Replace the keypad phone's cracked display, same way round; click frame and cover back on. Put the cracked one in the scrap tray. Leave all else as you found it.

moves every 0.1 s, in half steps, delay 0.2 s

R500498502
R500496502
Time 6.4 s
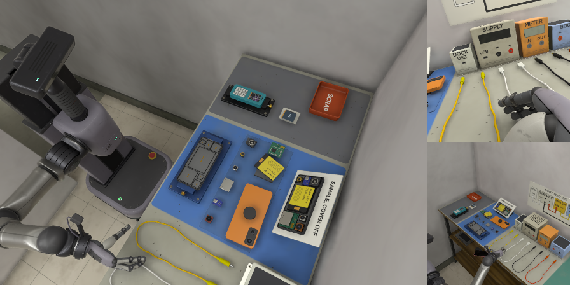C561 R426699281573550546551505414081t513490603i518589604m503590605r489590602e316708299

R500492502e500494500
R500484502e500486500
R500476502e500476500
R500468502e500468500
R500458502e500460500
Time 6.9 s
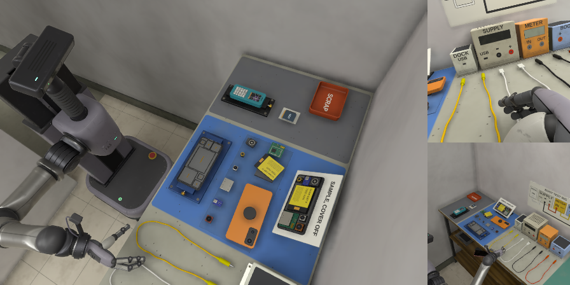C561 R426698281573550547551505414081t513490603i518589604m503590605r489590602e316707299

R500450502e500454500
R500442502e502448500
R500436502e502444500
R500438502e502442500
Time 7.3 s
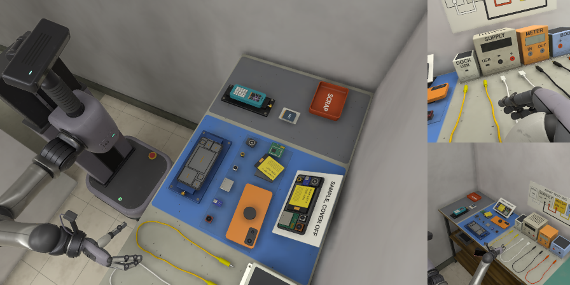C561 R426691281573550547551505414081t513490603i518589604m503590605r489590602e316701299

R500438502e500440500
R500442502e500442500
R500440502e500442500
R500442502e500444500
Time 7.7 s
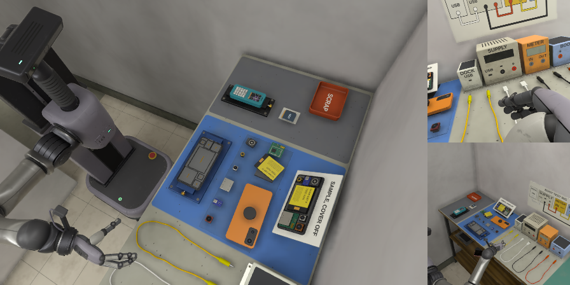C561 R426680281573550547551505414081t513490603i518589604m503590605r489590602e316691299

R500442502e500446500
R500446502e500448500
R500446502e500448500
R500448502e500448500
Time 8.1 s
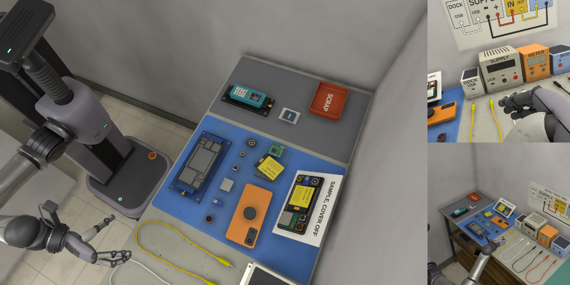C561 R426671281573550546551505414081t513490603i518589604m503590605r489590602e316682299

R500448502e500450500
R500448502e500450500
R500448502e500450500
R500448502e500450500
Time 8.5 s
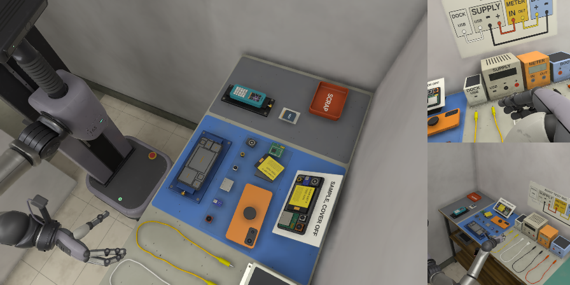C561 R426662281573550546551505414081t513490603i518589604m503590605r489590602e316673299

R500452502e500452500
R500452502e500454500
R500454502e500456500
R501456504e500458498
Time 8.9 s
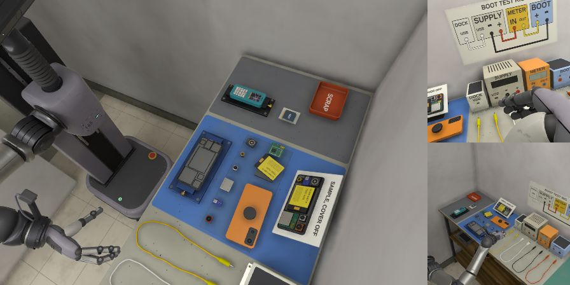C561 R426654281573550546551505414081t513490603i518589604m503590605r489590602e316664299

R503450503e500452498
R500444502e500446500
R500444502e500446500
R500446502e500448500
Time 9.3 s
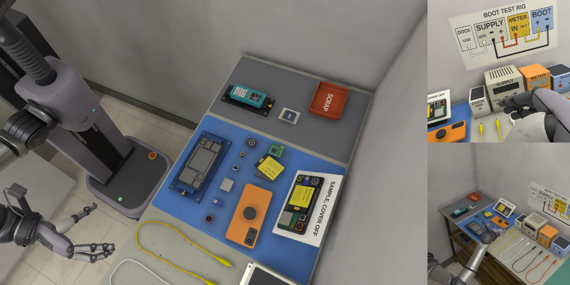C561 R426646281573550547551505414081t513490603i518589604m503590605r489590602e316657299

R500446502e500448500
R500448502e500448500
R500446502e500448500
R500448502e500450500
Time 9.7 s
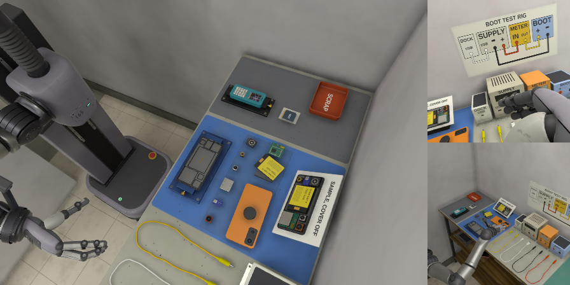C561 R426637281573550547551505414081t513490603i518589604m503590605r489590602e316648299

R500450502e500452500
R500450502e500452500
R501450504e500452500
R501450504e500452500
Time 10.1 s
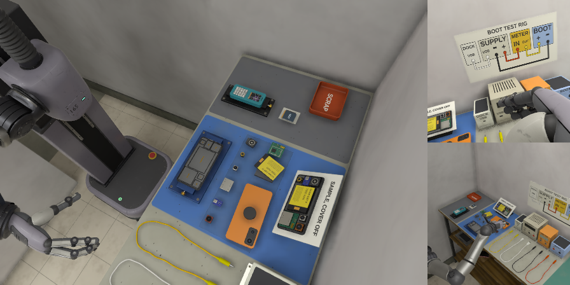C561 R426628281573550546551505414081t513490603i518589604m503590605r489590602e316639299

R501452504e500454500
R500452502e500454500
R500452502e500454500
R500452502e500454498
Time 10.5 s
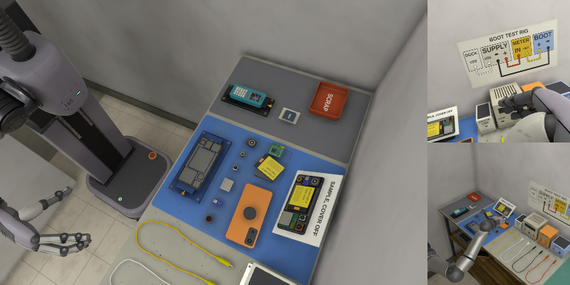C561 R426620281573550546551505414081t513490603i518589604m503590605r489590602e316631299

R500450502e500452498
R500450502e500450498
R500452502e498450498
R502458502e498454498
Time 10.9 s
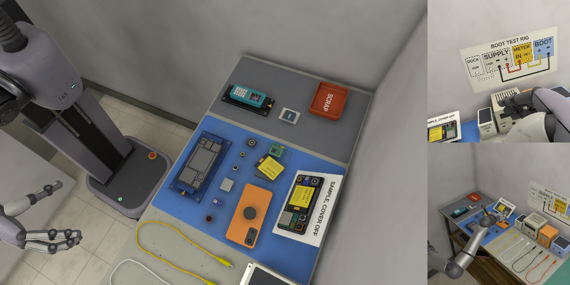C561 R426612281573550547551505414081t513490603i518589604m503590605r489590602e316623299

R503468503e496462501
R501476504
R501484504e500486500
hold
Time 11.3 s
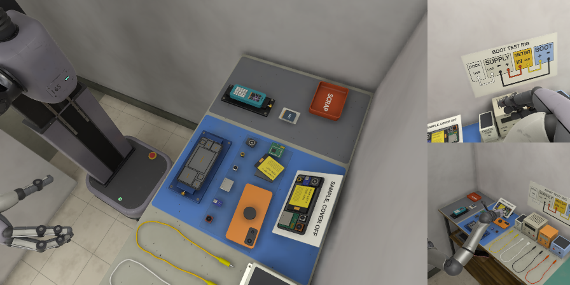C561 R426606281573550546551505414081t513490603i518589604m503590605r489590602e316615299

hold
hold
hold
B502502503
B509508511
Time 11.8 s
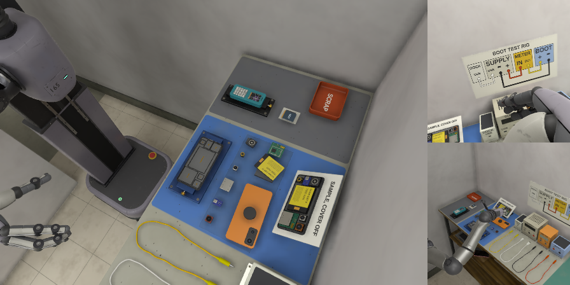C561 R426605281573550546551505414081t513490603i518589604m503590605r489590602e315613299

B519517523
B529526535
B536533545
B541539552
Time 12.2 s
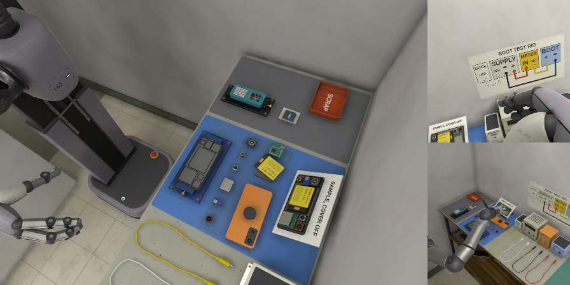C561 R433604285572549549554505416081t513490603i518589604m503590605r489590602e324613299

B544542557
B545543558
B544542557
B541539553
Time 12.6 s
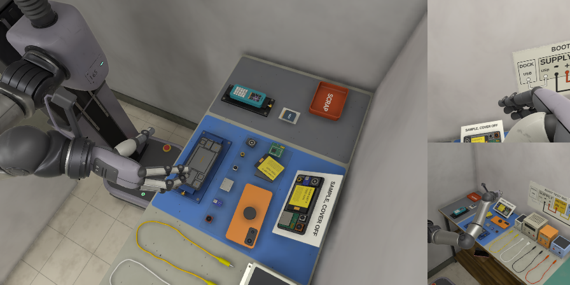C561 R476605306563550559566505425081t513490603i518589604m503590605r489590602e363613303

B536534546
B529527536
B520518525
B510509513
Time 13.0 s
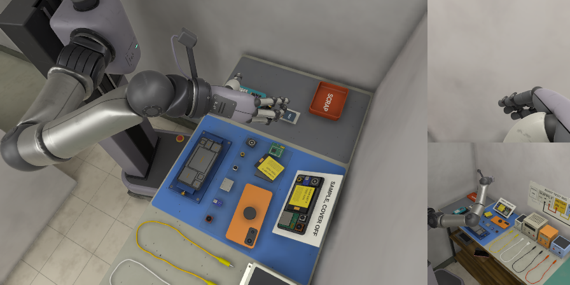C561 R515605335553550568577505437081t513490603i518589604m503590605r489590602e403613314

hold
hold
hold
hold
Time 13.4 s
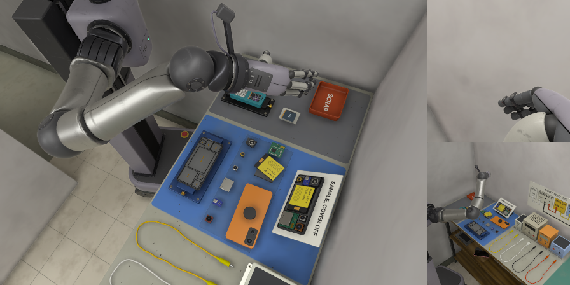C561 R525605345550550571580505440081t513490603i518589604m503590605r489590602e415614318

hold
hold
hold
hold
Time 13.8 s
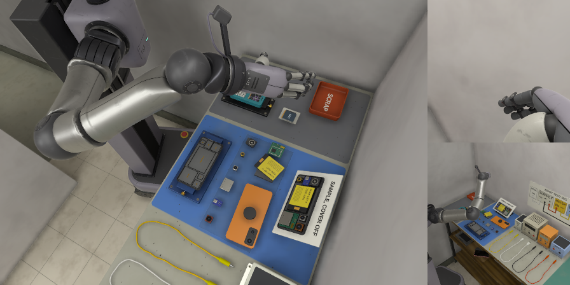C561 R524604344550550571580505440081t513490603i518589604m503590605r489590602e415613318

E490510
E465535
E435565
E415586
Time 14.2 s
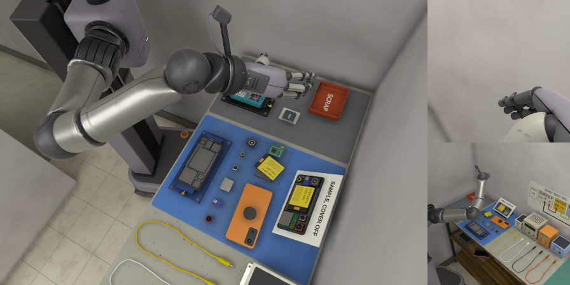C561 R524604344550550571580505440081t513490603i518589604m503590605r489590602e415613318

E415586
E438563
hold
hold
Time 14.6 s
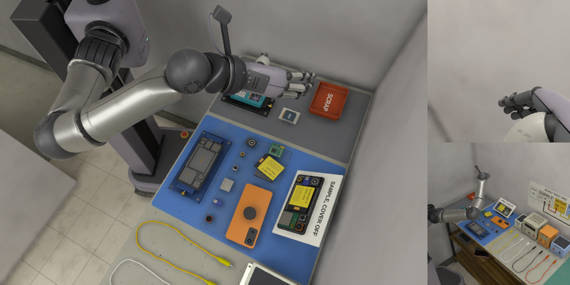C561 R524604344550550571580505440081t513490603i518589604m503590605r489590602e415613318

hold
hold
hold
hold
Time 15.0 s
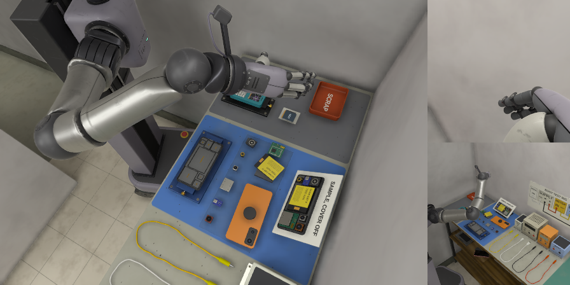C561 R524604344550550571580505440081t513490603i518589604m503590605r489590602e415613318

hold
Rm500498500
Ri498500500m500483498r500489501
Ri496500500m500460486r500467495
Ri495500500m501452466r501448474
Rm502464461r502455458
Rm502484470r502476458
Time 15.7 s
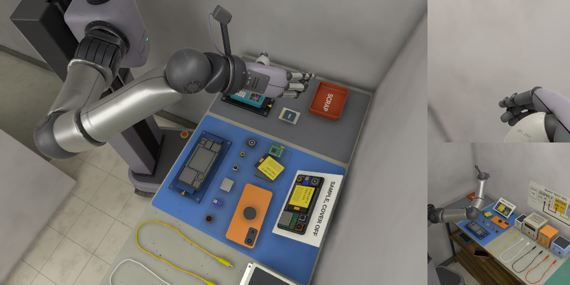C561 R524604344550550571580505440073t513490603i515589604m503562599r489569602e415613318

Rr501494475
Rr501501491
Rr500500497
R502500506498500501500m500500499r500500499
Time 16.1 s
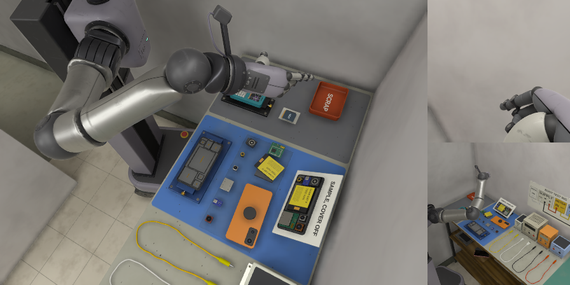C561 R524604344550550571580505440060t513489603i513587604m505537563r492534557e415613318

R508504514490500501500
R516512529475498498500
R527522547458496497500
R535532567443492495500
R540542587428486492500
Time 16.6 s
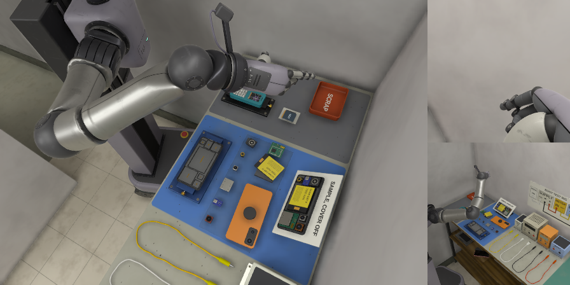C561 R525605345550554568580502440060t513489603i513587604m505537562r492534556e416612318

R541552605414478490500e541426539
R536564621403468487500e549418551
R526574634396456482500e552414563
R510590644394444483500e554418570
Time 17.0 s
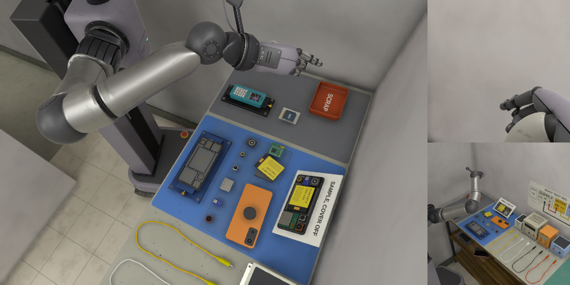C561 R531613357548574547584477450060t513489603i513587604m505537562r492534556e422603323

R490608650395432487500e556422578
R470624645398424492500e556430586
R450636631404418499500e551438590
R433640611412418505500e547446591
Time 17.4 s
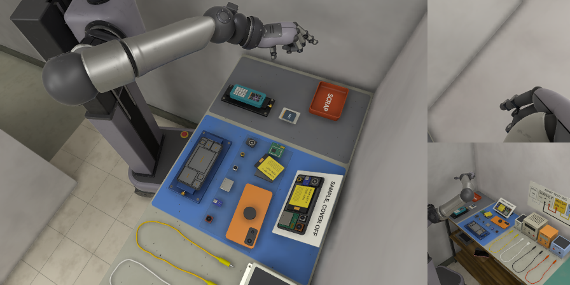C561 R534628379548587510588452499060t513489603i513587604m505537562r492534556e431589334

R419638586422422511500e540454589
R413628563433428514500e534464582
R416612541444438517500e528472573
R428588524455450516500e520480559
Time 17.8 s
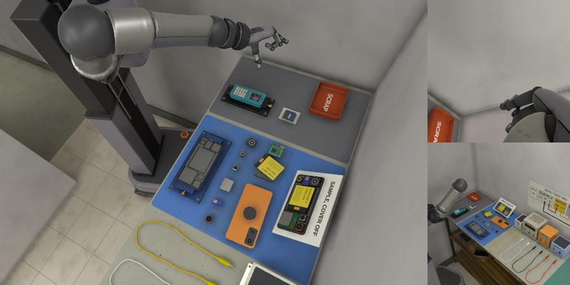C561 R525651398548586485574469560060t513489603i513587604m505537562r492534556e439579349

R445562513468466513500e514486544
R466536505482480509500
hold
R494504502
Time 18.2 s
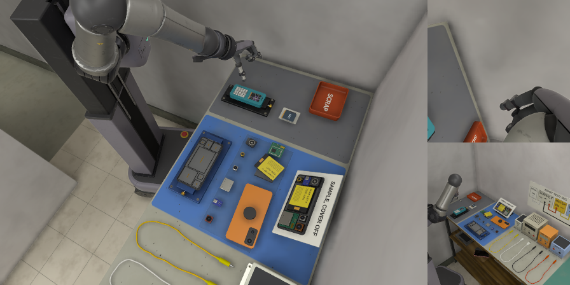C561 R512667403547585476552496585060t513489603i513587604m505537562r492534556e443575360

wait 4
R499498504
hold
hold
hold
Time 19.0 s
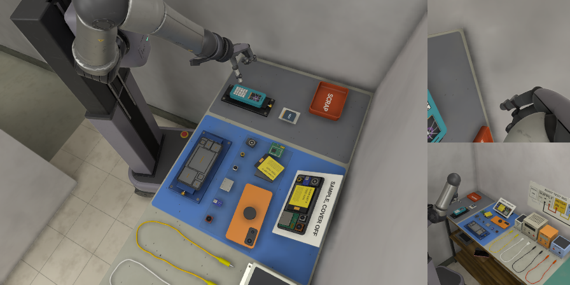C561 R510669403546585475549500587060t513489603i513587604m505537562r492534556e444575361

R502514499498500499500t500502501i500497501
R504530499497498497500t500508501i500491498
R505546497496498493500t500511497i500490495
R505554497496498493500t500511495i500496497
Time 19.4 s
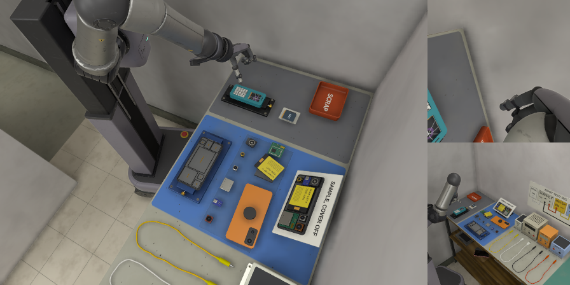C561 R510670403546585474549500587059t513490603i513586605m505537562r492534556e444575361

R505558497496498493500t501509497i500498499
R505560497496498493500t501509504i500490502m500500498r500500498
R505560497495500491500t501494500i500498497m499500500r500499500
R505560497495500491500t500493496m500500501r500500501
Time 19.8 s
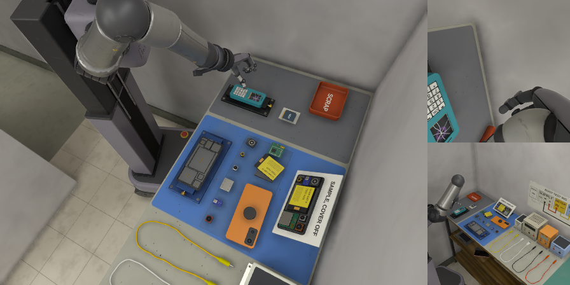C561 R511679402550582473547500588039t512505606i513578602m505537562r492534556e452581359

R506554498496500493500t499496493m500500501r500500501
R506546498497498495500t500510499i501493501m500500499r500501499
R502530499t500500498i500501500m500501500r500500499
Rt498500498m500500501
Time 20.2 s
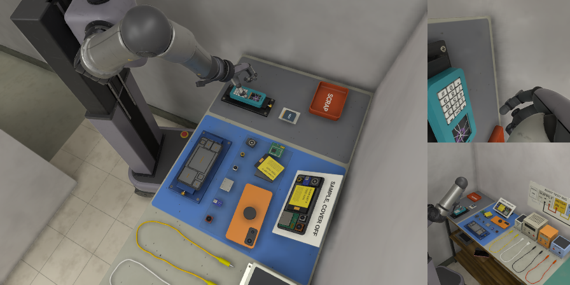C561 R513689402554579471547500588042t513502602i513576599m505537562r492534556e460589358

Rm500500501r500500501
Rt500498497
hold
hold
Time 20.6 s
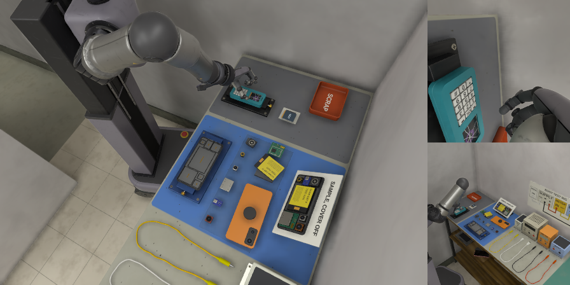C561 R513692401555579471547500588041t511503600i513576600m505537563r492534555e462593357

R506512498e508516490
R513526494
R518538491
R518542491
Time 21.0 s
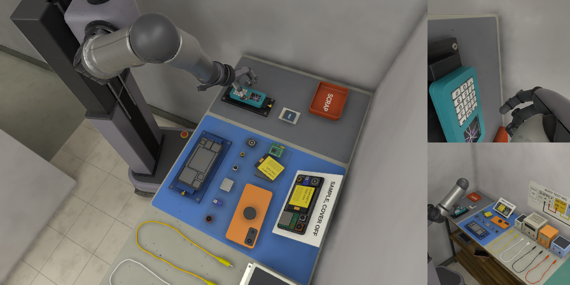C561 R513693401555579471547500588042t513502599i513576600m505537563r492534556e463593357

R511540495
R504534499
hold
R501510502
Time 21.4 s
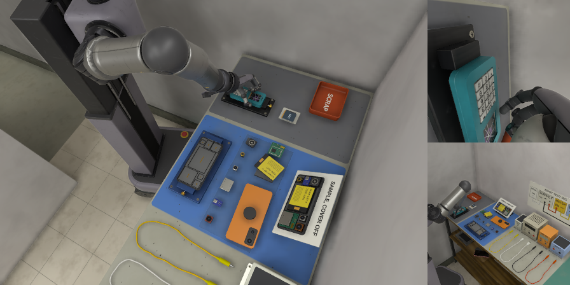C561 R516700400555579471547500588042t513502599i513576600m505537563r492534556e466600355

hold
hold
hold
Rt500503497i500496495
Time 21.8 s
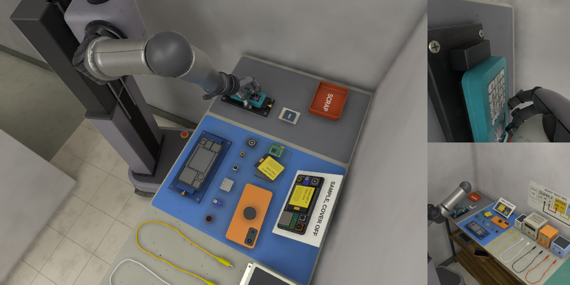C561 R516702400555579471547500588042t513502598i513576600m505537563r492534556e468602355

Rt501512492i501488492
hold
Rt500510495i501490496
Rt499499503i500498501m500500499
Rt499508503i501489499m500500497r500500498
R497496503t500517500i502482496
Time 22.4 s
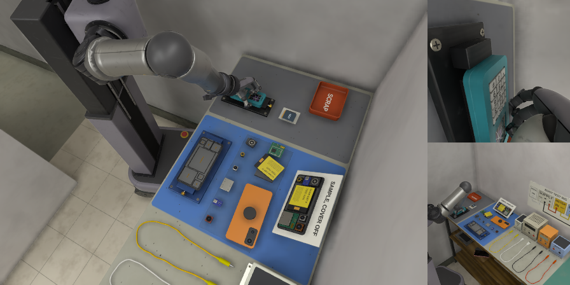C561 R517702399555579471547500588031t514510593i513570593m505537563r492534556e468603355

Rt501522497i502480494m500500497r500500497
Rt502521495m500500497
R498496501i503481494r500500498
Rm500500497r500500498
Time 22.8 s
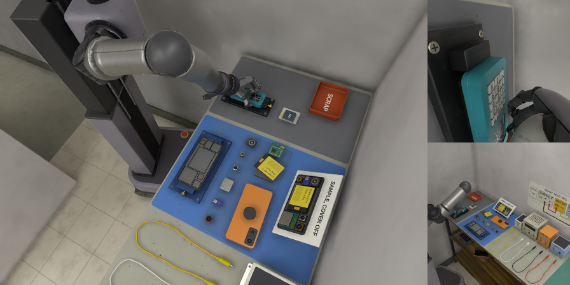C561 R516702400555579471547500588030t513510596i513568594m505537560r492534554e468602355

R499492502t501520496r500500498
R499490502
R499486502m500500498r500500498
R497484503
R495484503
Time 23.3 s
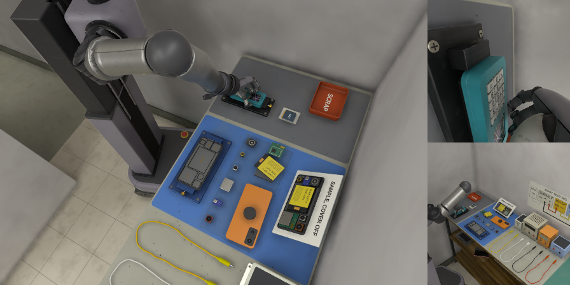C561 R516702400554579471547500588030t513510595i513568594m505537556r492534551e467602355

R496490501m500501498r500501498
hold
hold
hold
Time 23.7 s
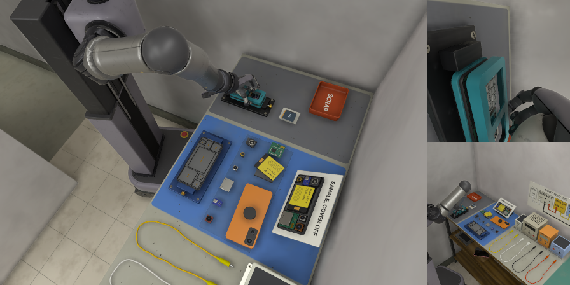C561 R516699400555578471547500588030t513510595i513568594m505537554r492534549e466600356

Rt502520496r500501499
hold
R501492504t501517497i502484495
R500478508t501515498i502486496
R506468529t501513498i502487497
R512470559t501512498i502489497
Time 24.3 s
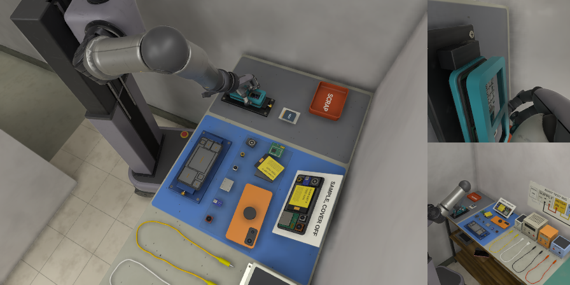C561 R516699400555579471547500588031t513510595i513568594m505538553r492536547e466600355

R520478590500502500500t501511499e523484579
R526490611501502502500t501511499i501490498
R526510611
R520536596t501510499
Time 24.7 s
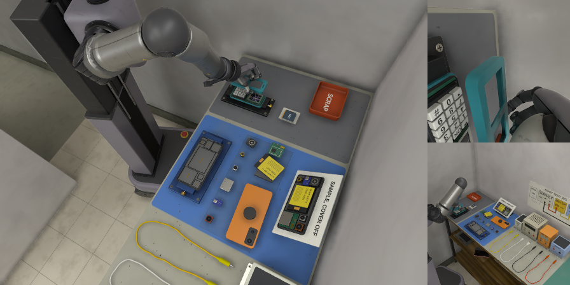C561 R519694409555579471547500588031t513509595i513568594m505538553r492536547e467595363

R512556567i501491498
R505564536
R502558514
R499548502
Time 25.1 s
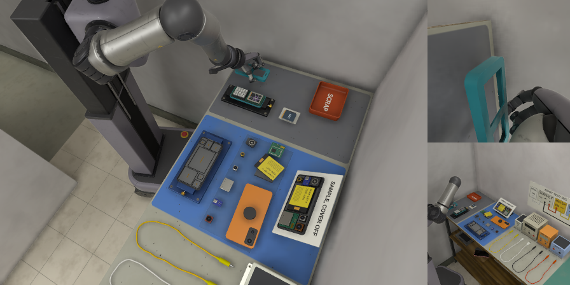C561 R522700424553579471548500588032t513509595i513568594m505538553r492536547e473600378

R498532501
hold
hold
hold
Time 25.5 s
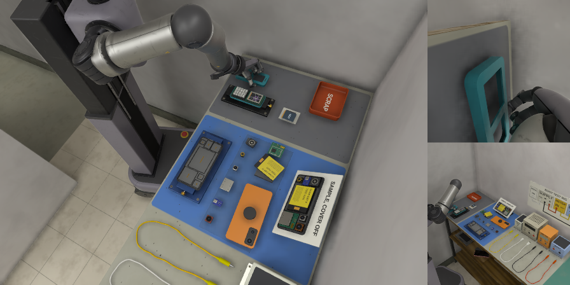C561 R522708425554579471547500588032t513509595i513568594m505538553r492536547e477607380

hold
R500500500t501505500i500496500
R500498500t501500500i500499500
R500496500t500499502i500501502
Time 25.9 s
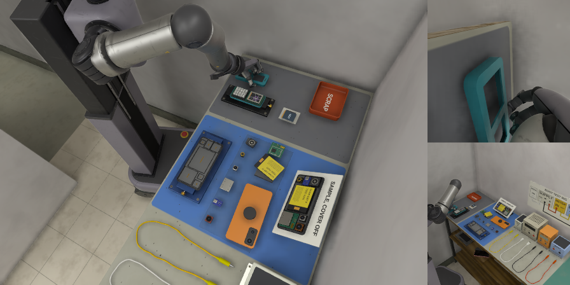C561 R522708425554579471548500588032t512509595i513568594m505538553r492536547e477608381

Rt499498504i500502504
R500496500t499496506i500502505
Rt500497505i500502504
R500498500
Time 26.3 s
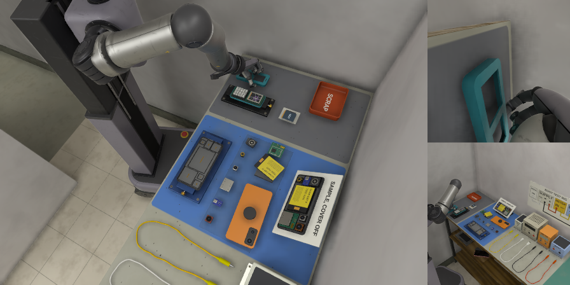C561 R522708425554579471547500588035t511507597i512571597m505538553r492536547e477607381

hold
Rt502497501
hold
R499494498e498496492
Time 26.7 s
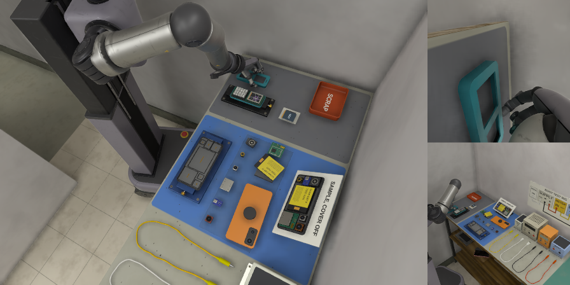C561 R522707425554579471548500588037t510506601i512572600m505538553r492536547e477607381

R499478498t502496500e493486489
R500454500t502497499
R500428500t500499498i500502501m500499503r500499503
R497422490504500507500t499500498i500504501m500500505r500499504
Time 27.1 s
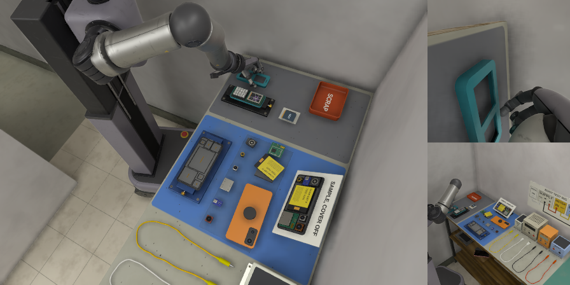C561 R522705425554579471547500588040t512503602i512572600m505538553r492536547e477606380

R495430474509500518500t500499499m500500505r500499504
R492450456516500527500m500500505r500499505
R491472444520500534500i500501500m500499504r500499504
R490486439522500537500i500501500m500499504r500499504
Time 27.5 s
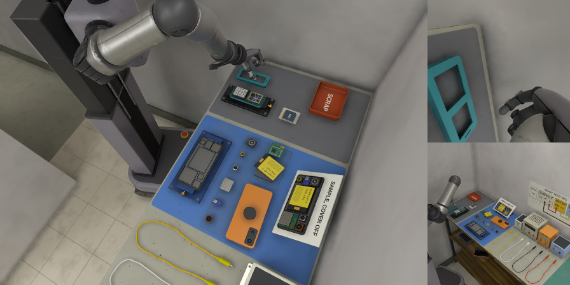C561 R522694423549583473547500588042t511502600i512576601m505537558r492535551e471596377

R489494437523500539500
R489496437523498539500
R489498437523498539500
R490498439523498539500
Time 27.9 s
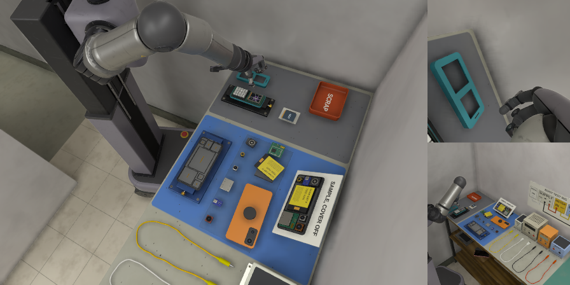C561 R519691413530594485547499588042t512502600i512577601m505536562r492534555e466593364

R489498445521500538500
R492502455517500531500
R494510469512500522500
R495514483
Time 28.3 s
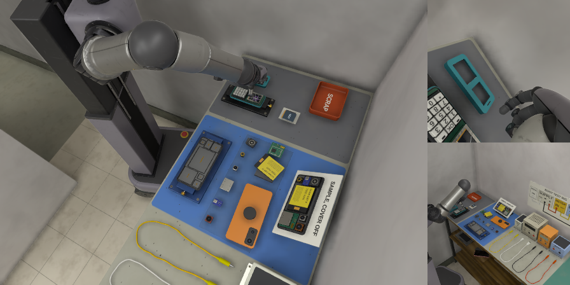C561 R517691403508600498547498588042t512502600i512577601m505536562r492534555e462595354

R498510492502500506500
hold
hold
R499500502500500500500
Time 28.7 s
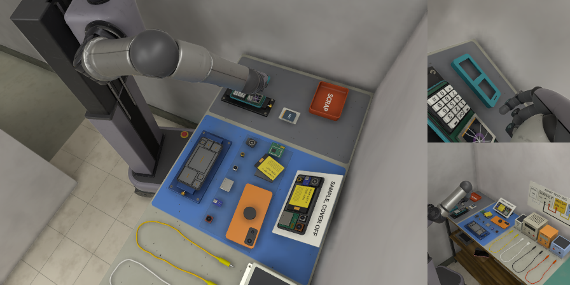C561 R516693399501600502547498588042t512502600i512577601m505536562r492534555e462597351

hold
hold
R502508501t500502497i500496495
R504516499t500504494i500496494
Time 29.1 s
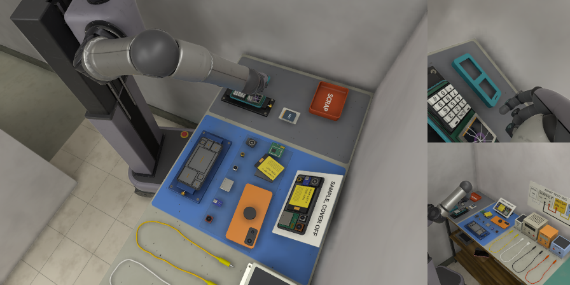C561 R516694399501600502547498588042t512502600i512577601m505536562r492534555e462598351

R506524498t500504494i500496494
R504524499t500504495i500496495
R502524499t501504495i501496496
R502520501t501502500i501499500
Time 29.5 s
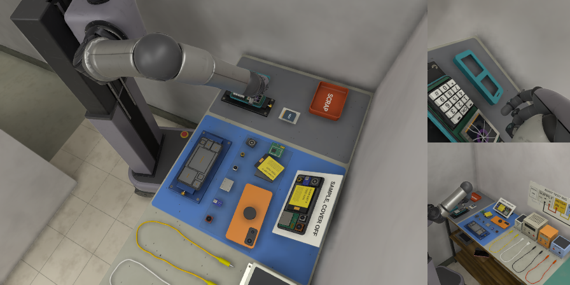C561 R517697399501600502547498588036t512506594i512572595m505536562r492534555e463599351

R501518502t501505499i501496498m500500499r500500499
R499516502t500501500i500499500m500501500r499500500
R499512502t500505498i500495498m500500499r500500499
Rt500500499i500501500m500500501r500500501
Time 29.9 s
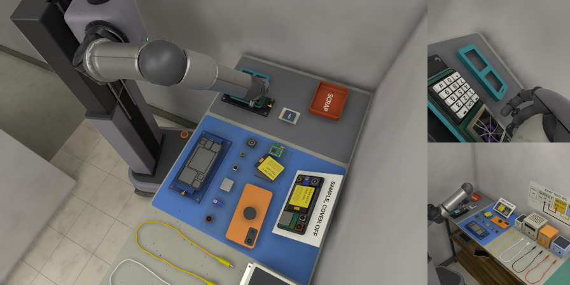C561 R518700399501600502547498588030t513510592i513568592m505536562r492534555e465603350

Rt500499499i500501500
hold
hold
hold
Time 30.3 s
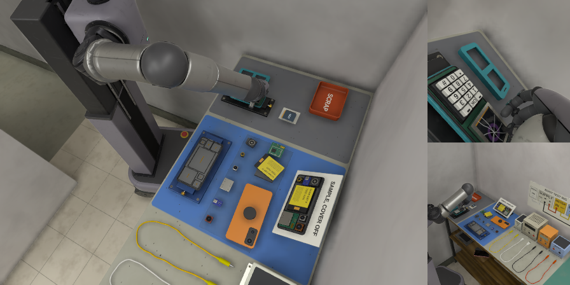C561 R518701399501600502547498588029t513510591i513568591m505537563r492534556e465604350

Rt501509500i501492500
Rt501512500i501488500
Ri501488500
Rt500505500i500500499
Rt500500499i501497498m500500499r500500499
Rm500500498r500500498
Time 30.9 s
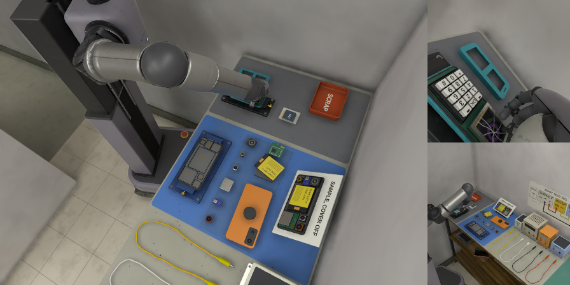C561 R518701399501600502547498588020t514516591i514562592m505537563r492534556e465604350

R499500502t500501498i501494498
R499498502t500503499i501494499m500500498r500500498
Rm500500498
R498496501t500504499i501494499r500500498
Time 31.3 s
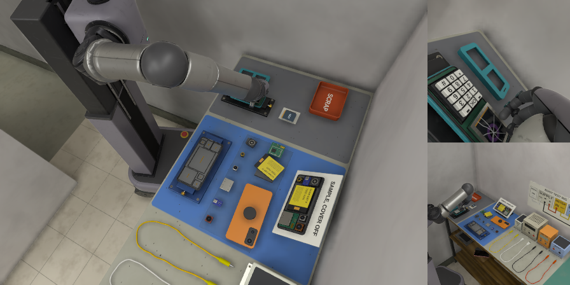C561 R518701399501600502547498588021t514516591i514562591m505537561r492534554e465604350

R498496501i501493498
R498494501t500506499i501492498m500500499r500501499
Rt500506498m500500499r500501499
R498492501t500507498i501491497m500500498
R498490501i501490496r500500499
R498490501t500508498
R499492502t500509498i501489496m500500499r500500499
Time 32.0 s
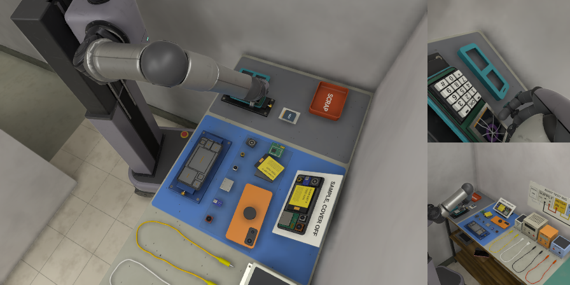C561 R518701399501600502547498588020t514516591i514561592m505537558r492535552e465603350

R499490502t501510497
Ri502488495m500500499r500500499
R499494502t500511496
Rt500512496i502487495m500500499r500501499
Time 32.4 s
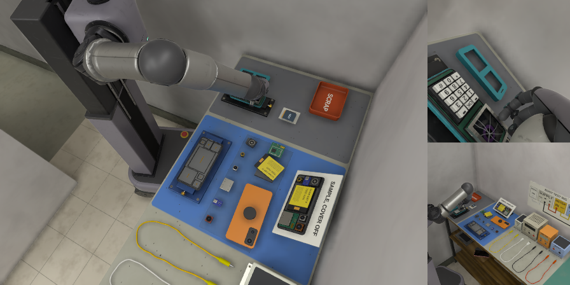C561 R518699399501600502547498588021t514516591i514561592m505537557r492535551e465602350

hold
Rt501513496i503486494m500501499r500501499
R499498502t501514495i503485493m500501499r500500499
hold
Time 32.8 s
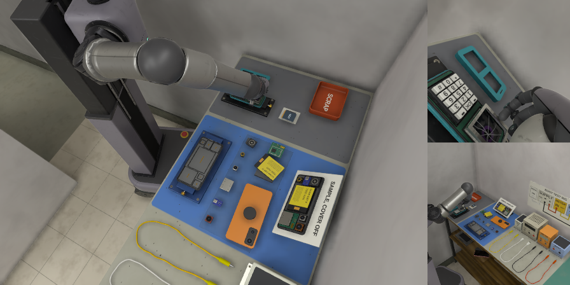C561 R518699399501600502547498588021t514516591i514561592m505537556r492535550e464602350

Rt501515495i502484493m500500499r500500499
Rt500516494i502483492
hold
Rt501518494i503482492m500500499r500500499
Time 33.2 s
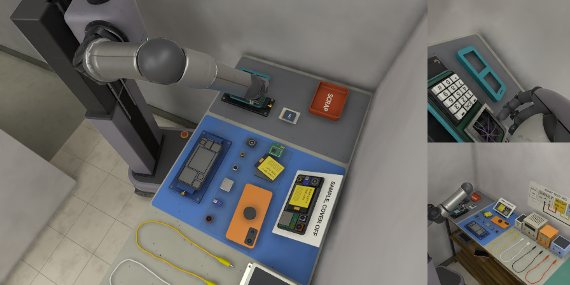C561 R517699399501600502547498588021t514516591i514561592m505538555r492535549e464602350

hold
hold
R503484505t501515495i503484493m500500499r500501499
R514472513501500502500t500513495i502486494e502480524
R539472531501498504500t500512496i502487495e521486548
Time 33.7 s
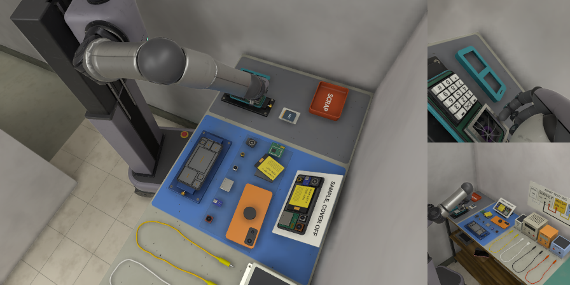C561 R518699399501600502547498588021t514516591i514561592m505537554r492536548e464602350

R565482551502498506500t500511496i502488495
R591492569500498508500t500510497i502489496
R601500576500498508500
R593520570500498506500t500509497i502490496
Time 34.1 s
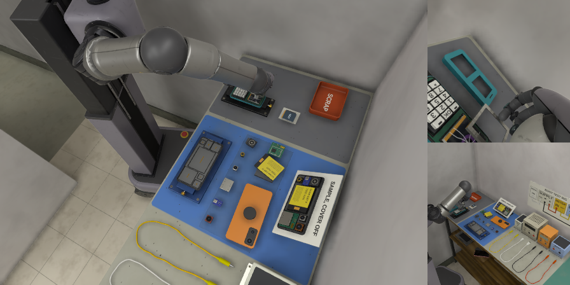C561 R523695402499600502546499589021t514516591i514561592m505537553r491537547e467600357

R576542558502500506500
R545560538
R522564519
R506556507
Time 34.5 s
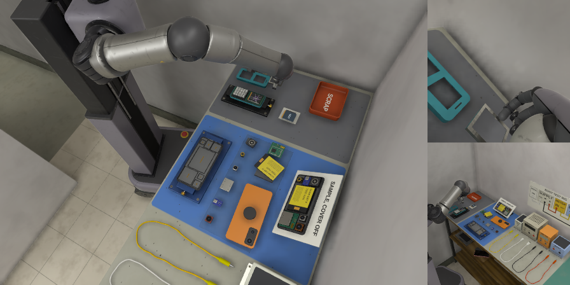C561 R538698414494600502545501589021t514516591i514561592m505537553r491537547e477609372

R501540502i501491496
R498524501
Rt500508497
hold
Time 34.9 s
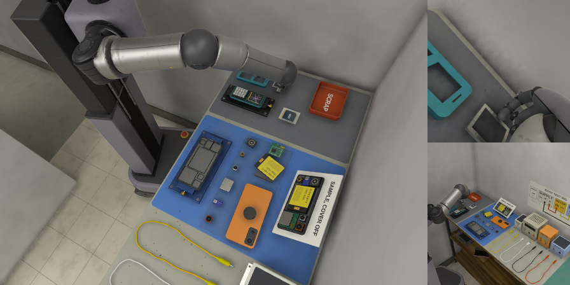C561 R541707416493600503546501589021t514516591i514561592m505537553r491537547e480619375

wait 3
R499498502t500504499i501495499
Rt500500501i500499500
Rt500498500i500502500
Rt500497500i500503500
Rt499496500i499505500
R500498500t499496500i499506500m500499502r500499502
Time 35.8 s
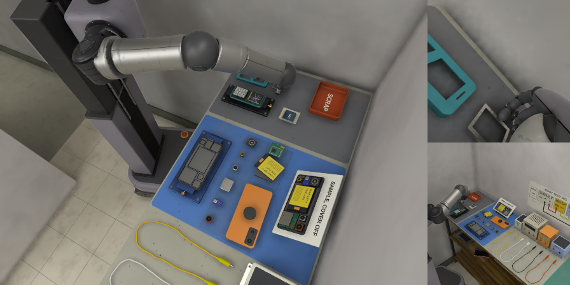C561 R541709416493600503546501589021t514515591i514561592m505537553r491537547e480620375

Rm500500505r500499504
Rm500499506r500499504
R498490501t499500500m500499506r500499505
R499476502m500500505r500499504
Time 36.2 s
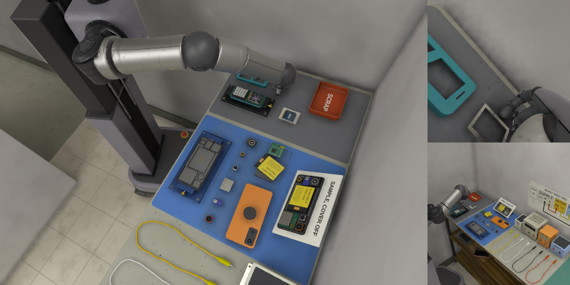C561 R542709416493600503546501589029t513511591i513567592m505537555r492536548e480620375

R499454502t500500499r500499504
R499430502
R491422496497500495500
R478424489492500486500
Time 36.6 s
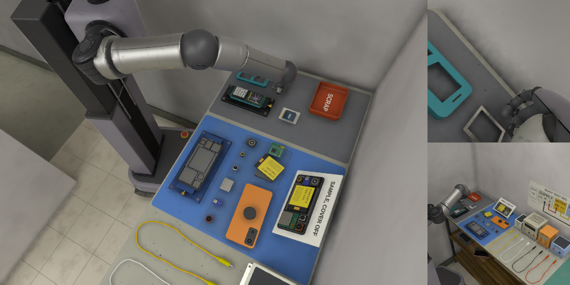C561 R542706416493600503546501589029t512511591i513568592m505536561r492534554e480618375

R464444481487500476500
R452468476483500467500
R445486471482500463500
R442496470479500462500
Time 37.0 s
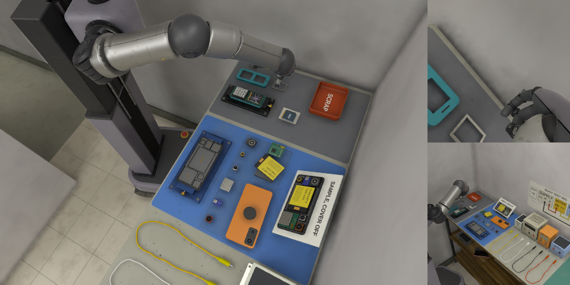C561 R539694414500600499546501589029t513511590i513568592m505537562r492534555e475605372

R440498469479500462500
R440500470479500460500
R442500470479500460500
R442500470479500460500e472496450
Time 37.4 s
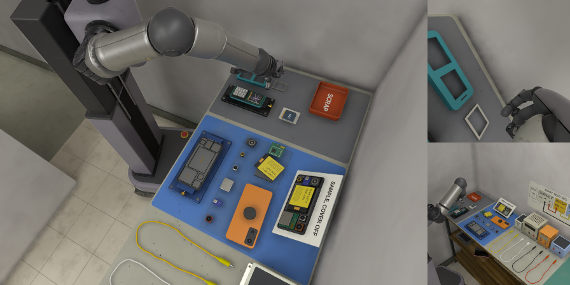C561 R531692409522597488547501588029t513511590i513568592m505537562r492534555e468597364

R445500471479500462500e477504454
R449502472482500465500e481508462
R459506478484500471500e491512473
R471512485489500480500e500516484
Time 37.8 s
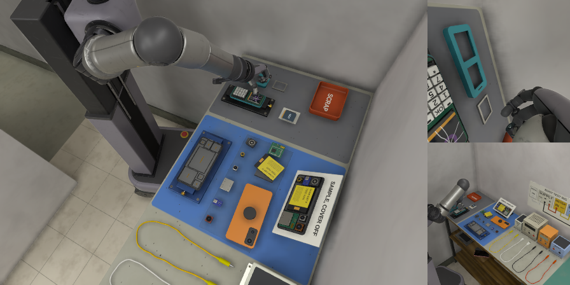C561 R522692403543587477547500588029t513511590i513568592m505537562r492534555e464595356

R481514493493500488500e506516490
hold
hold
hold
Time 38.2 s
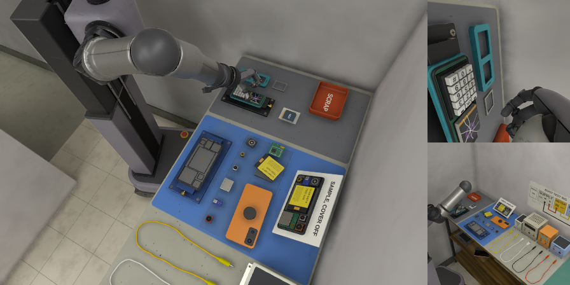C561 R517694400555579471547500589029t513511590i513568592m505537562r492534555e463598352

hold
R501508502
R501518502
R500524500
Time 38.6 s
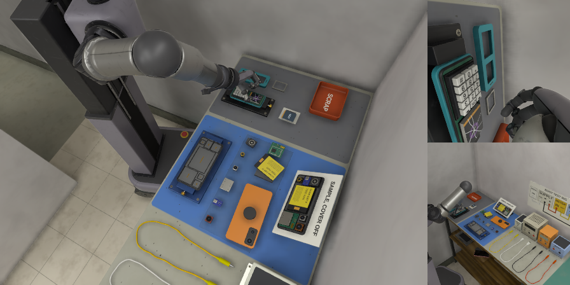C561 R516694399556578471547500588029t513511590i513568592m505537562r492534555e463598352

R500524500
R498524501
R499520502
R499514502
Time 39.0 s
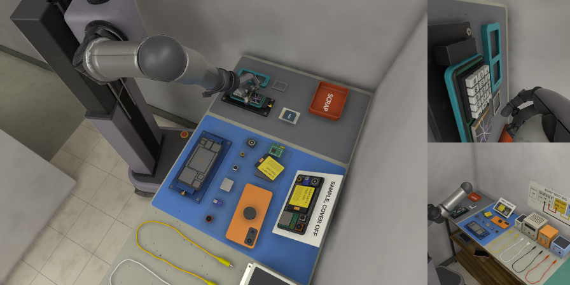C561 R517698399555578471547500588029t513511590i513568592m505537562r492534555e465601352

hold
hold
hold
Rt500503500i500496500
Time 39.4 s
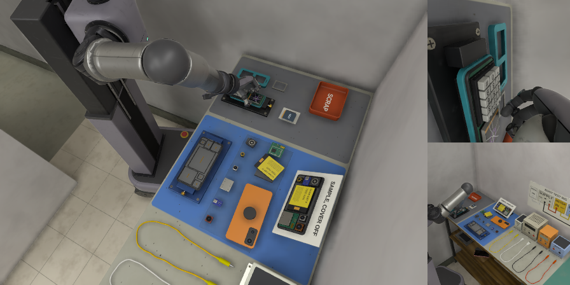C561 R517701399556578471547500589029t513511590i513568592m505537562r492534555e466604352

Rt501512500i501488500
hold
Rt502510500i502488500
Rt501504500i500500499
Rt500498499i501495498
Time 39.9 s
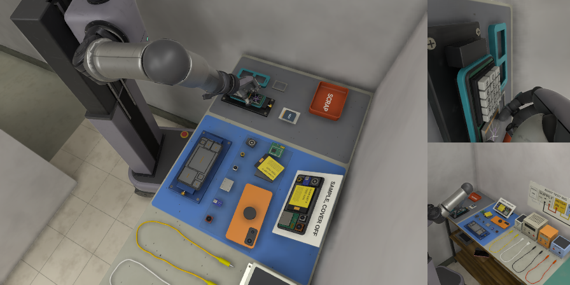C561 R517700399556578471547500588017t513519591i514560592m505537562r492534555e466604352

Rt500502497i502491495m500500497r500500498
Rt500506497i502487494
Ri502488495r500500498
Rt501510497i502486495m500500497r500500498
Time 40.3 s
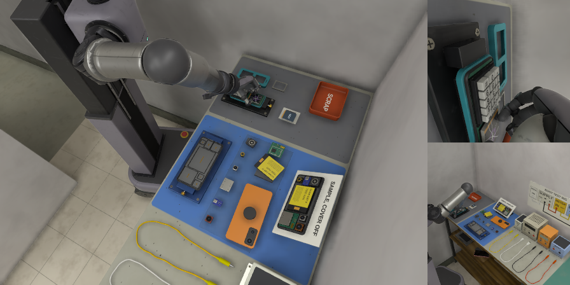C561 R517700399556578471547500589018t514518590i514559592m505537561r492534554e466604352

Rr500500498
Rm500500497r500500498
Rm500500497r500500498
hold
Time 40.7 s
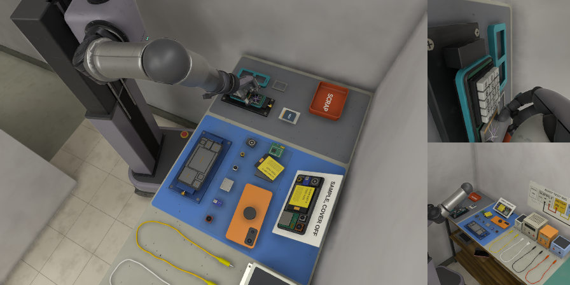C561 R517700399556578471547500589017t513518591i514559592m505537557r492534551e466604352

Rm500500498r500500498
hold
R500498500t501510496m500501498r500501498
hold
R500496500
R498494501
Rr500501499
R498494501
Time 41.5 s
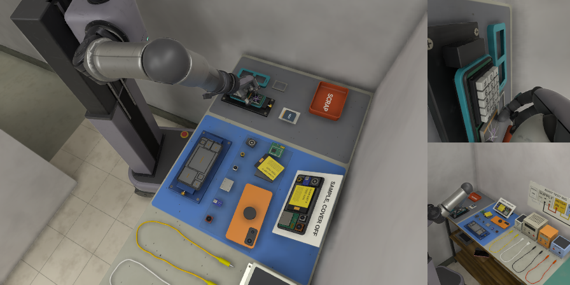C561 R517700399555578471547500589018t514518591i514559592m505538553r492535548e466603352

Rt500507497i502489496r500501499
R501488502t499504498i501492497
R502478501
R519468501
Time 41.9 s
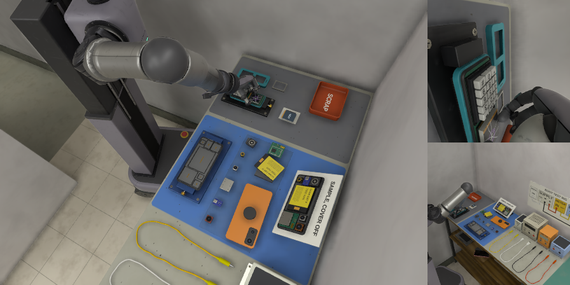C561 R517699399555578471547500588018t514518591i514558593m505538553r492536547e466603352

R547466498
R581472495500498500500
R612482493e517512516
R628492492
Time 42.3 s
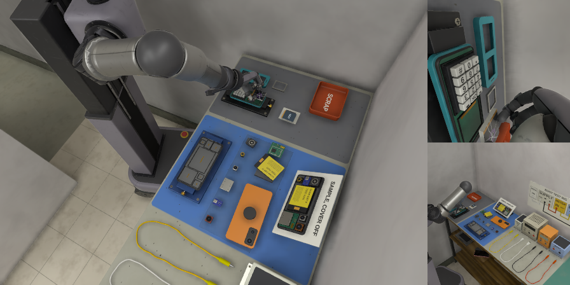C561 R521695399555578471547500588018t513518591i514558593m505538553r492536547e464599353

R636498490500496500500t500504498
R636498490t500506497i502491496
R636498490t500507497i502489495
R636498490499498498500t500508497i502488495
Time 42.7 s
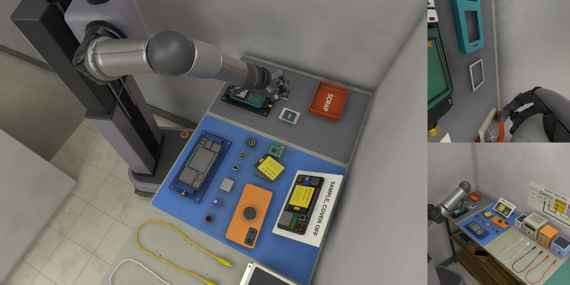C561 R543694397556578472545500589018t513518591i514558593m505538553r492536547e468603356

R638496490499496498500t500509496i502487494
R632506491t501510496i503486494
R618524491
R587544493499498498500
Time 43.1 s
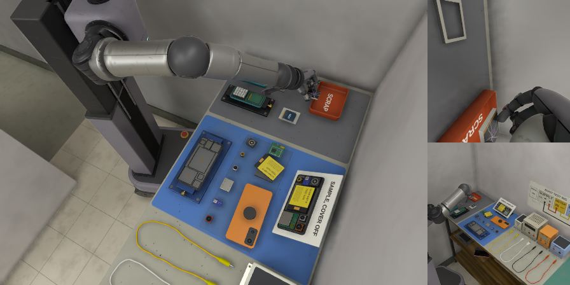C561 R566694395556578473543500590018t513518591i514558592m505538553r492536547e475613363

R550558495
R520560497
R504550499
R498534501t500507497i500490496
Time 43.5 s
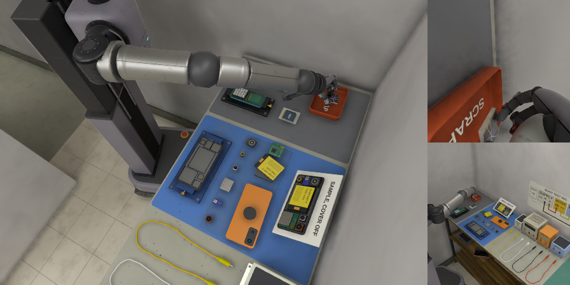C561 R580701394556578473542500591018t514518591i515558593m505538553r492536547e480633372

Rt500504498i500493497
hold
Ri501492497
hold
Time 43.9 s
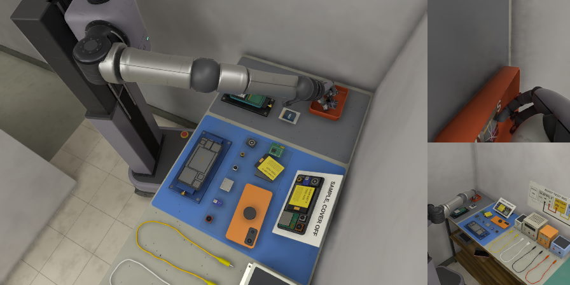C561 R580707394557578473542500591018t514518591i514558593m505538553r492536547e480641375

hold
Rt500502499i501496499
R501498502t501500500i501500500
Rt500498500i500502500
Rt500497500i500503500
Rt499495500i499505500
Ri499506500m500499502r500499502
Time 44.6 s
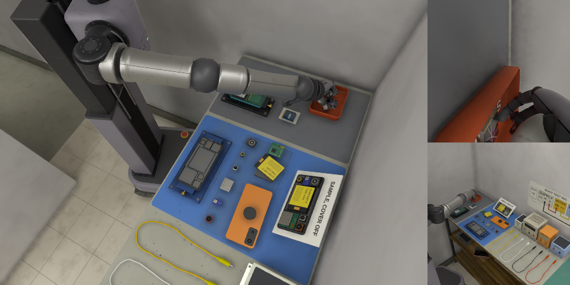C561 R581707394557578473542500591019t514517591i514559593m505538553r492536547e480641375

Ri499504499m500499506r500498505
Rt500500499m500498506r500498506
Rm500499506r500498505
Rm500500504r500499504
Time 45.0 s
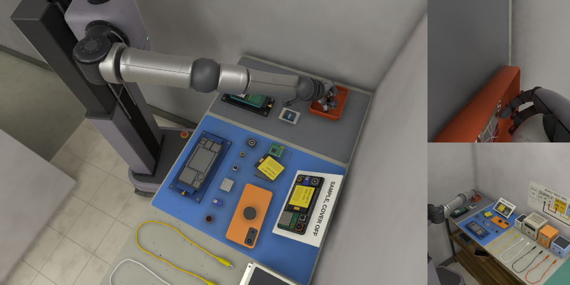C561 R581707394557578473542500591026t513513591i513565592m505537556r492535550e480641375

Rm500501503
hold
Rm500500501
Rm500500501
R498494501t500498500i500502499
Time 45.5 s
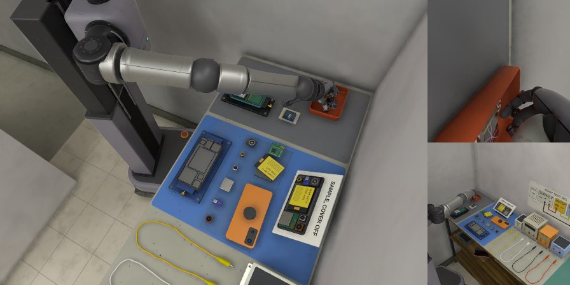C561 R581707394557578473542500591025t513513590i513565592m505537562r492533555e480641375

R498482501
R496464499i500502500
R482444496500502500500
R463432487500504500500
R429446475499508498500
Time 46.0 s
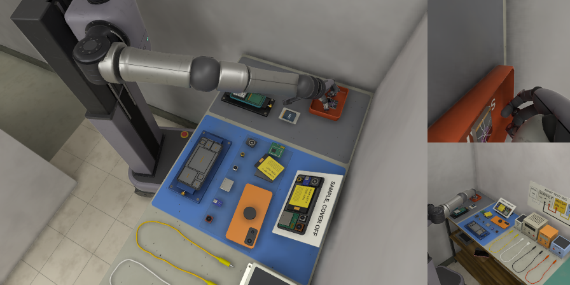C561 R580703394557578473542500591028t513512590i513567591m505537562r492534555e480639374

R399470463499512498500
R377490458499516498500
R370498456499516498500e450420429
R376500461498514499500e449438435
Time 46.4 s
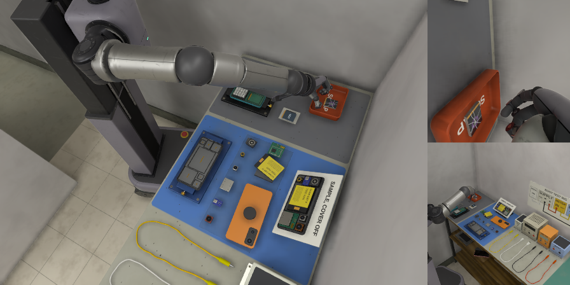C561 R569695389557577470547500588028t513511590i513567592m505537562r492534555e477621364

R389504464498512499500e454456444
R419512474498510501500e469478461
R448520485e483496476
R474518495
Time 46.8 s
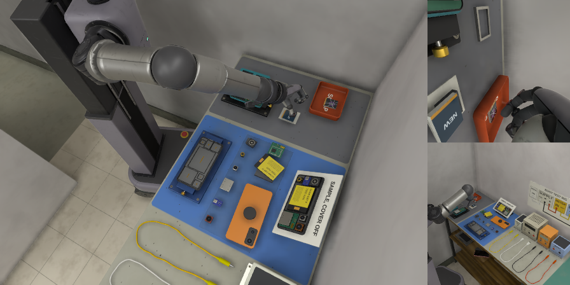C561 R549696382555575465554500584028t513511590i513567592m505537562r492534555e469609353

hold
hold
hold
hold
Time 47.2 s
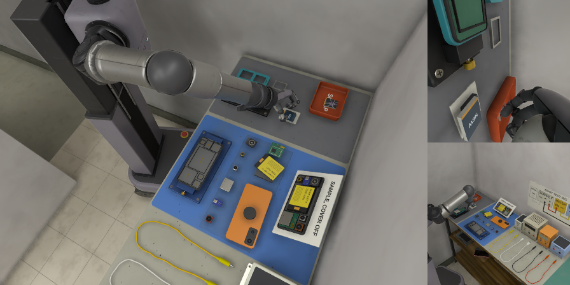C561 R545698380554576464556500583028t513511590i513567592m505537562r492534555e467609349

R497506505500496500500
R494514508500492500500
R492522508500488500500
R492526510500488500500
R494528508
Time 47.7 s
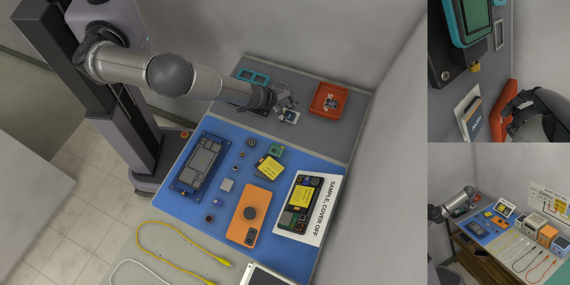C561 R544700381555576465554500584028t513511590i513567592m505537562r492534555e467610349

R497526505
R499518502500498500500
hold
hold
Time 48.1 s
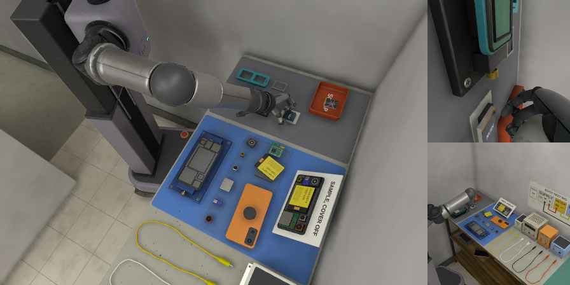C561 R544705382556576468550500587028t513511590i513567592m505537562r492534555e467614347

hold
Rt500502500i500496500
Rt501512500i501488500
Ri501488500
Ri501489500
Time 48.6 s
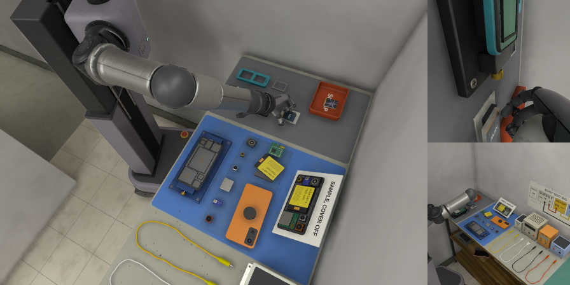C561 R544705382556576468549500587028t513512590i513567592m505537562r492534555e467616346

Rt500502500i500499499
Rt500499499i501495497m500500499
Rt500504498i502491495m500500497r500500498
Rt500507497i502488495
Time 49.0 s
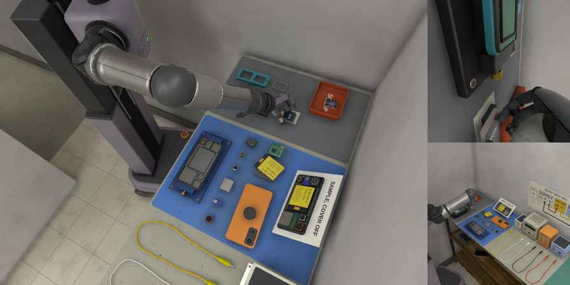C561 R543705382557576468549500587017t514518592i514559593m505537562r492534555e467616346

Rt501509497i502490496m500500497r500500497
Rt501512496i502487496m500500497
Rr500500498
Rm500500497r500500498
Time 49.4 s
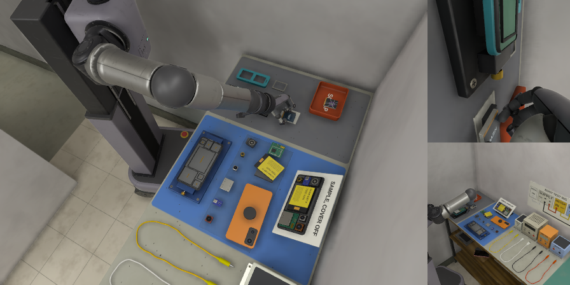C561 R543705382556576468549500587018t514517591i514558591m505537559r492534553e467616346

Rt501511496i502488495r500500498
Rt501512495i502487494m500500498r500500498
Rm500500498r500500498
Rm500500498r500501498
R499498502m500500498
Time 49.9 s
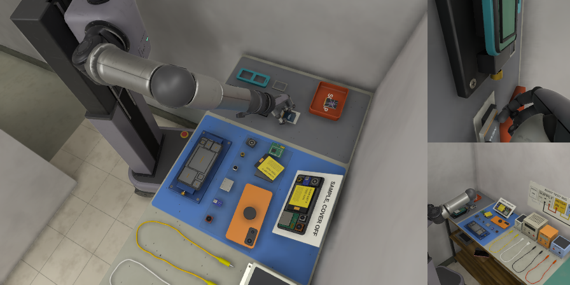C561 R543705382556576468549500587018t514517591i514558592m505537556r492534550e467616346

hold
R501496502t501509496i502488495m500501499r500501499
Rt500506498i501492497m500501499
R501494502t500505498i501493497r500501499
R499494502r500501499
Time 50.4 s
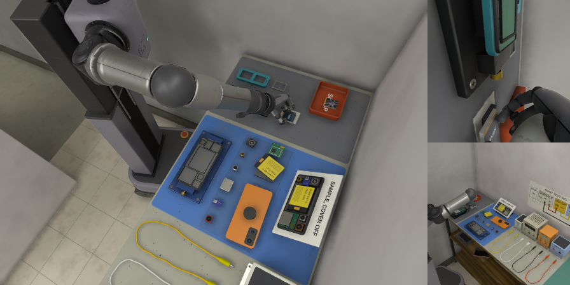C561 R543705382556576468549500587018t514517591i514558593m505537553r492535548e467615346

R499492502
R499488502
R499480502
R495468505
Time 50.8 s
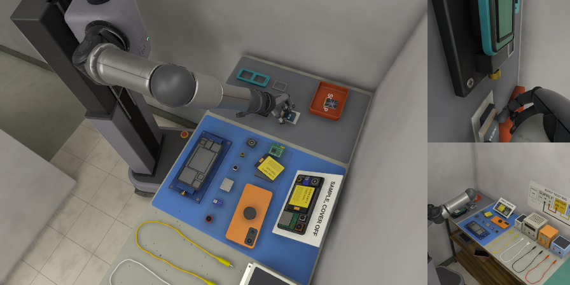C561 R543705382556576468549500587018t514517591i514558593m505538553r492536547e467615346

R487452512
R465450524
R439462541499498498500
R416480556
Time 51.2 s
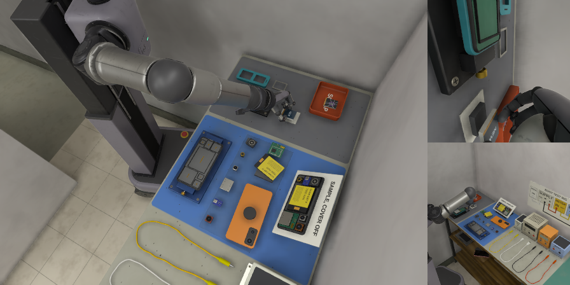C561 R543700382556576468549500587018t514517591i514558593m505538553r492536547e466611347

R405492563500496500500e493472512
R406496565e497480513
R414498558i501492497
R432502547500498500500i501493497
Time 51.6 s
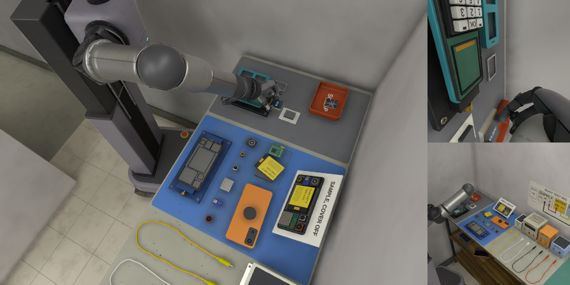C561 R531695390557576469548500588018t514517591i514558593m505538553r492536547e464603349

R453510531
R472514520
hold
hold
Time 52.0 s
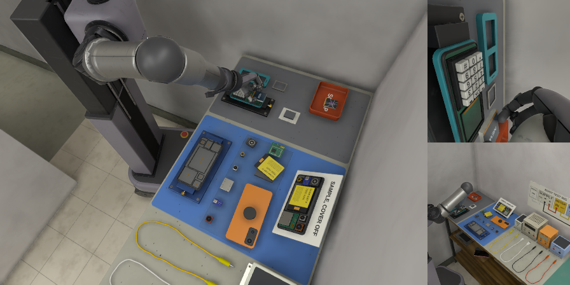C561 R519696398558576469547500588018t514517591i514558593m505538553r492536547e464601351

hold
hold
hold
hold
R500500500
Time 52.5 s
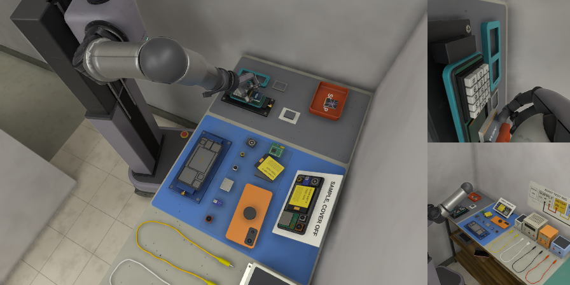C561 R517697399558576470547500588018t514517591i514558593m505538553r492536547e465602351

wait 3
R499502502
R499504502501502498500
R499506504503502497500
R499506504505502497500
R497506505505502497500
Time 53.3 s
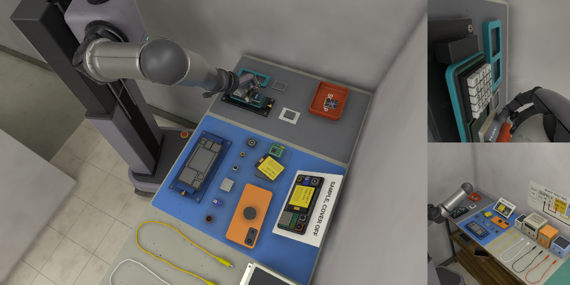C561 R517698399558576470547499588018t514517591i514558593m505538553r492536547e465603351

R497506503
R497506503
R499506502501500498500
R497504503
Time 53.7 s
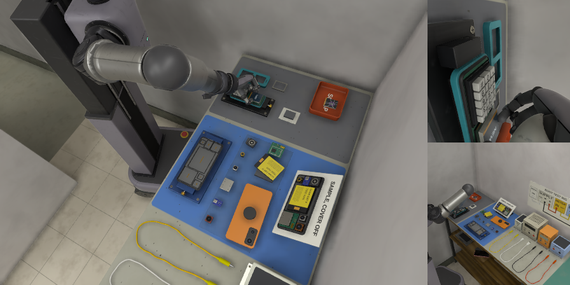C561 R517699400559575471548496587018t514517591i514558593m505538553r492536547e466605350

R494504502500500500500
R492502500499500502500
R492500500497500505500
R496500501496500507500
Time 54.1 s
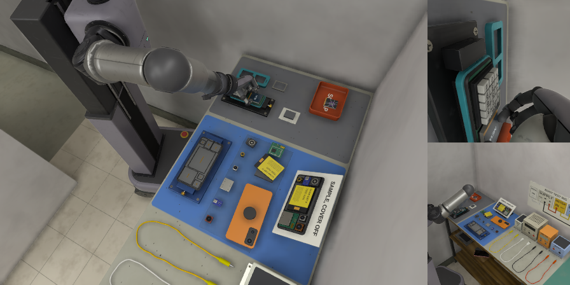C561 R517700400559575471548495587018t514518591i514558593m505538553r492536547e466607349

R496502501497500511500t499505498i501491497
R499502502496500509500t500506497i502490496
R501500502t500507497i502489495
Rt500508497i502488495
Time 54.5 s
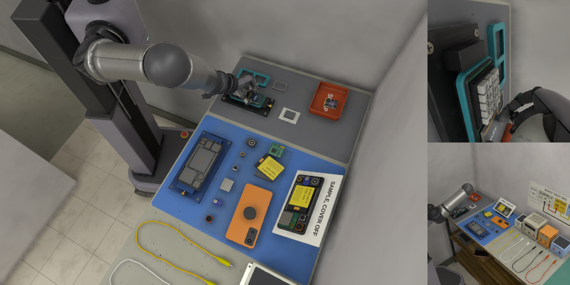C561 R516700400556577470549499587018t513518591i514559593m505538553r492536547e466605351

Rt500509496i502487494
Rt501511496i503486494
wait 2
Rt500505498i501492497
Rt499500500i499500500
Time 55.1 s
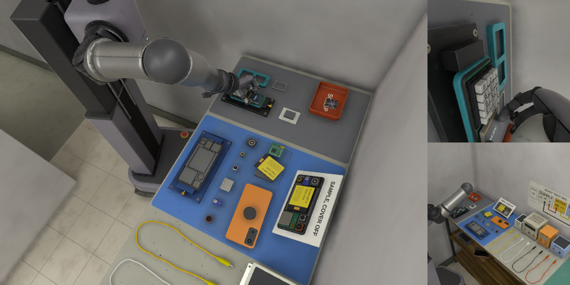C561 R516700400555578469549500587018t514518591i514559593m505538553r492536547e466604352

Rt499498500i499502500
Rt499497500i499503500
Rt500495500i500505500
R501498502t500493500i499509499m500499502r500499502
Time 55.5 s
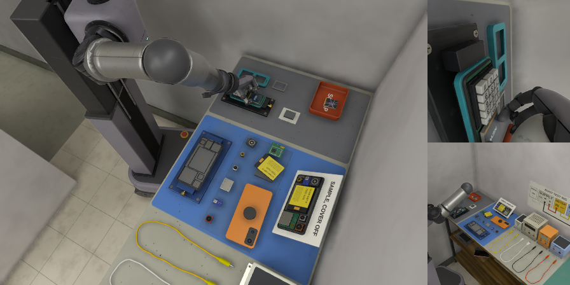C561 R516700400555578469549500587019t513517591i514559593m505538553r492536547e466604352

Rt499495500i499509499m500499506r500498505
Ri499505499m500499507r500498506
Rt500499499m500499506r500498505
R499496502m500500504r500500504
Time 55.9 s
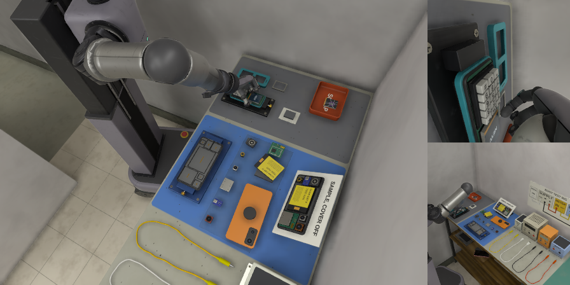C561 R516700400555578469549500587029t513511591i513568592m505537556r492535550e466604352

R501482502501500502500m500500503r500500503
R503470505501500504500
R518462512507500512500
R531466523512500522500
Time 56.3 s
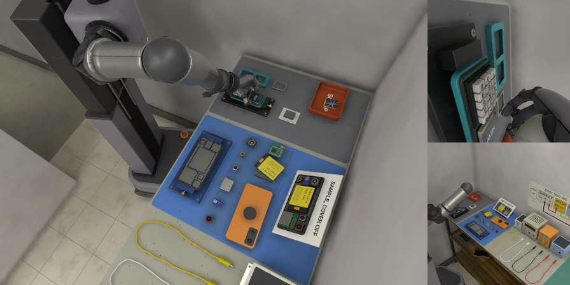C561 R517699400554578469548501587030t513510591i513569592m505536561r492534555e466603352

R548476531518498530500
R555486535520498536500
R560492538522498537500
R560494540523500539500
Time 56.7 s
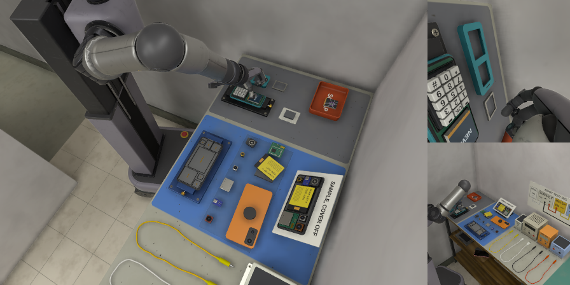C561 R522695403544586476548500588030t513510591i513569592m505536562r492534555e465597355

R560494540525500539500
R558496540525498539500
R558498538523498539500
R554504537522498536500e538546558
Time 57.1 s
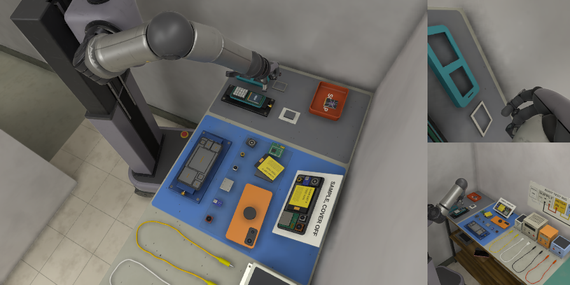C561 R531694410523597488548500588030t513510591i513569592m505536562r492534555e469598363

R541520528515498527500
R526538520511498518500
R513546511
R505542505503500503500
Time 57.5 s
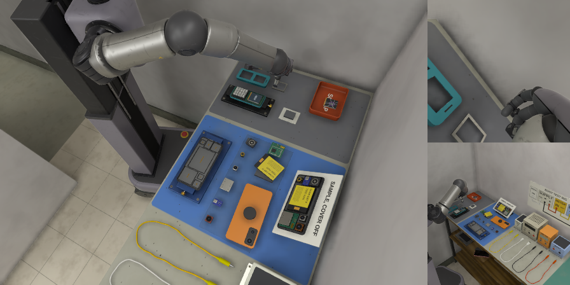C561 R539696416503600499547499588030t513510591i513569592m505536562r492534555e475605372

R501528502
hold
hold
hold
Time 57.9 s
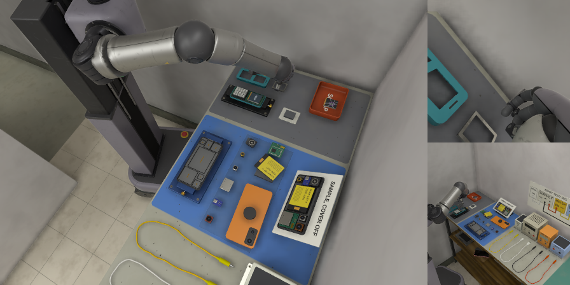C561 R541703416500600501547498588030t513510591i513569592m505536562r492534555e478612374

hold
hold
hold
R496496501
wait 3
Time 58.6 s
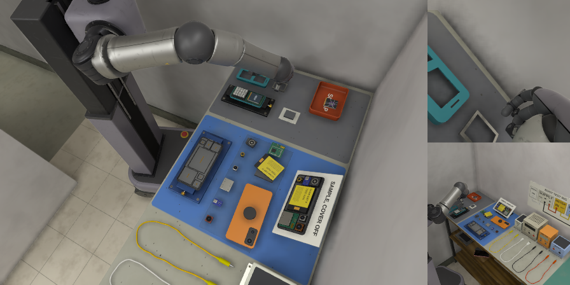C561 R540703416501600501547498588030t513510591i513569592m505536562r492534555e478613374

hold
R499512502
R497524505
R497532505
R497530503
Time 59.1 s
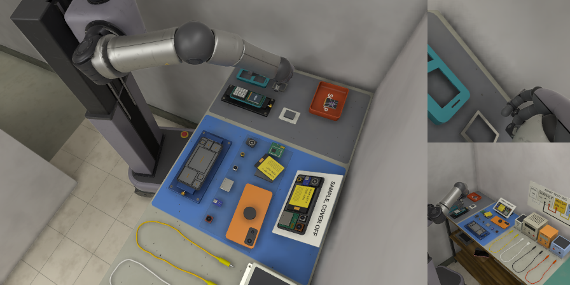C561 R540704416501600501547498588030t513510591i513569592m505536562r492534555e478613374

R498522501
hold
hold
R499498502
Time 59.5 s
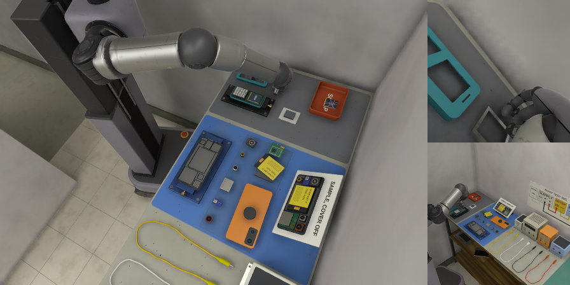C561 R540709417501600501547498588030t513510591i513569592m505536562r492534555e479617374

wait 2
Rt501508500i501492500
Rt501512500i501488500
Ri501488500
Rt500502500i500500499
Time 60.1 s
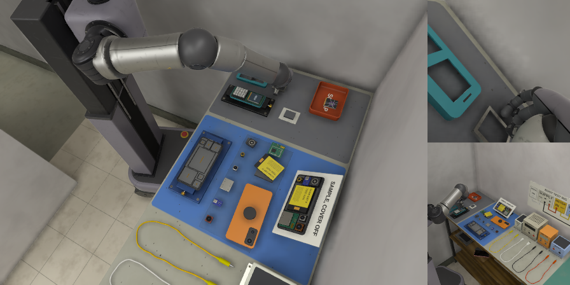C561 R540709417501600501547498588025t513513591i513566592m505536562r492534555e479617374

Rt500501499i501498498m500500499r500500499
Rm500500498r500500498
Rt500502499i501495499m500500497
Rt500503499r500500498
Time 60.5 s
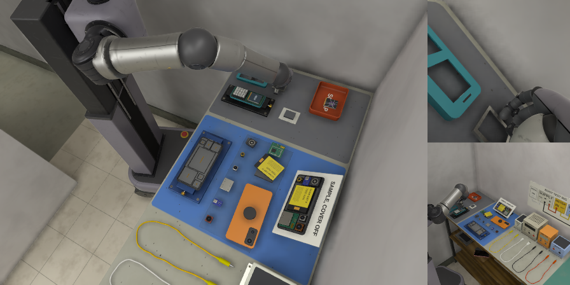C561 R540709417501600501547498588020t514517591i514563591m505536562r492534555e479617374

Rt500505499i500494499m500500497r500500498
Rt500506499r500500498
Ri501493498m500500497r500500498
Rt501507498i501492498r500500498
hold
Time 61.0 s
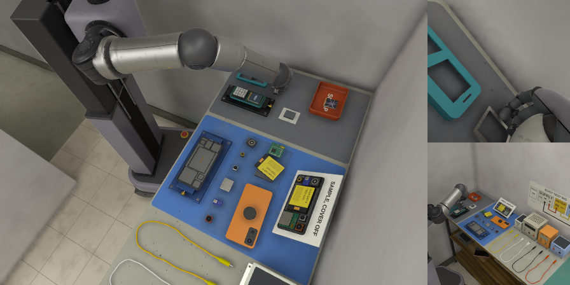C561 R540709417501600502547498588020t513516591i514562591m505536558r492534552e479617374

Rt501509497i501491497m500500498r500501498
R498498501
R498496501
Rt500509498m500501498r500501498
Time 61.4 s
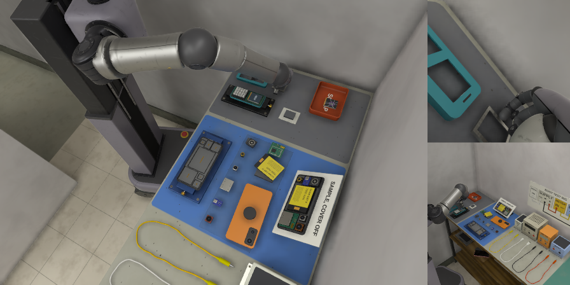C561 R540709417501600501547498588020t514516591i514562592m505537555r492534549e479617374

R501494502
R499494502
R499494502
R498492501
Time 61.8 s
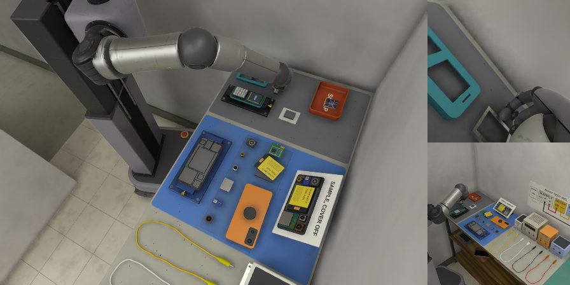C561 R540708417501600501547498588021t514516591i514562592m505537553r492535547e479617373

R498484501
R498472501
R496452501
R491434496
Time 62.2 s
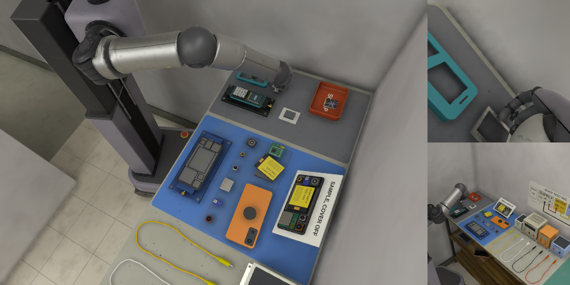C561 R540707417501600501547498588021t514516591i514562592m505538553r492536547e479616373

R468436480
R440450460
R416470442
R403486433
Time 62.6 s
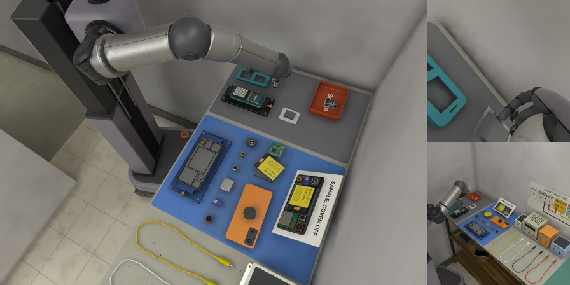C561 R537697415501600501547498588021t514516591i514562592m505538553r492536547e476608372

R406496434
R415504444
R440514462
R463522479
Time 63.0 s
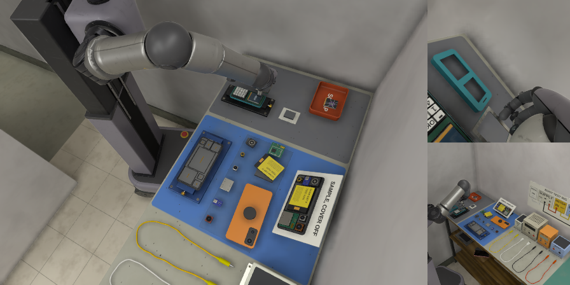C561 R522695404501600502547498588021t514516591i514562592m505538553r492536547e468600359

R483518492
hold
R498504501
hold
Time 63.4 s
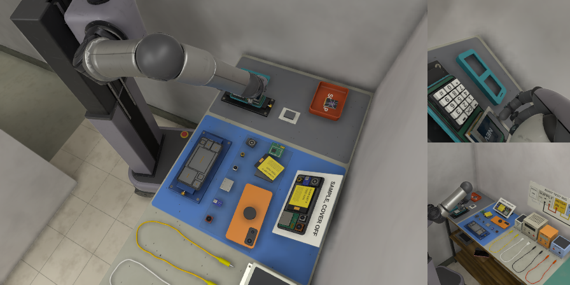C561 R516698400501600502547498588021t514516591i514562592m505538553r492536547e464600352

hold
hold
R499500502501500502500
R501502502501500504500
R501506502502500506500
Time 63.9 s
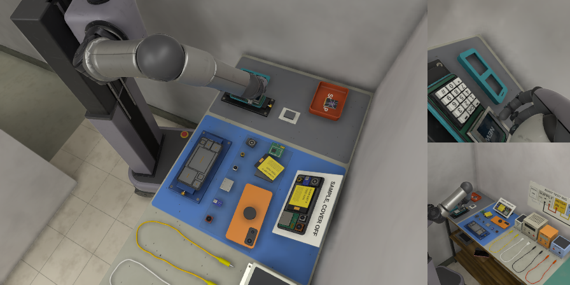C561 R516698399501600502547498588021t514516591i514562592m505538553r492536547e464601351

R501508502502500508500
R501510502
R499510502
hold
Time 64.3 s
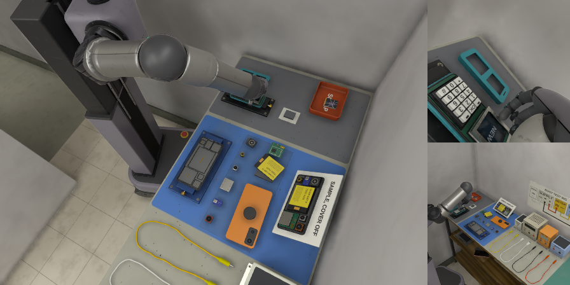C561 R516700399497600503547499588021t514516591i514562592m505538553r492536547e465601352

hold
hold
R501506502t500513496i502487496r500501500
R499510502t501515494i503485494
R499514502t501516494
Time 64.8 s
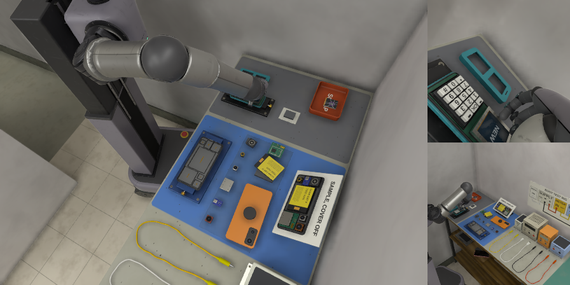C561 R516701399497600503547499588021t514516591i514562592m505538553r492536547e466602352

R499518502
R499522502500500500500t501516495
R497526503
hold
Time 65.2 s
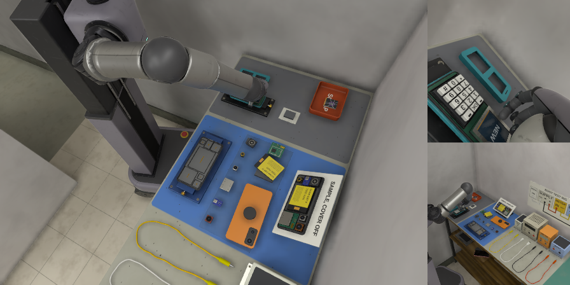C561 R517701399497600503547499588021t514516590i514562591m505538553r492536547e466603352

hold
R499514502
R499506502
R499500502e500492508
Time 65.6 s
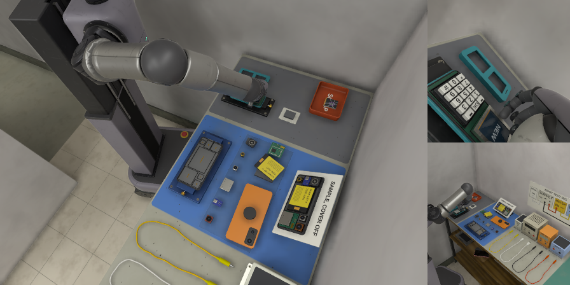C561 R517701399498600503547498588021t514516589i515562590m505538553r492536547e466604351

R499496502
R499494502
R497492503
hold
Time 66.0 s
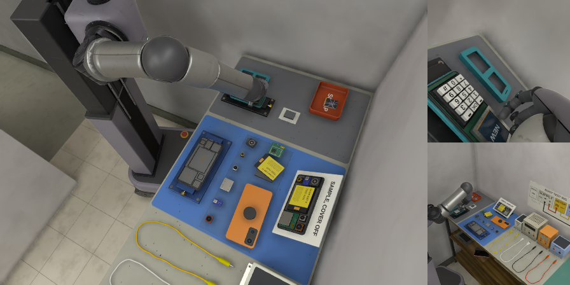C561 R517701399497600503547499588021t514516590i515562591m505538553r492536547e466603352

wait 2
R499496502t500508498i501491497
R499498502t500500499i500500499
Rt500498500i500502500
Rt500497500i500503500
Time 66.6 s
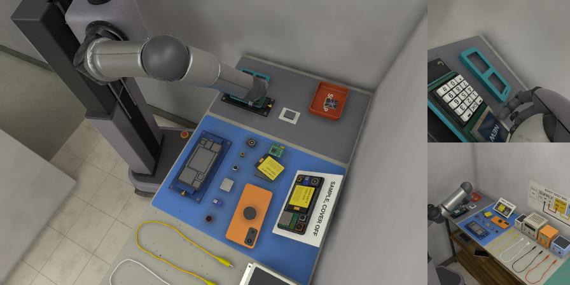C561 R517701399497600503547499588020t514517591i514562592m505538553r492536547e466602353

Rt499495500i500505500
R499500502t498495500i499506500m500499504r500499503
Rm500499506r500498505
Rm500499506r500498506
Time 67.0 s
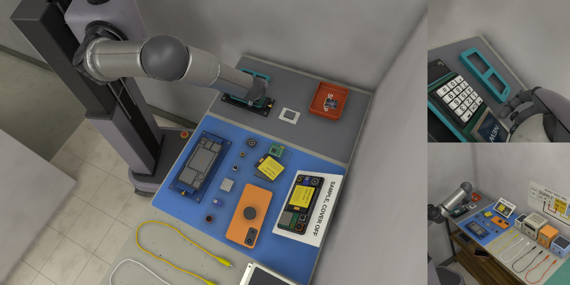C561 R516700399497600503547499588024t514514591i514564592m505538553r492536547e466602353

Rt500499500m500500505r500499505
R499496502i499500500m500500504
R499484502r500500502
R499470504499500498500
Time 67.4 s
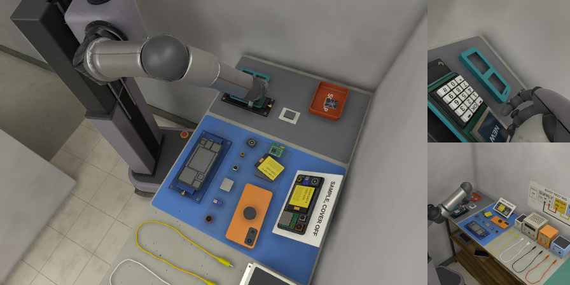C561 R516701400497600503547499588029t512511591i514569592m505536559r492534553e466602353

R498462517495500491500
R496462532489500480500
R496474549484500471500
R497486557481500466500
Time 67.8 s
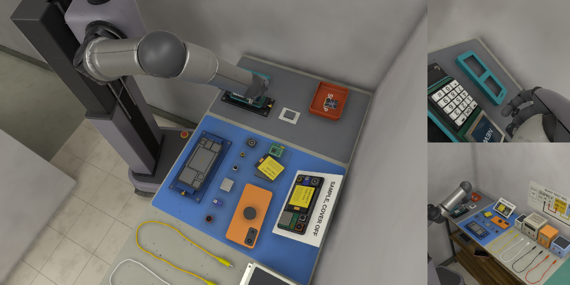C561 R516697400498600503547498588030t513510591i513569592m505536562r492534555e465599353

R498496563479500462500
R498498563477500461500
R496500563477500461500
R496500563479500460500
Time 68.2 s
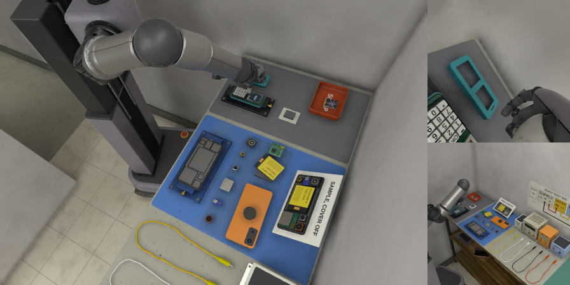C561 R517694408516598492547499588030t513510591i513569592m505536562r492534555e464595357

R496502563479500462500e529510552
R498502563479500462500
R499504556480500464500
R499510550483500467500
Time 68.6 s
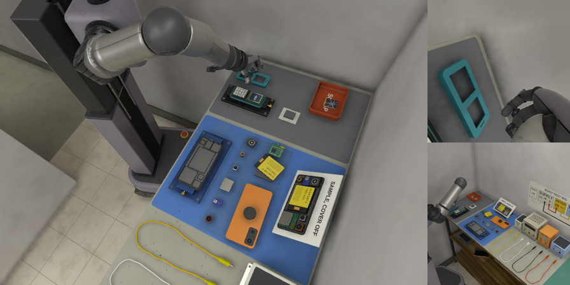C561 R517694418538590480547500588030t513510591i513569592m505536562r492534555e468596365

R497520536487500476500
R498526523492500486500
R499522511
hold
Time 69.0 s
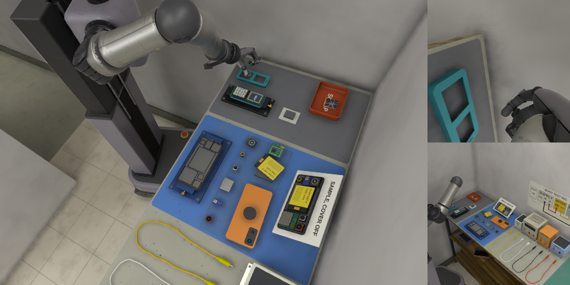C561 R518695426554579471547500588030t513510591i513569592m505536562r492534555e473598376

hold
hold
hold
R498510501t500494505i500507506
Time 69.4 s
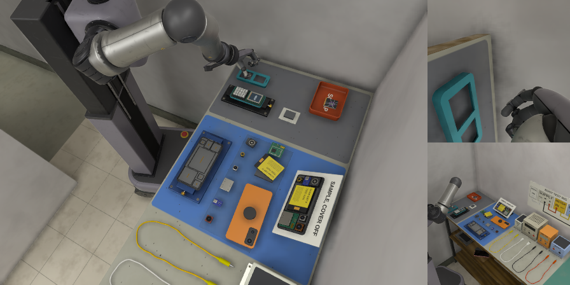C561 R518698427556577470547500588030t513510591i513569592m505536562r492534555e474601378

R498520501500498500500t500493506
R498530501
R500534500500498500500
R498534501t500499501i500500501
R498532501e511532495
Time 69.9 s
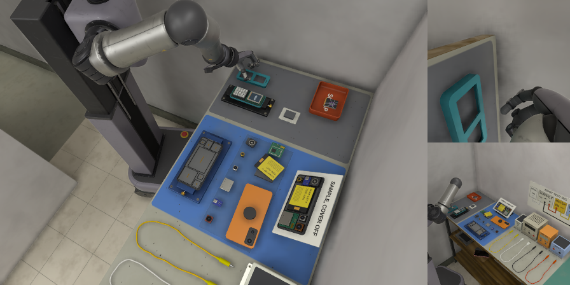C561 R517701427556577470546500589039t513504596i513576598m505536562r492534555e475604378

R498526501
R500522500
hold
hold
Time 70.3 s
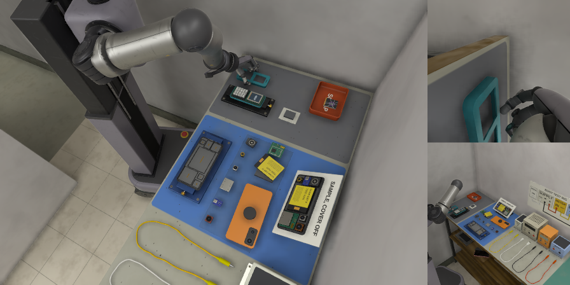C561 R517707427556577471546500589040t513503597i513576598m505536562r492534555e477609378

hold
R500506500501498502500t501503497i500496495
Rt502512493i501488493
hold
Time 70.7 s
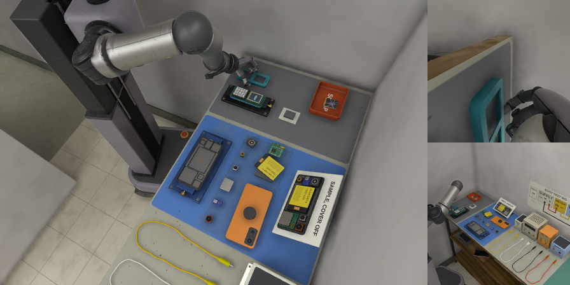C561 R517707427556577470546500589040t511503597i512576598m505536562r492534555e478610378

Rt502504500i501497501
Rt500504501i501493501m500500498r500500498
Rt500507502i502487500m500500497
Rt501509500r500500498
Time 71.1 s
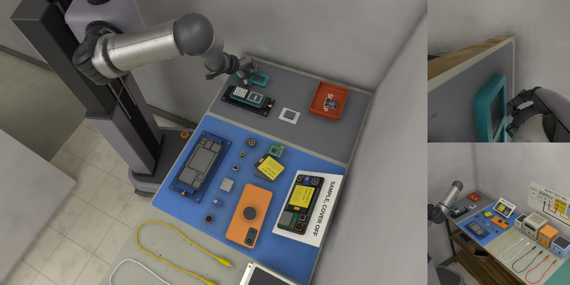C561 R518708427556578471545501589030t512511592i512571593m505536562r492534555e478610378

Rt501510499i502489498m500500497r500500498
Rm500500497r500500498
Rr500500498
Rm500500497r500500498
hold
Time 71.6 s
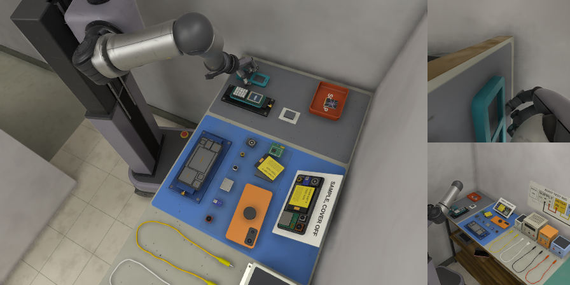C561 R517708427556578471545500589031t512510594i513569595m505536557r492534551e478610378

Rm500500498r500500498
R498494501m500500498r500500498
R498482501
R500460500
R500438500m500501499r500501499
R496430486
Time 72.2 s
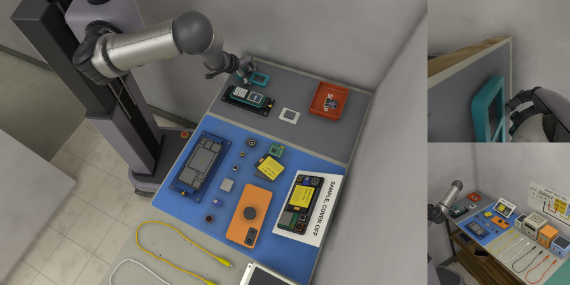C561 R517707427556578471545500589031t512510594i513569595m505536554r492534549e477609378

R487436460500502500500
R481452429e463458433
R475472405r500501499e463476408
R473490400499502498500e463492402
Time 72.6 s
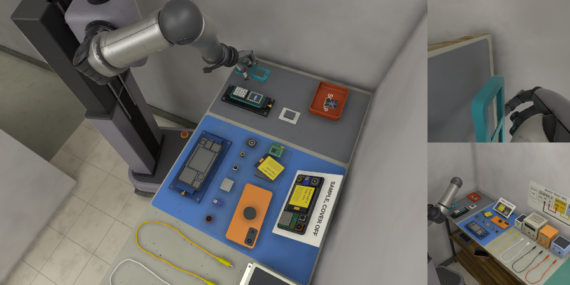C561 R517696424556578471546500589031t512510594i513569595m505537553r492535548e473600375

R474502403
R480510425
R485518452
R492520477
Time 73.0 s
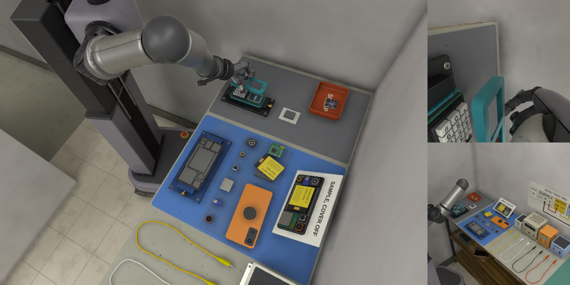C561 R513694407556577471546500589031t512510594i513569595m505537553r492536547e467597360

hold
R499506498
hold
hold
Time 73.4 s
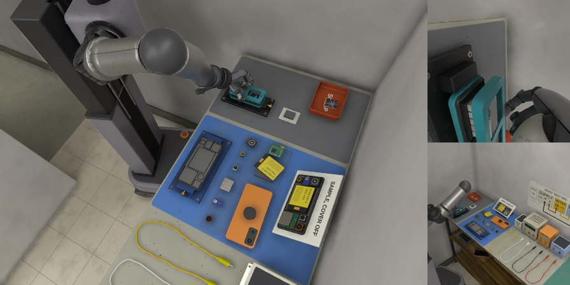C561 R511697402556577470547500589031t512510594i513569595m505537553r492536547e465600355

hold
hold
hold
hold
R501500504
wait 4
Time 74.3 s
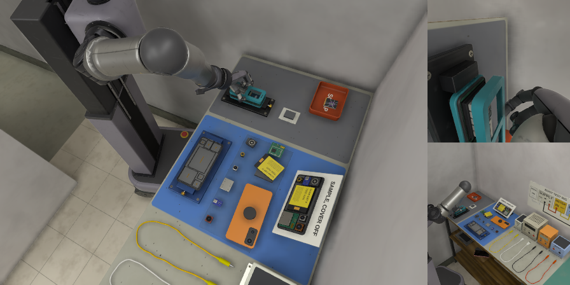C561 R511697402556577470547500588031t512510594i513569595m505537553r492536547e466600355

R498504501502500499500
R499508498503498497500
R499512498
R500514500
R501514502
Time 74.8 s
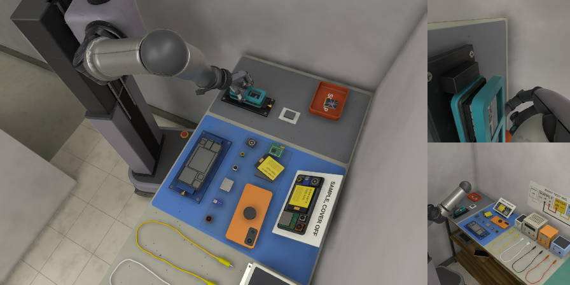C561 R511698402557577471546499589031t512510594i513569595m505537553r492536547e466601354

R499512502
hold
R499504502
hold
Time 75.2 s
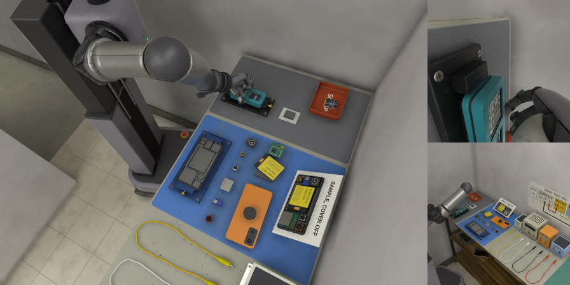C561 R512700402558577472546498589031t512510594i513569595m505537553r492536547e467604353

hold
hold
Rt501505500i501494499
R501500502t501500500i500499500
Rt500499502i500501502
Rt499498504i500503504
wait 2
R501498502t501500501
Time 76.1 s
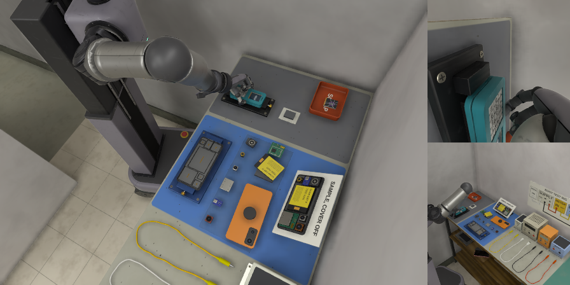C561 R511701402557577472546498589034t511507595i513571597m505537553r492536547e467604353

hold
R499496502
R499494502
R498486501
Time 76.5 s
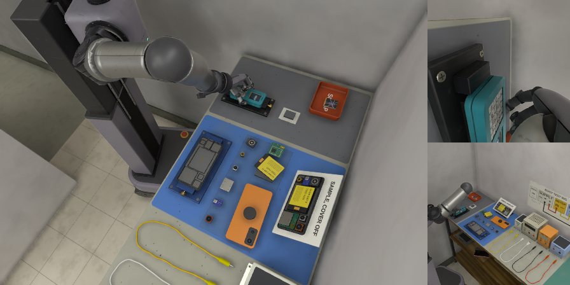C561 R512701402557577472546498589036t512507598i513572599m505537553r492536547e467604353

R498476501
R496474499t499500500
Rt500499500i500501501m500499502r500499502
R498492501t501497500i500502500m500500505r500498505
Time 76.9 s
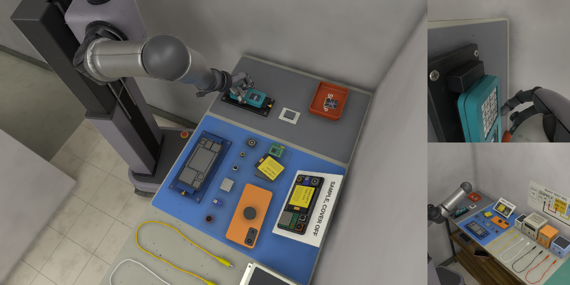C561 R511698402557577472546498589036t512507598i513572599m505537553r492536547e466602353

Ri500503500m500499506r500498506
Rt501497500m500499506r500499505
Rm500500505r500500504
Rt500501497i499497495r500500503
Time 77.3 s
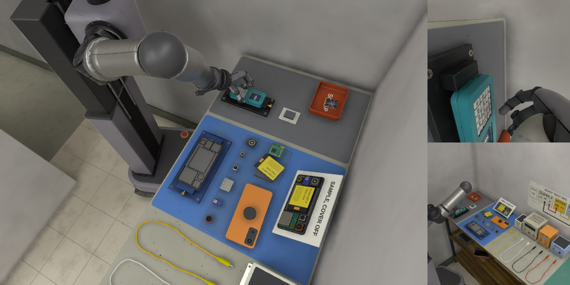C561 R511697402558577472546498589038t512505598i513574599m505537558r492534552e465600353

Rt501511493i500489493
Ri501489493m500500501
Rt501510495i501492497
Rt500502499i501496498
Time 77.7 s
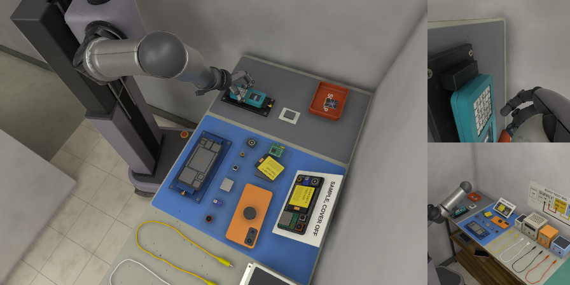C561 R511697402558577472546498589031t513509594i513568594m505537562r492534555e465600353

Rt500502499i500498500
Ri500497499
Rt500506498i501494498m500500498r500500498
Rt500499500i500499500m500501500r500499500
Rt500499500i500502501m500500501
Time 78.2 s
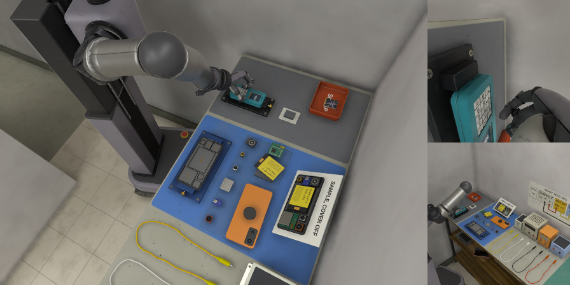C561 R511697402558577472546498589021t514515591i514562591m505536562r492534555e465600353

Rt500498500m500500501r500500501
hold
hold
R501506502
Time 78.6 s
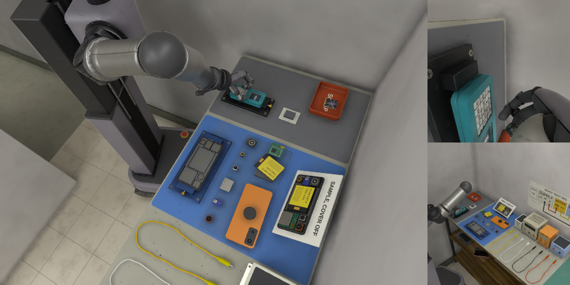C561 R511697402558577472546498589021t513516590i514562591m505537563r492533555e465600353

R501514502
R501518502
R501518502
R500516500
R500520500t501500501e508522492
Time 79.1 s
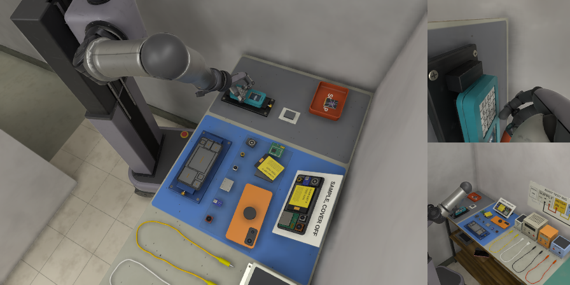C561 R511699402558577472546498589021t513516590i514562591m505537562r492534555e466602353

R502524499501500502500
R502526499i500500501
hold
Rt503499502
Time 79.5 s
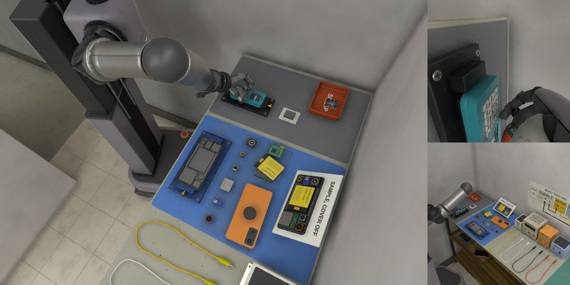C561 R511699402559576472546497589020t512517589i514562590m505537562r492534555e467604352

R501516502t503500502
R501508502t502503501i500497501m500500498r500500499
R499496502t503505500i501495499m500500497r500500497
R499488502i501494499
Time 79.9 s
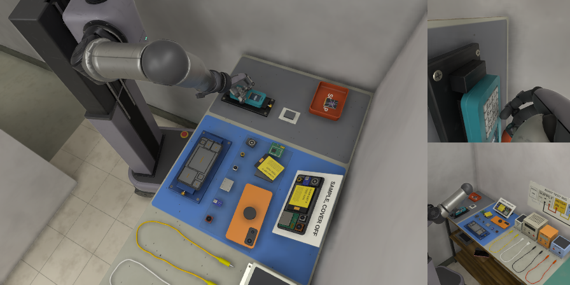C561 R511700402559576473546496589020t511517589i514562590m505537562r492534555e467604352

R498486501i501495500m500500497
Rt500496501i499504502m500500502r500500502
Rm500500503r500500503
hold
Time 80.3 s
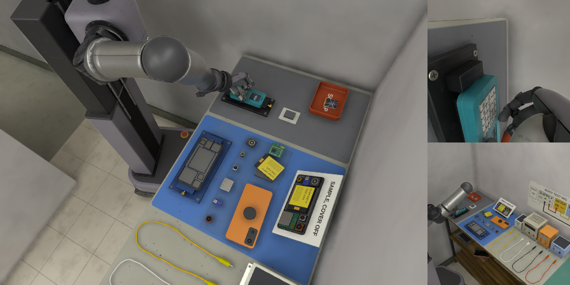C561 R511698402557577472546498589013t514522589i515557590m505537559r492534553e466602352

hold
hold
R499496502t499492502i499508501
Rt499486507i499511506
hold
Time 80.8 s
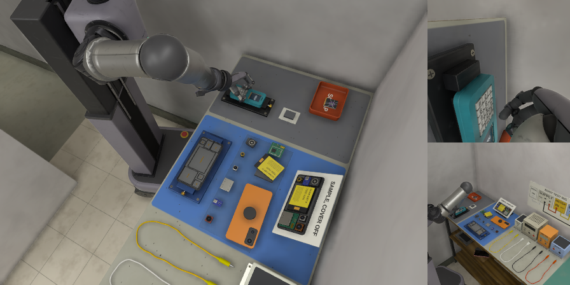C561 R511698402557577472546498589020t513517590i514563592m505537562r492534556e465601352

R501502502t500492505i500507505
R501508502
R499514502
R499518504
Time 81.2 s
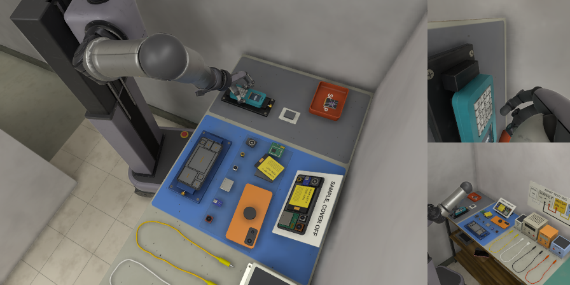C561 R511697402557577472546498589039t512504597i512574598m505537562r492534556e465601352

R499520504
hold
hold
hold
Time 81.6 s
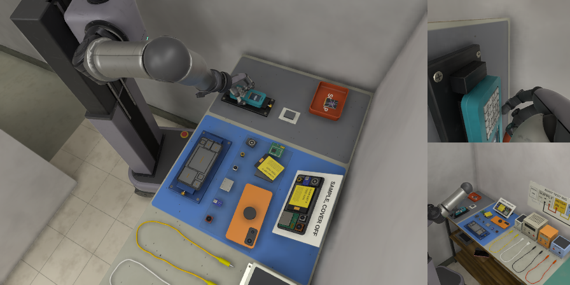C561 R511700402557577472546498589041t513503598i513576598m505537562r492534556e467604353

R498500501
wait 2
Rt500505494i500492493
Ri501490493
Rt500505494i500496494
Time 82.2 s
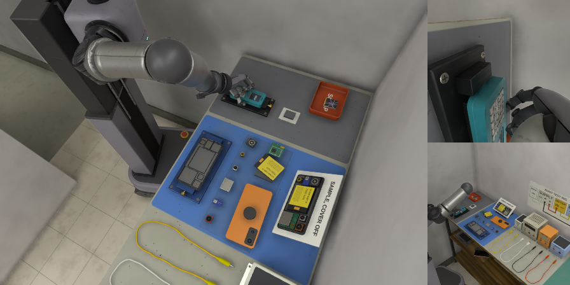C561 R511701402557577472546498589041t513503598i513576599m505537562r492534556e467605353

R499498502t500504497i500503501
Rt500502499i499500500
Rt500504500i501495500m500500499r500500499
Rt500507500i501491498m500500497r500500497
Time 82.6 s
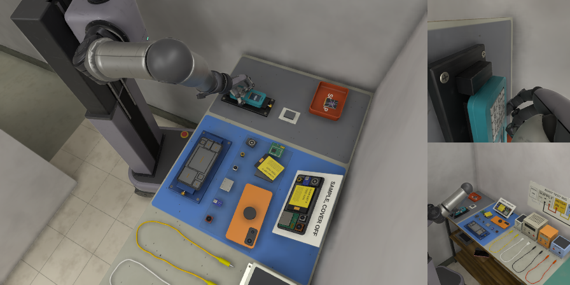C561 R511702402557577472546498589033t513508592i513571593m505537562r492534556e467605353

Rt500508499i501491498
Rm500500497
R499494502m500500497r500500498
Rr500500498
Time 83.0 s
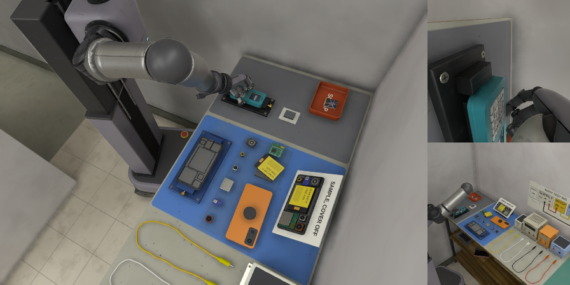C561 R511701402557577472546498589031t513510592i513569593m505537560r492534553e467605353

Rm500500497r500500498
hold
Rm500500498r500500498
Rm500500498r500500498
hold
Rt500506499i501495499
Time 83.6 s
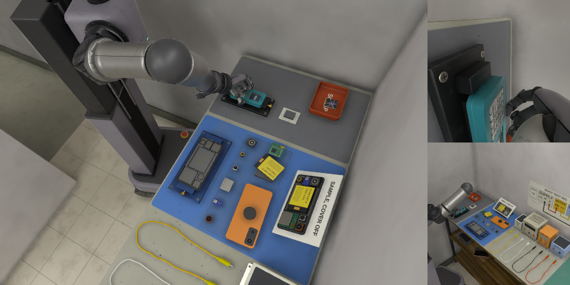C561 R511701402557577472546498589031t513510592i513569593m505537555r492534550e467604353

R497498503t500502500i500498500
R497496503t500499501i500501501m500500501r500500501
R497486503t501498502i500502503
R499468502t501497504i500503505
R499442502t500496506i500504506
R499418502t499492509i500509509m500500503r500500503e452430498
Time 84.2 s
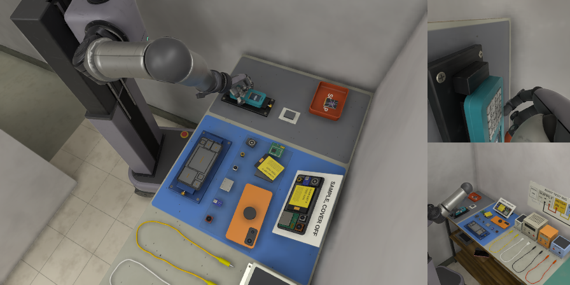C561 R511700402558577472546498589034t514507593i513571595m505537555r492534550e467604353

R499402502t500488509i500511507m500500505r500500504e438418502
R499398502m500500505r500500504e431416504
R498412501t500494502m500500504r500500503e438428508
R499432502t499498500m500500503e451446509
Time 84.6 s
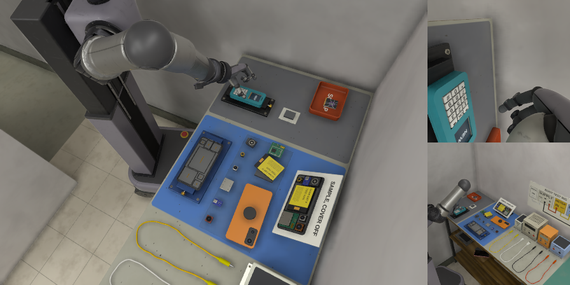C561 R511687402557577472546498589051t514497604i513583605m505537558r492534553e460594353

R499460502
R501480502r500500501
hold
hold
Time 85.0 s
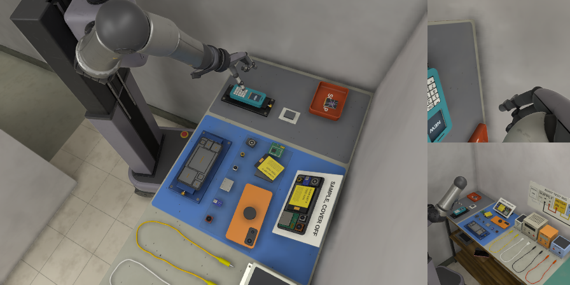C561 R511676402557577472546498589055t513493604i513585605m505537562r492534555e451583354

hold
hold
hold
hold
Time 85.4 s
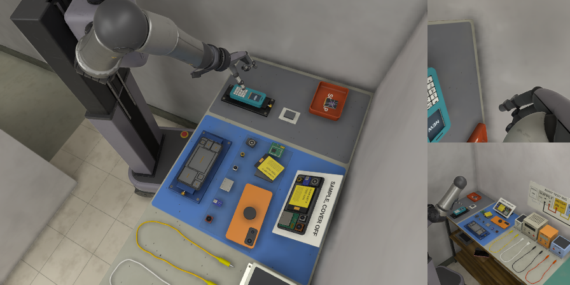C561 R511676402557577472546498589055t513493604i513585605m505537562r492534555e451583354

hold
hold
hold
hold
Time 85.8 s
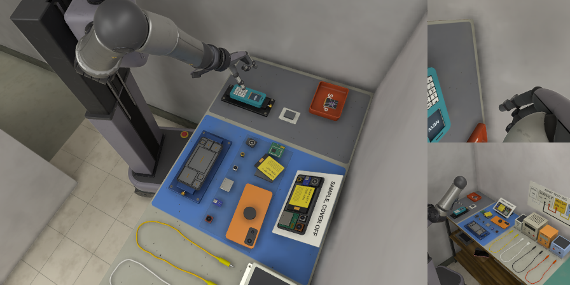C561 R511676402557577472546498589055t513493604i513585605m505537562r492534556e451583354

done
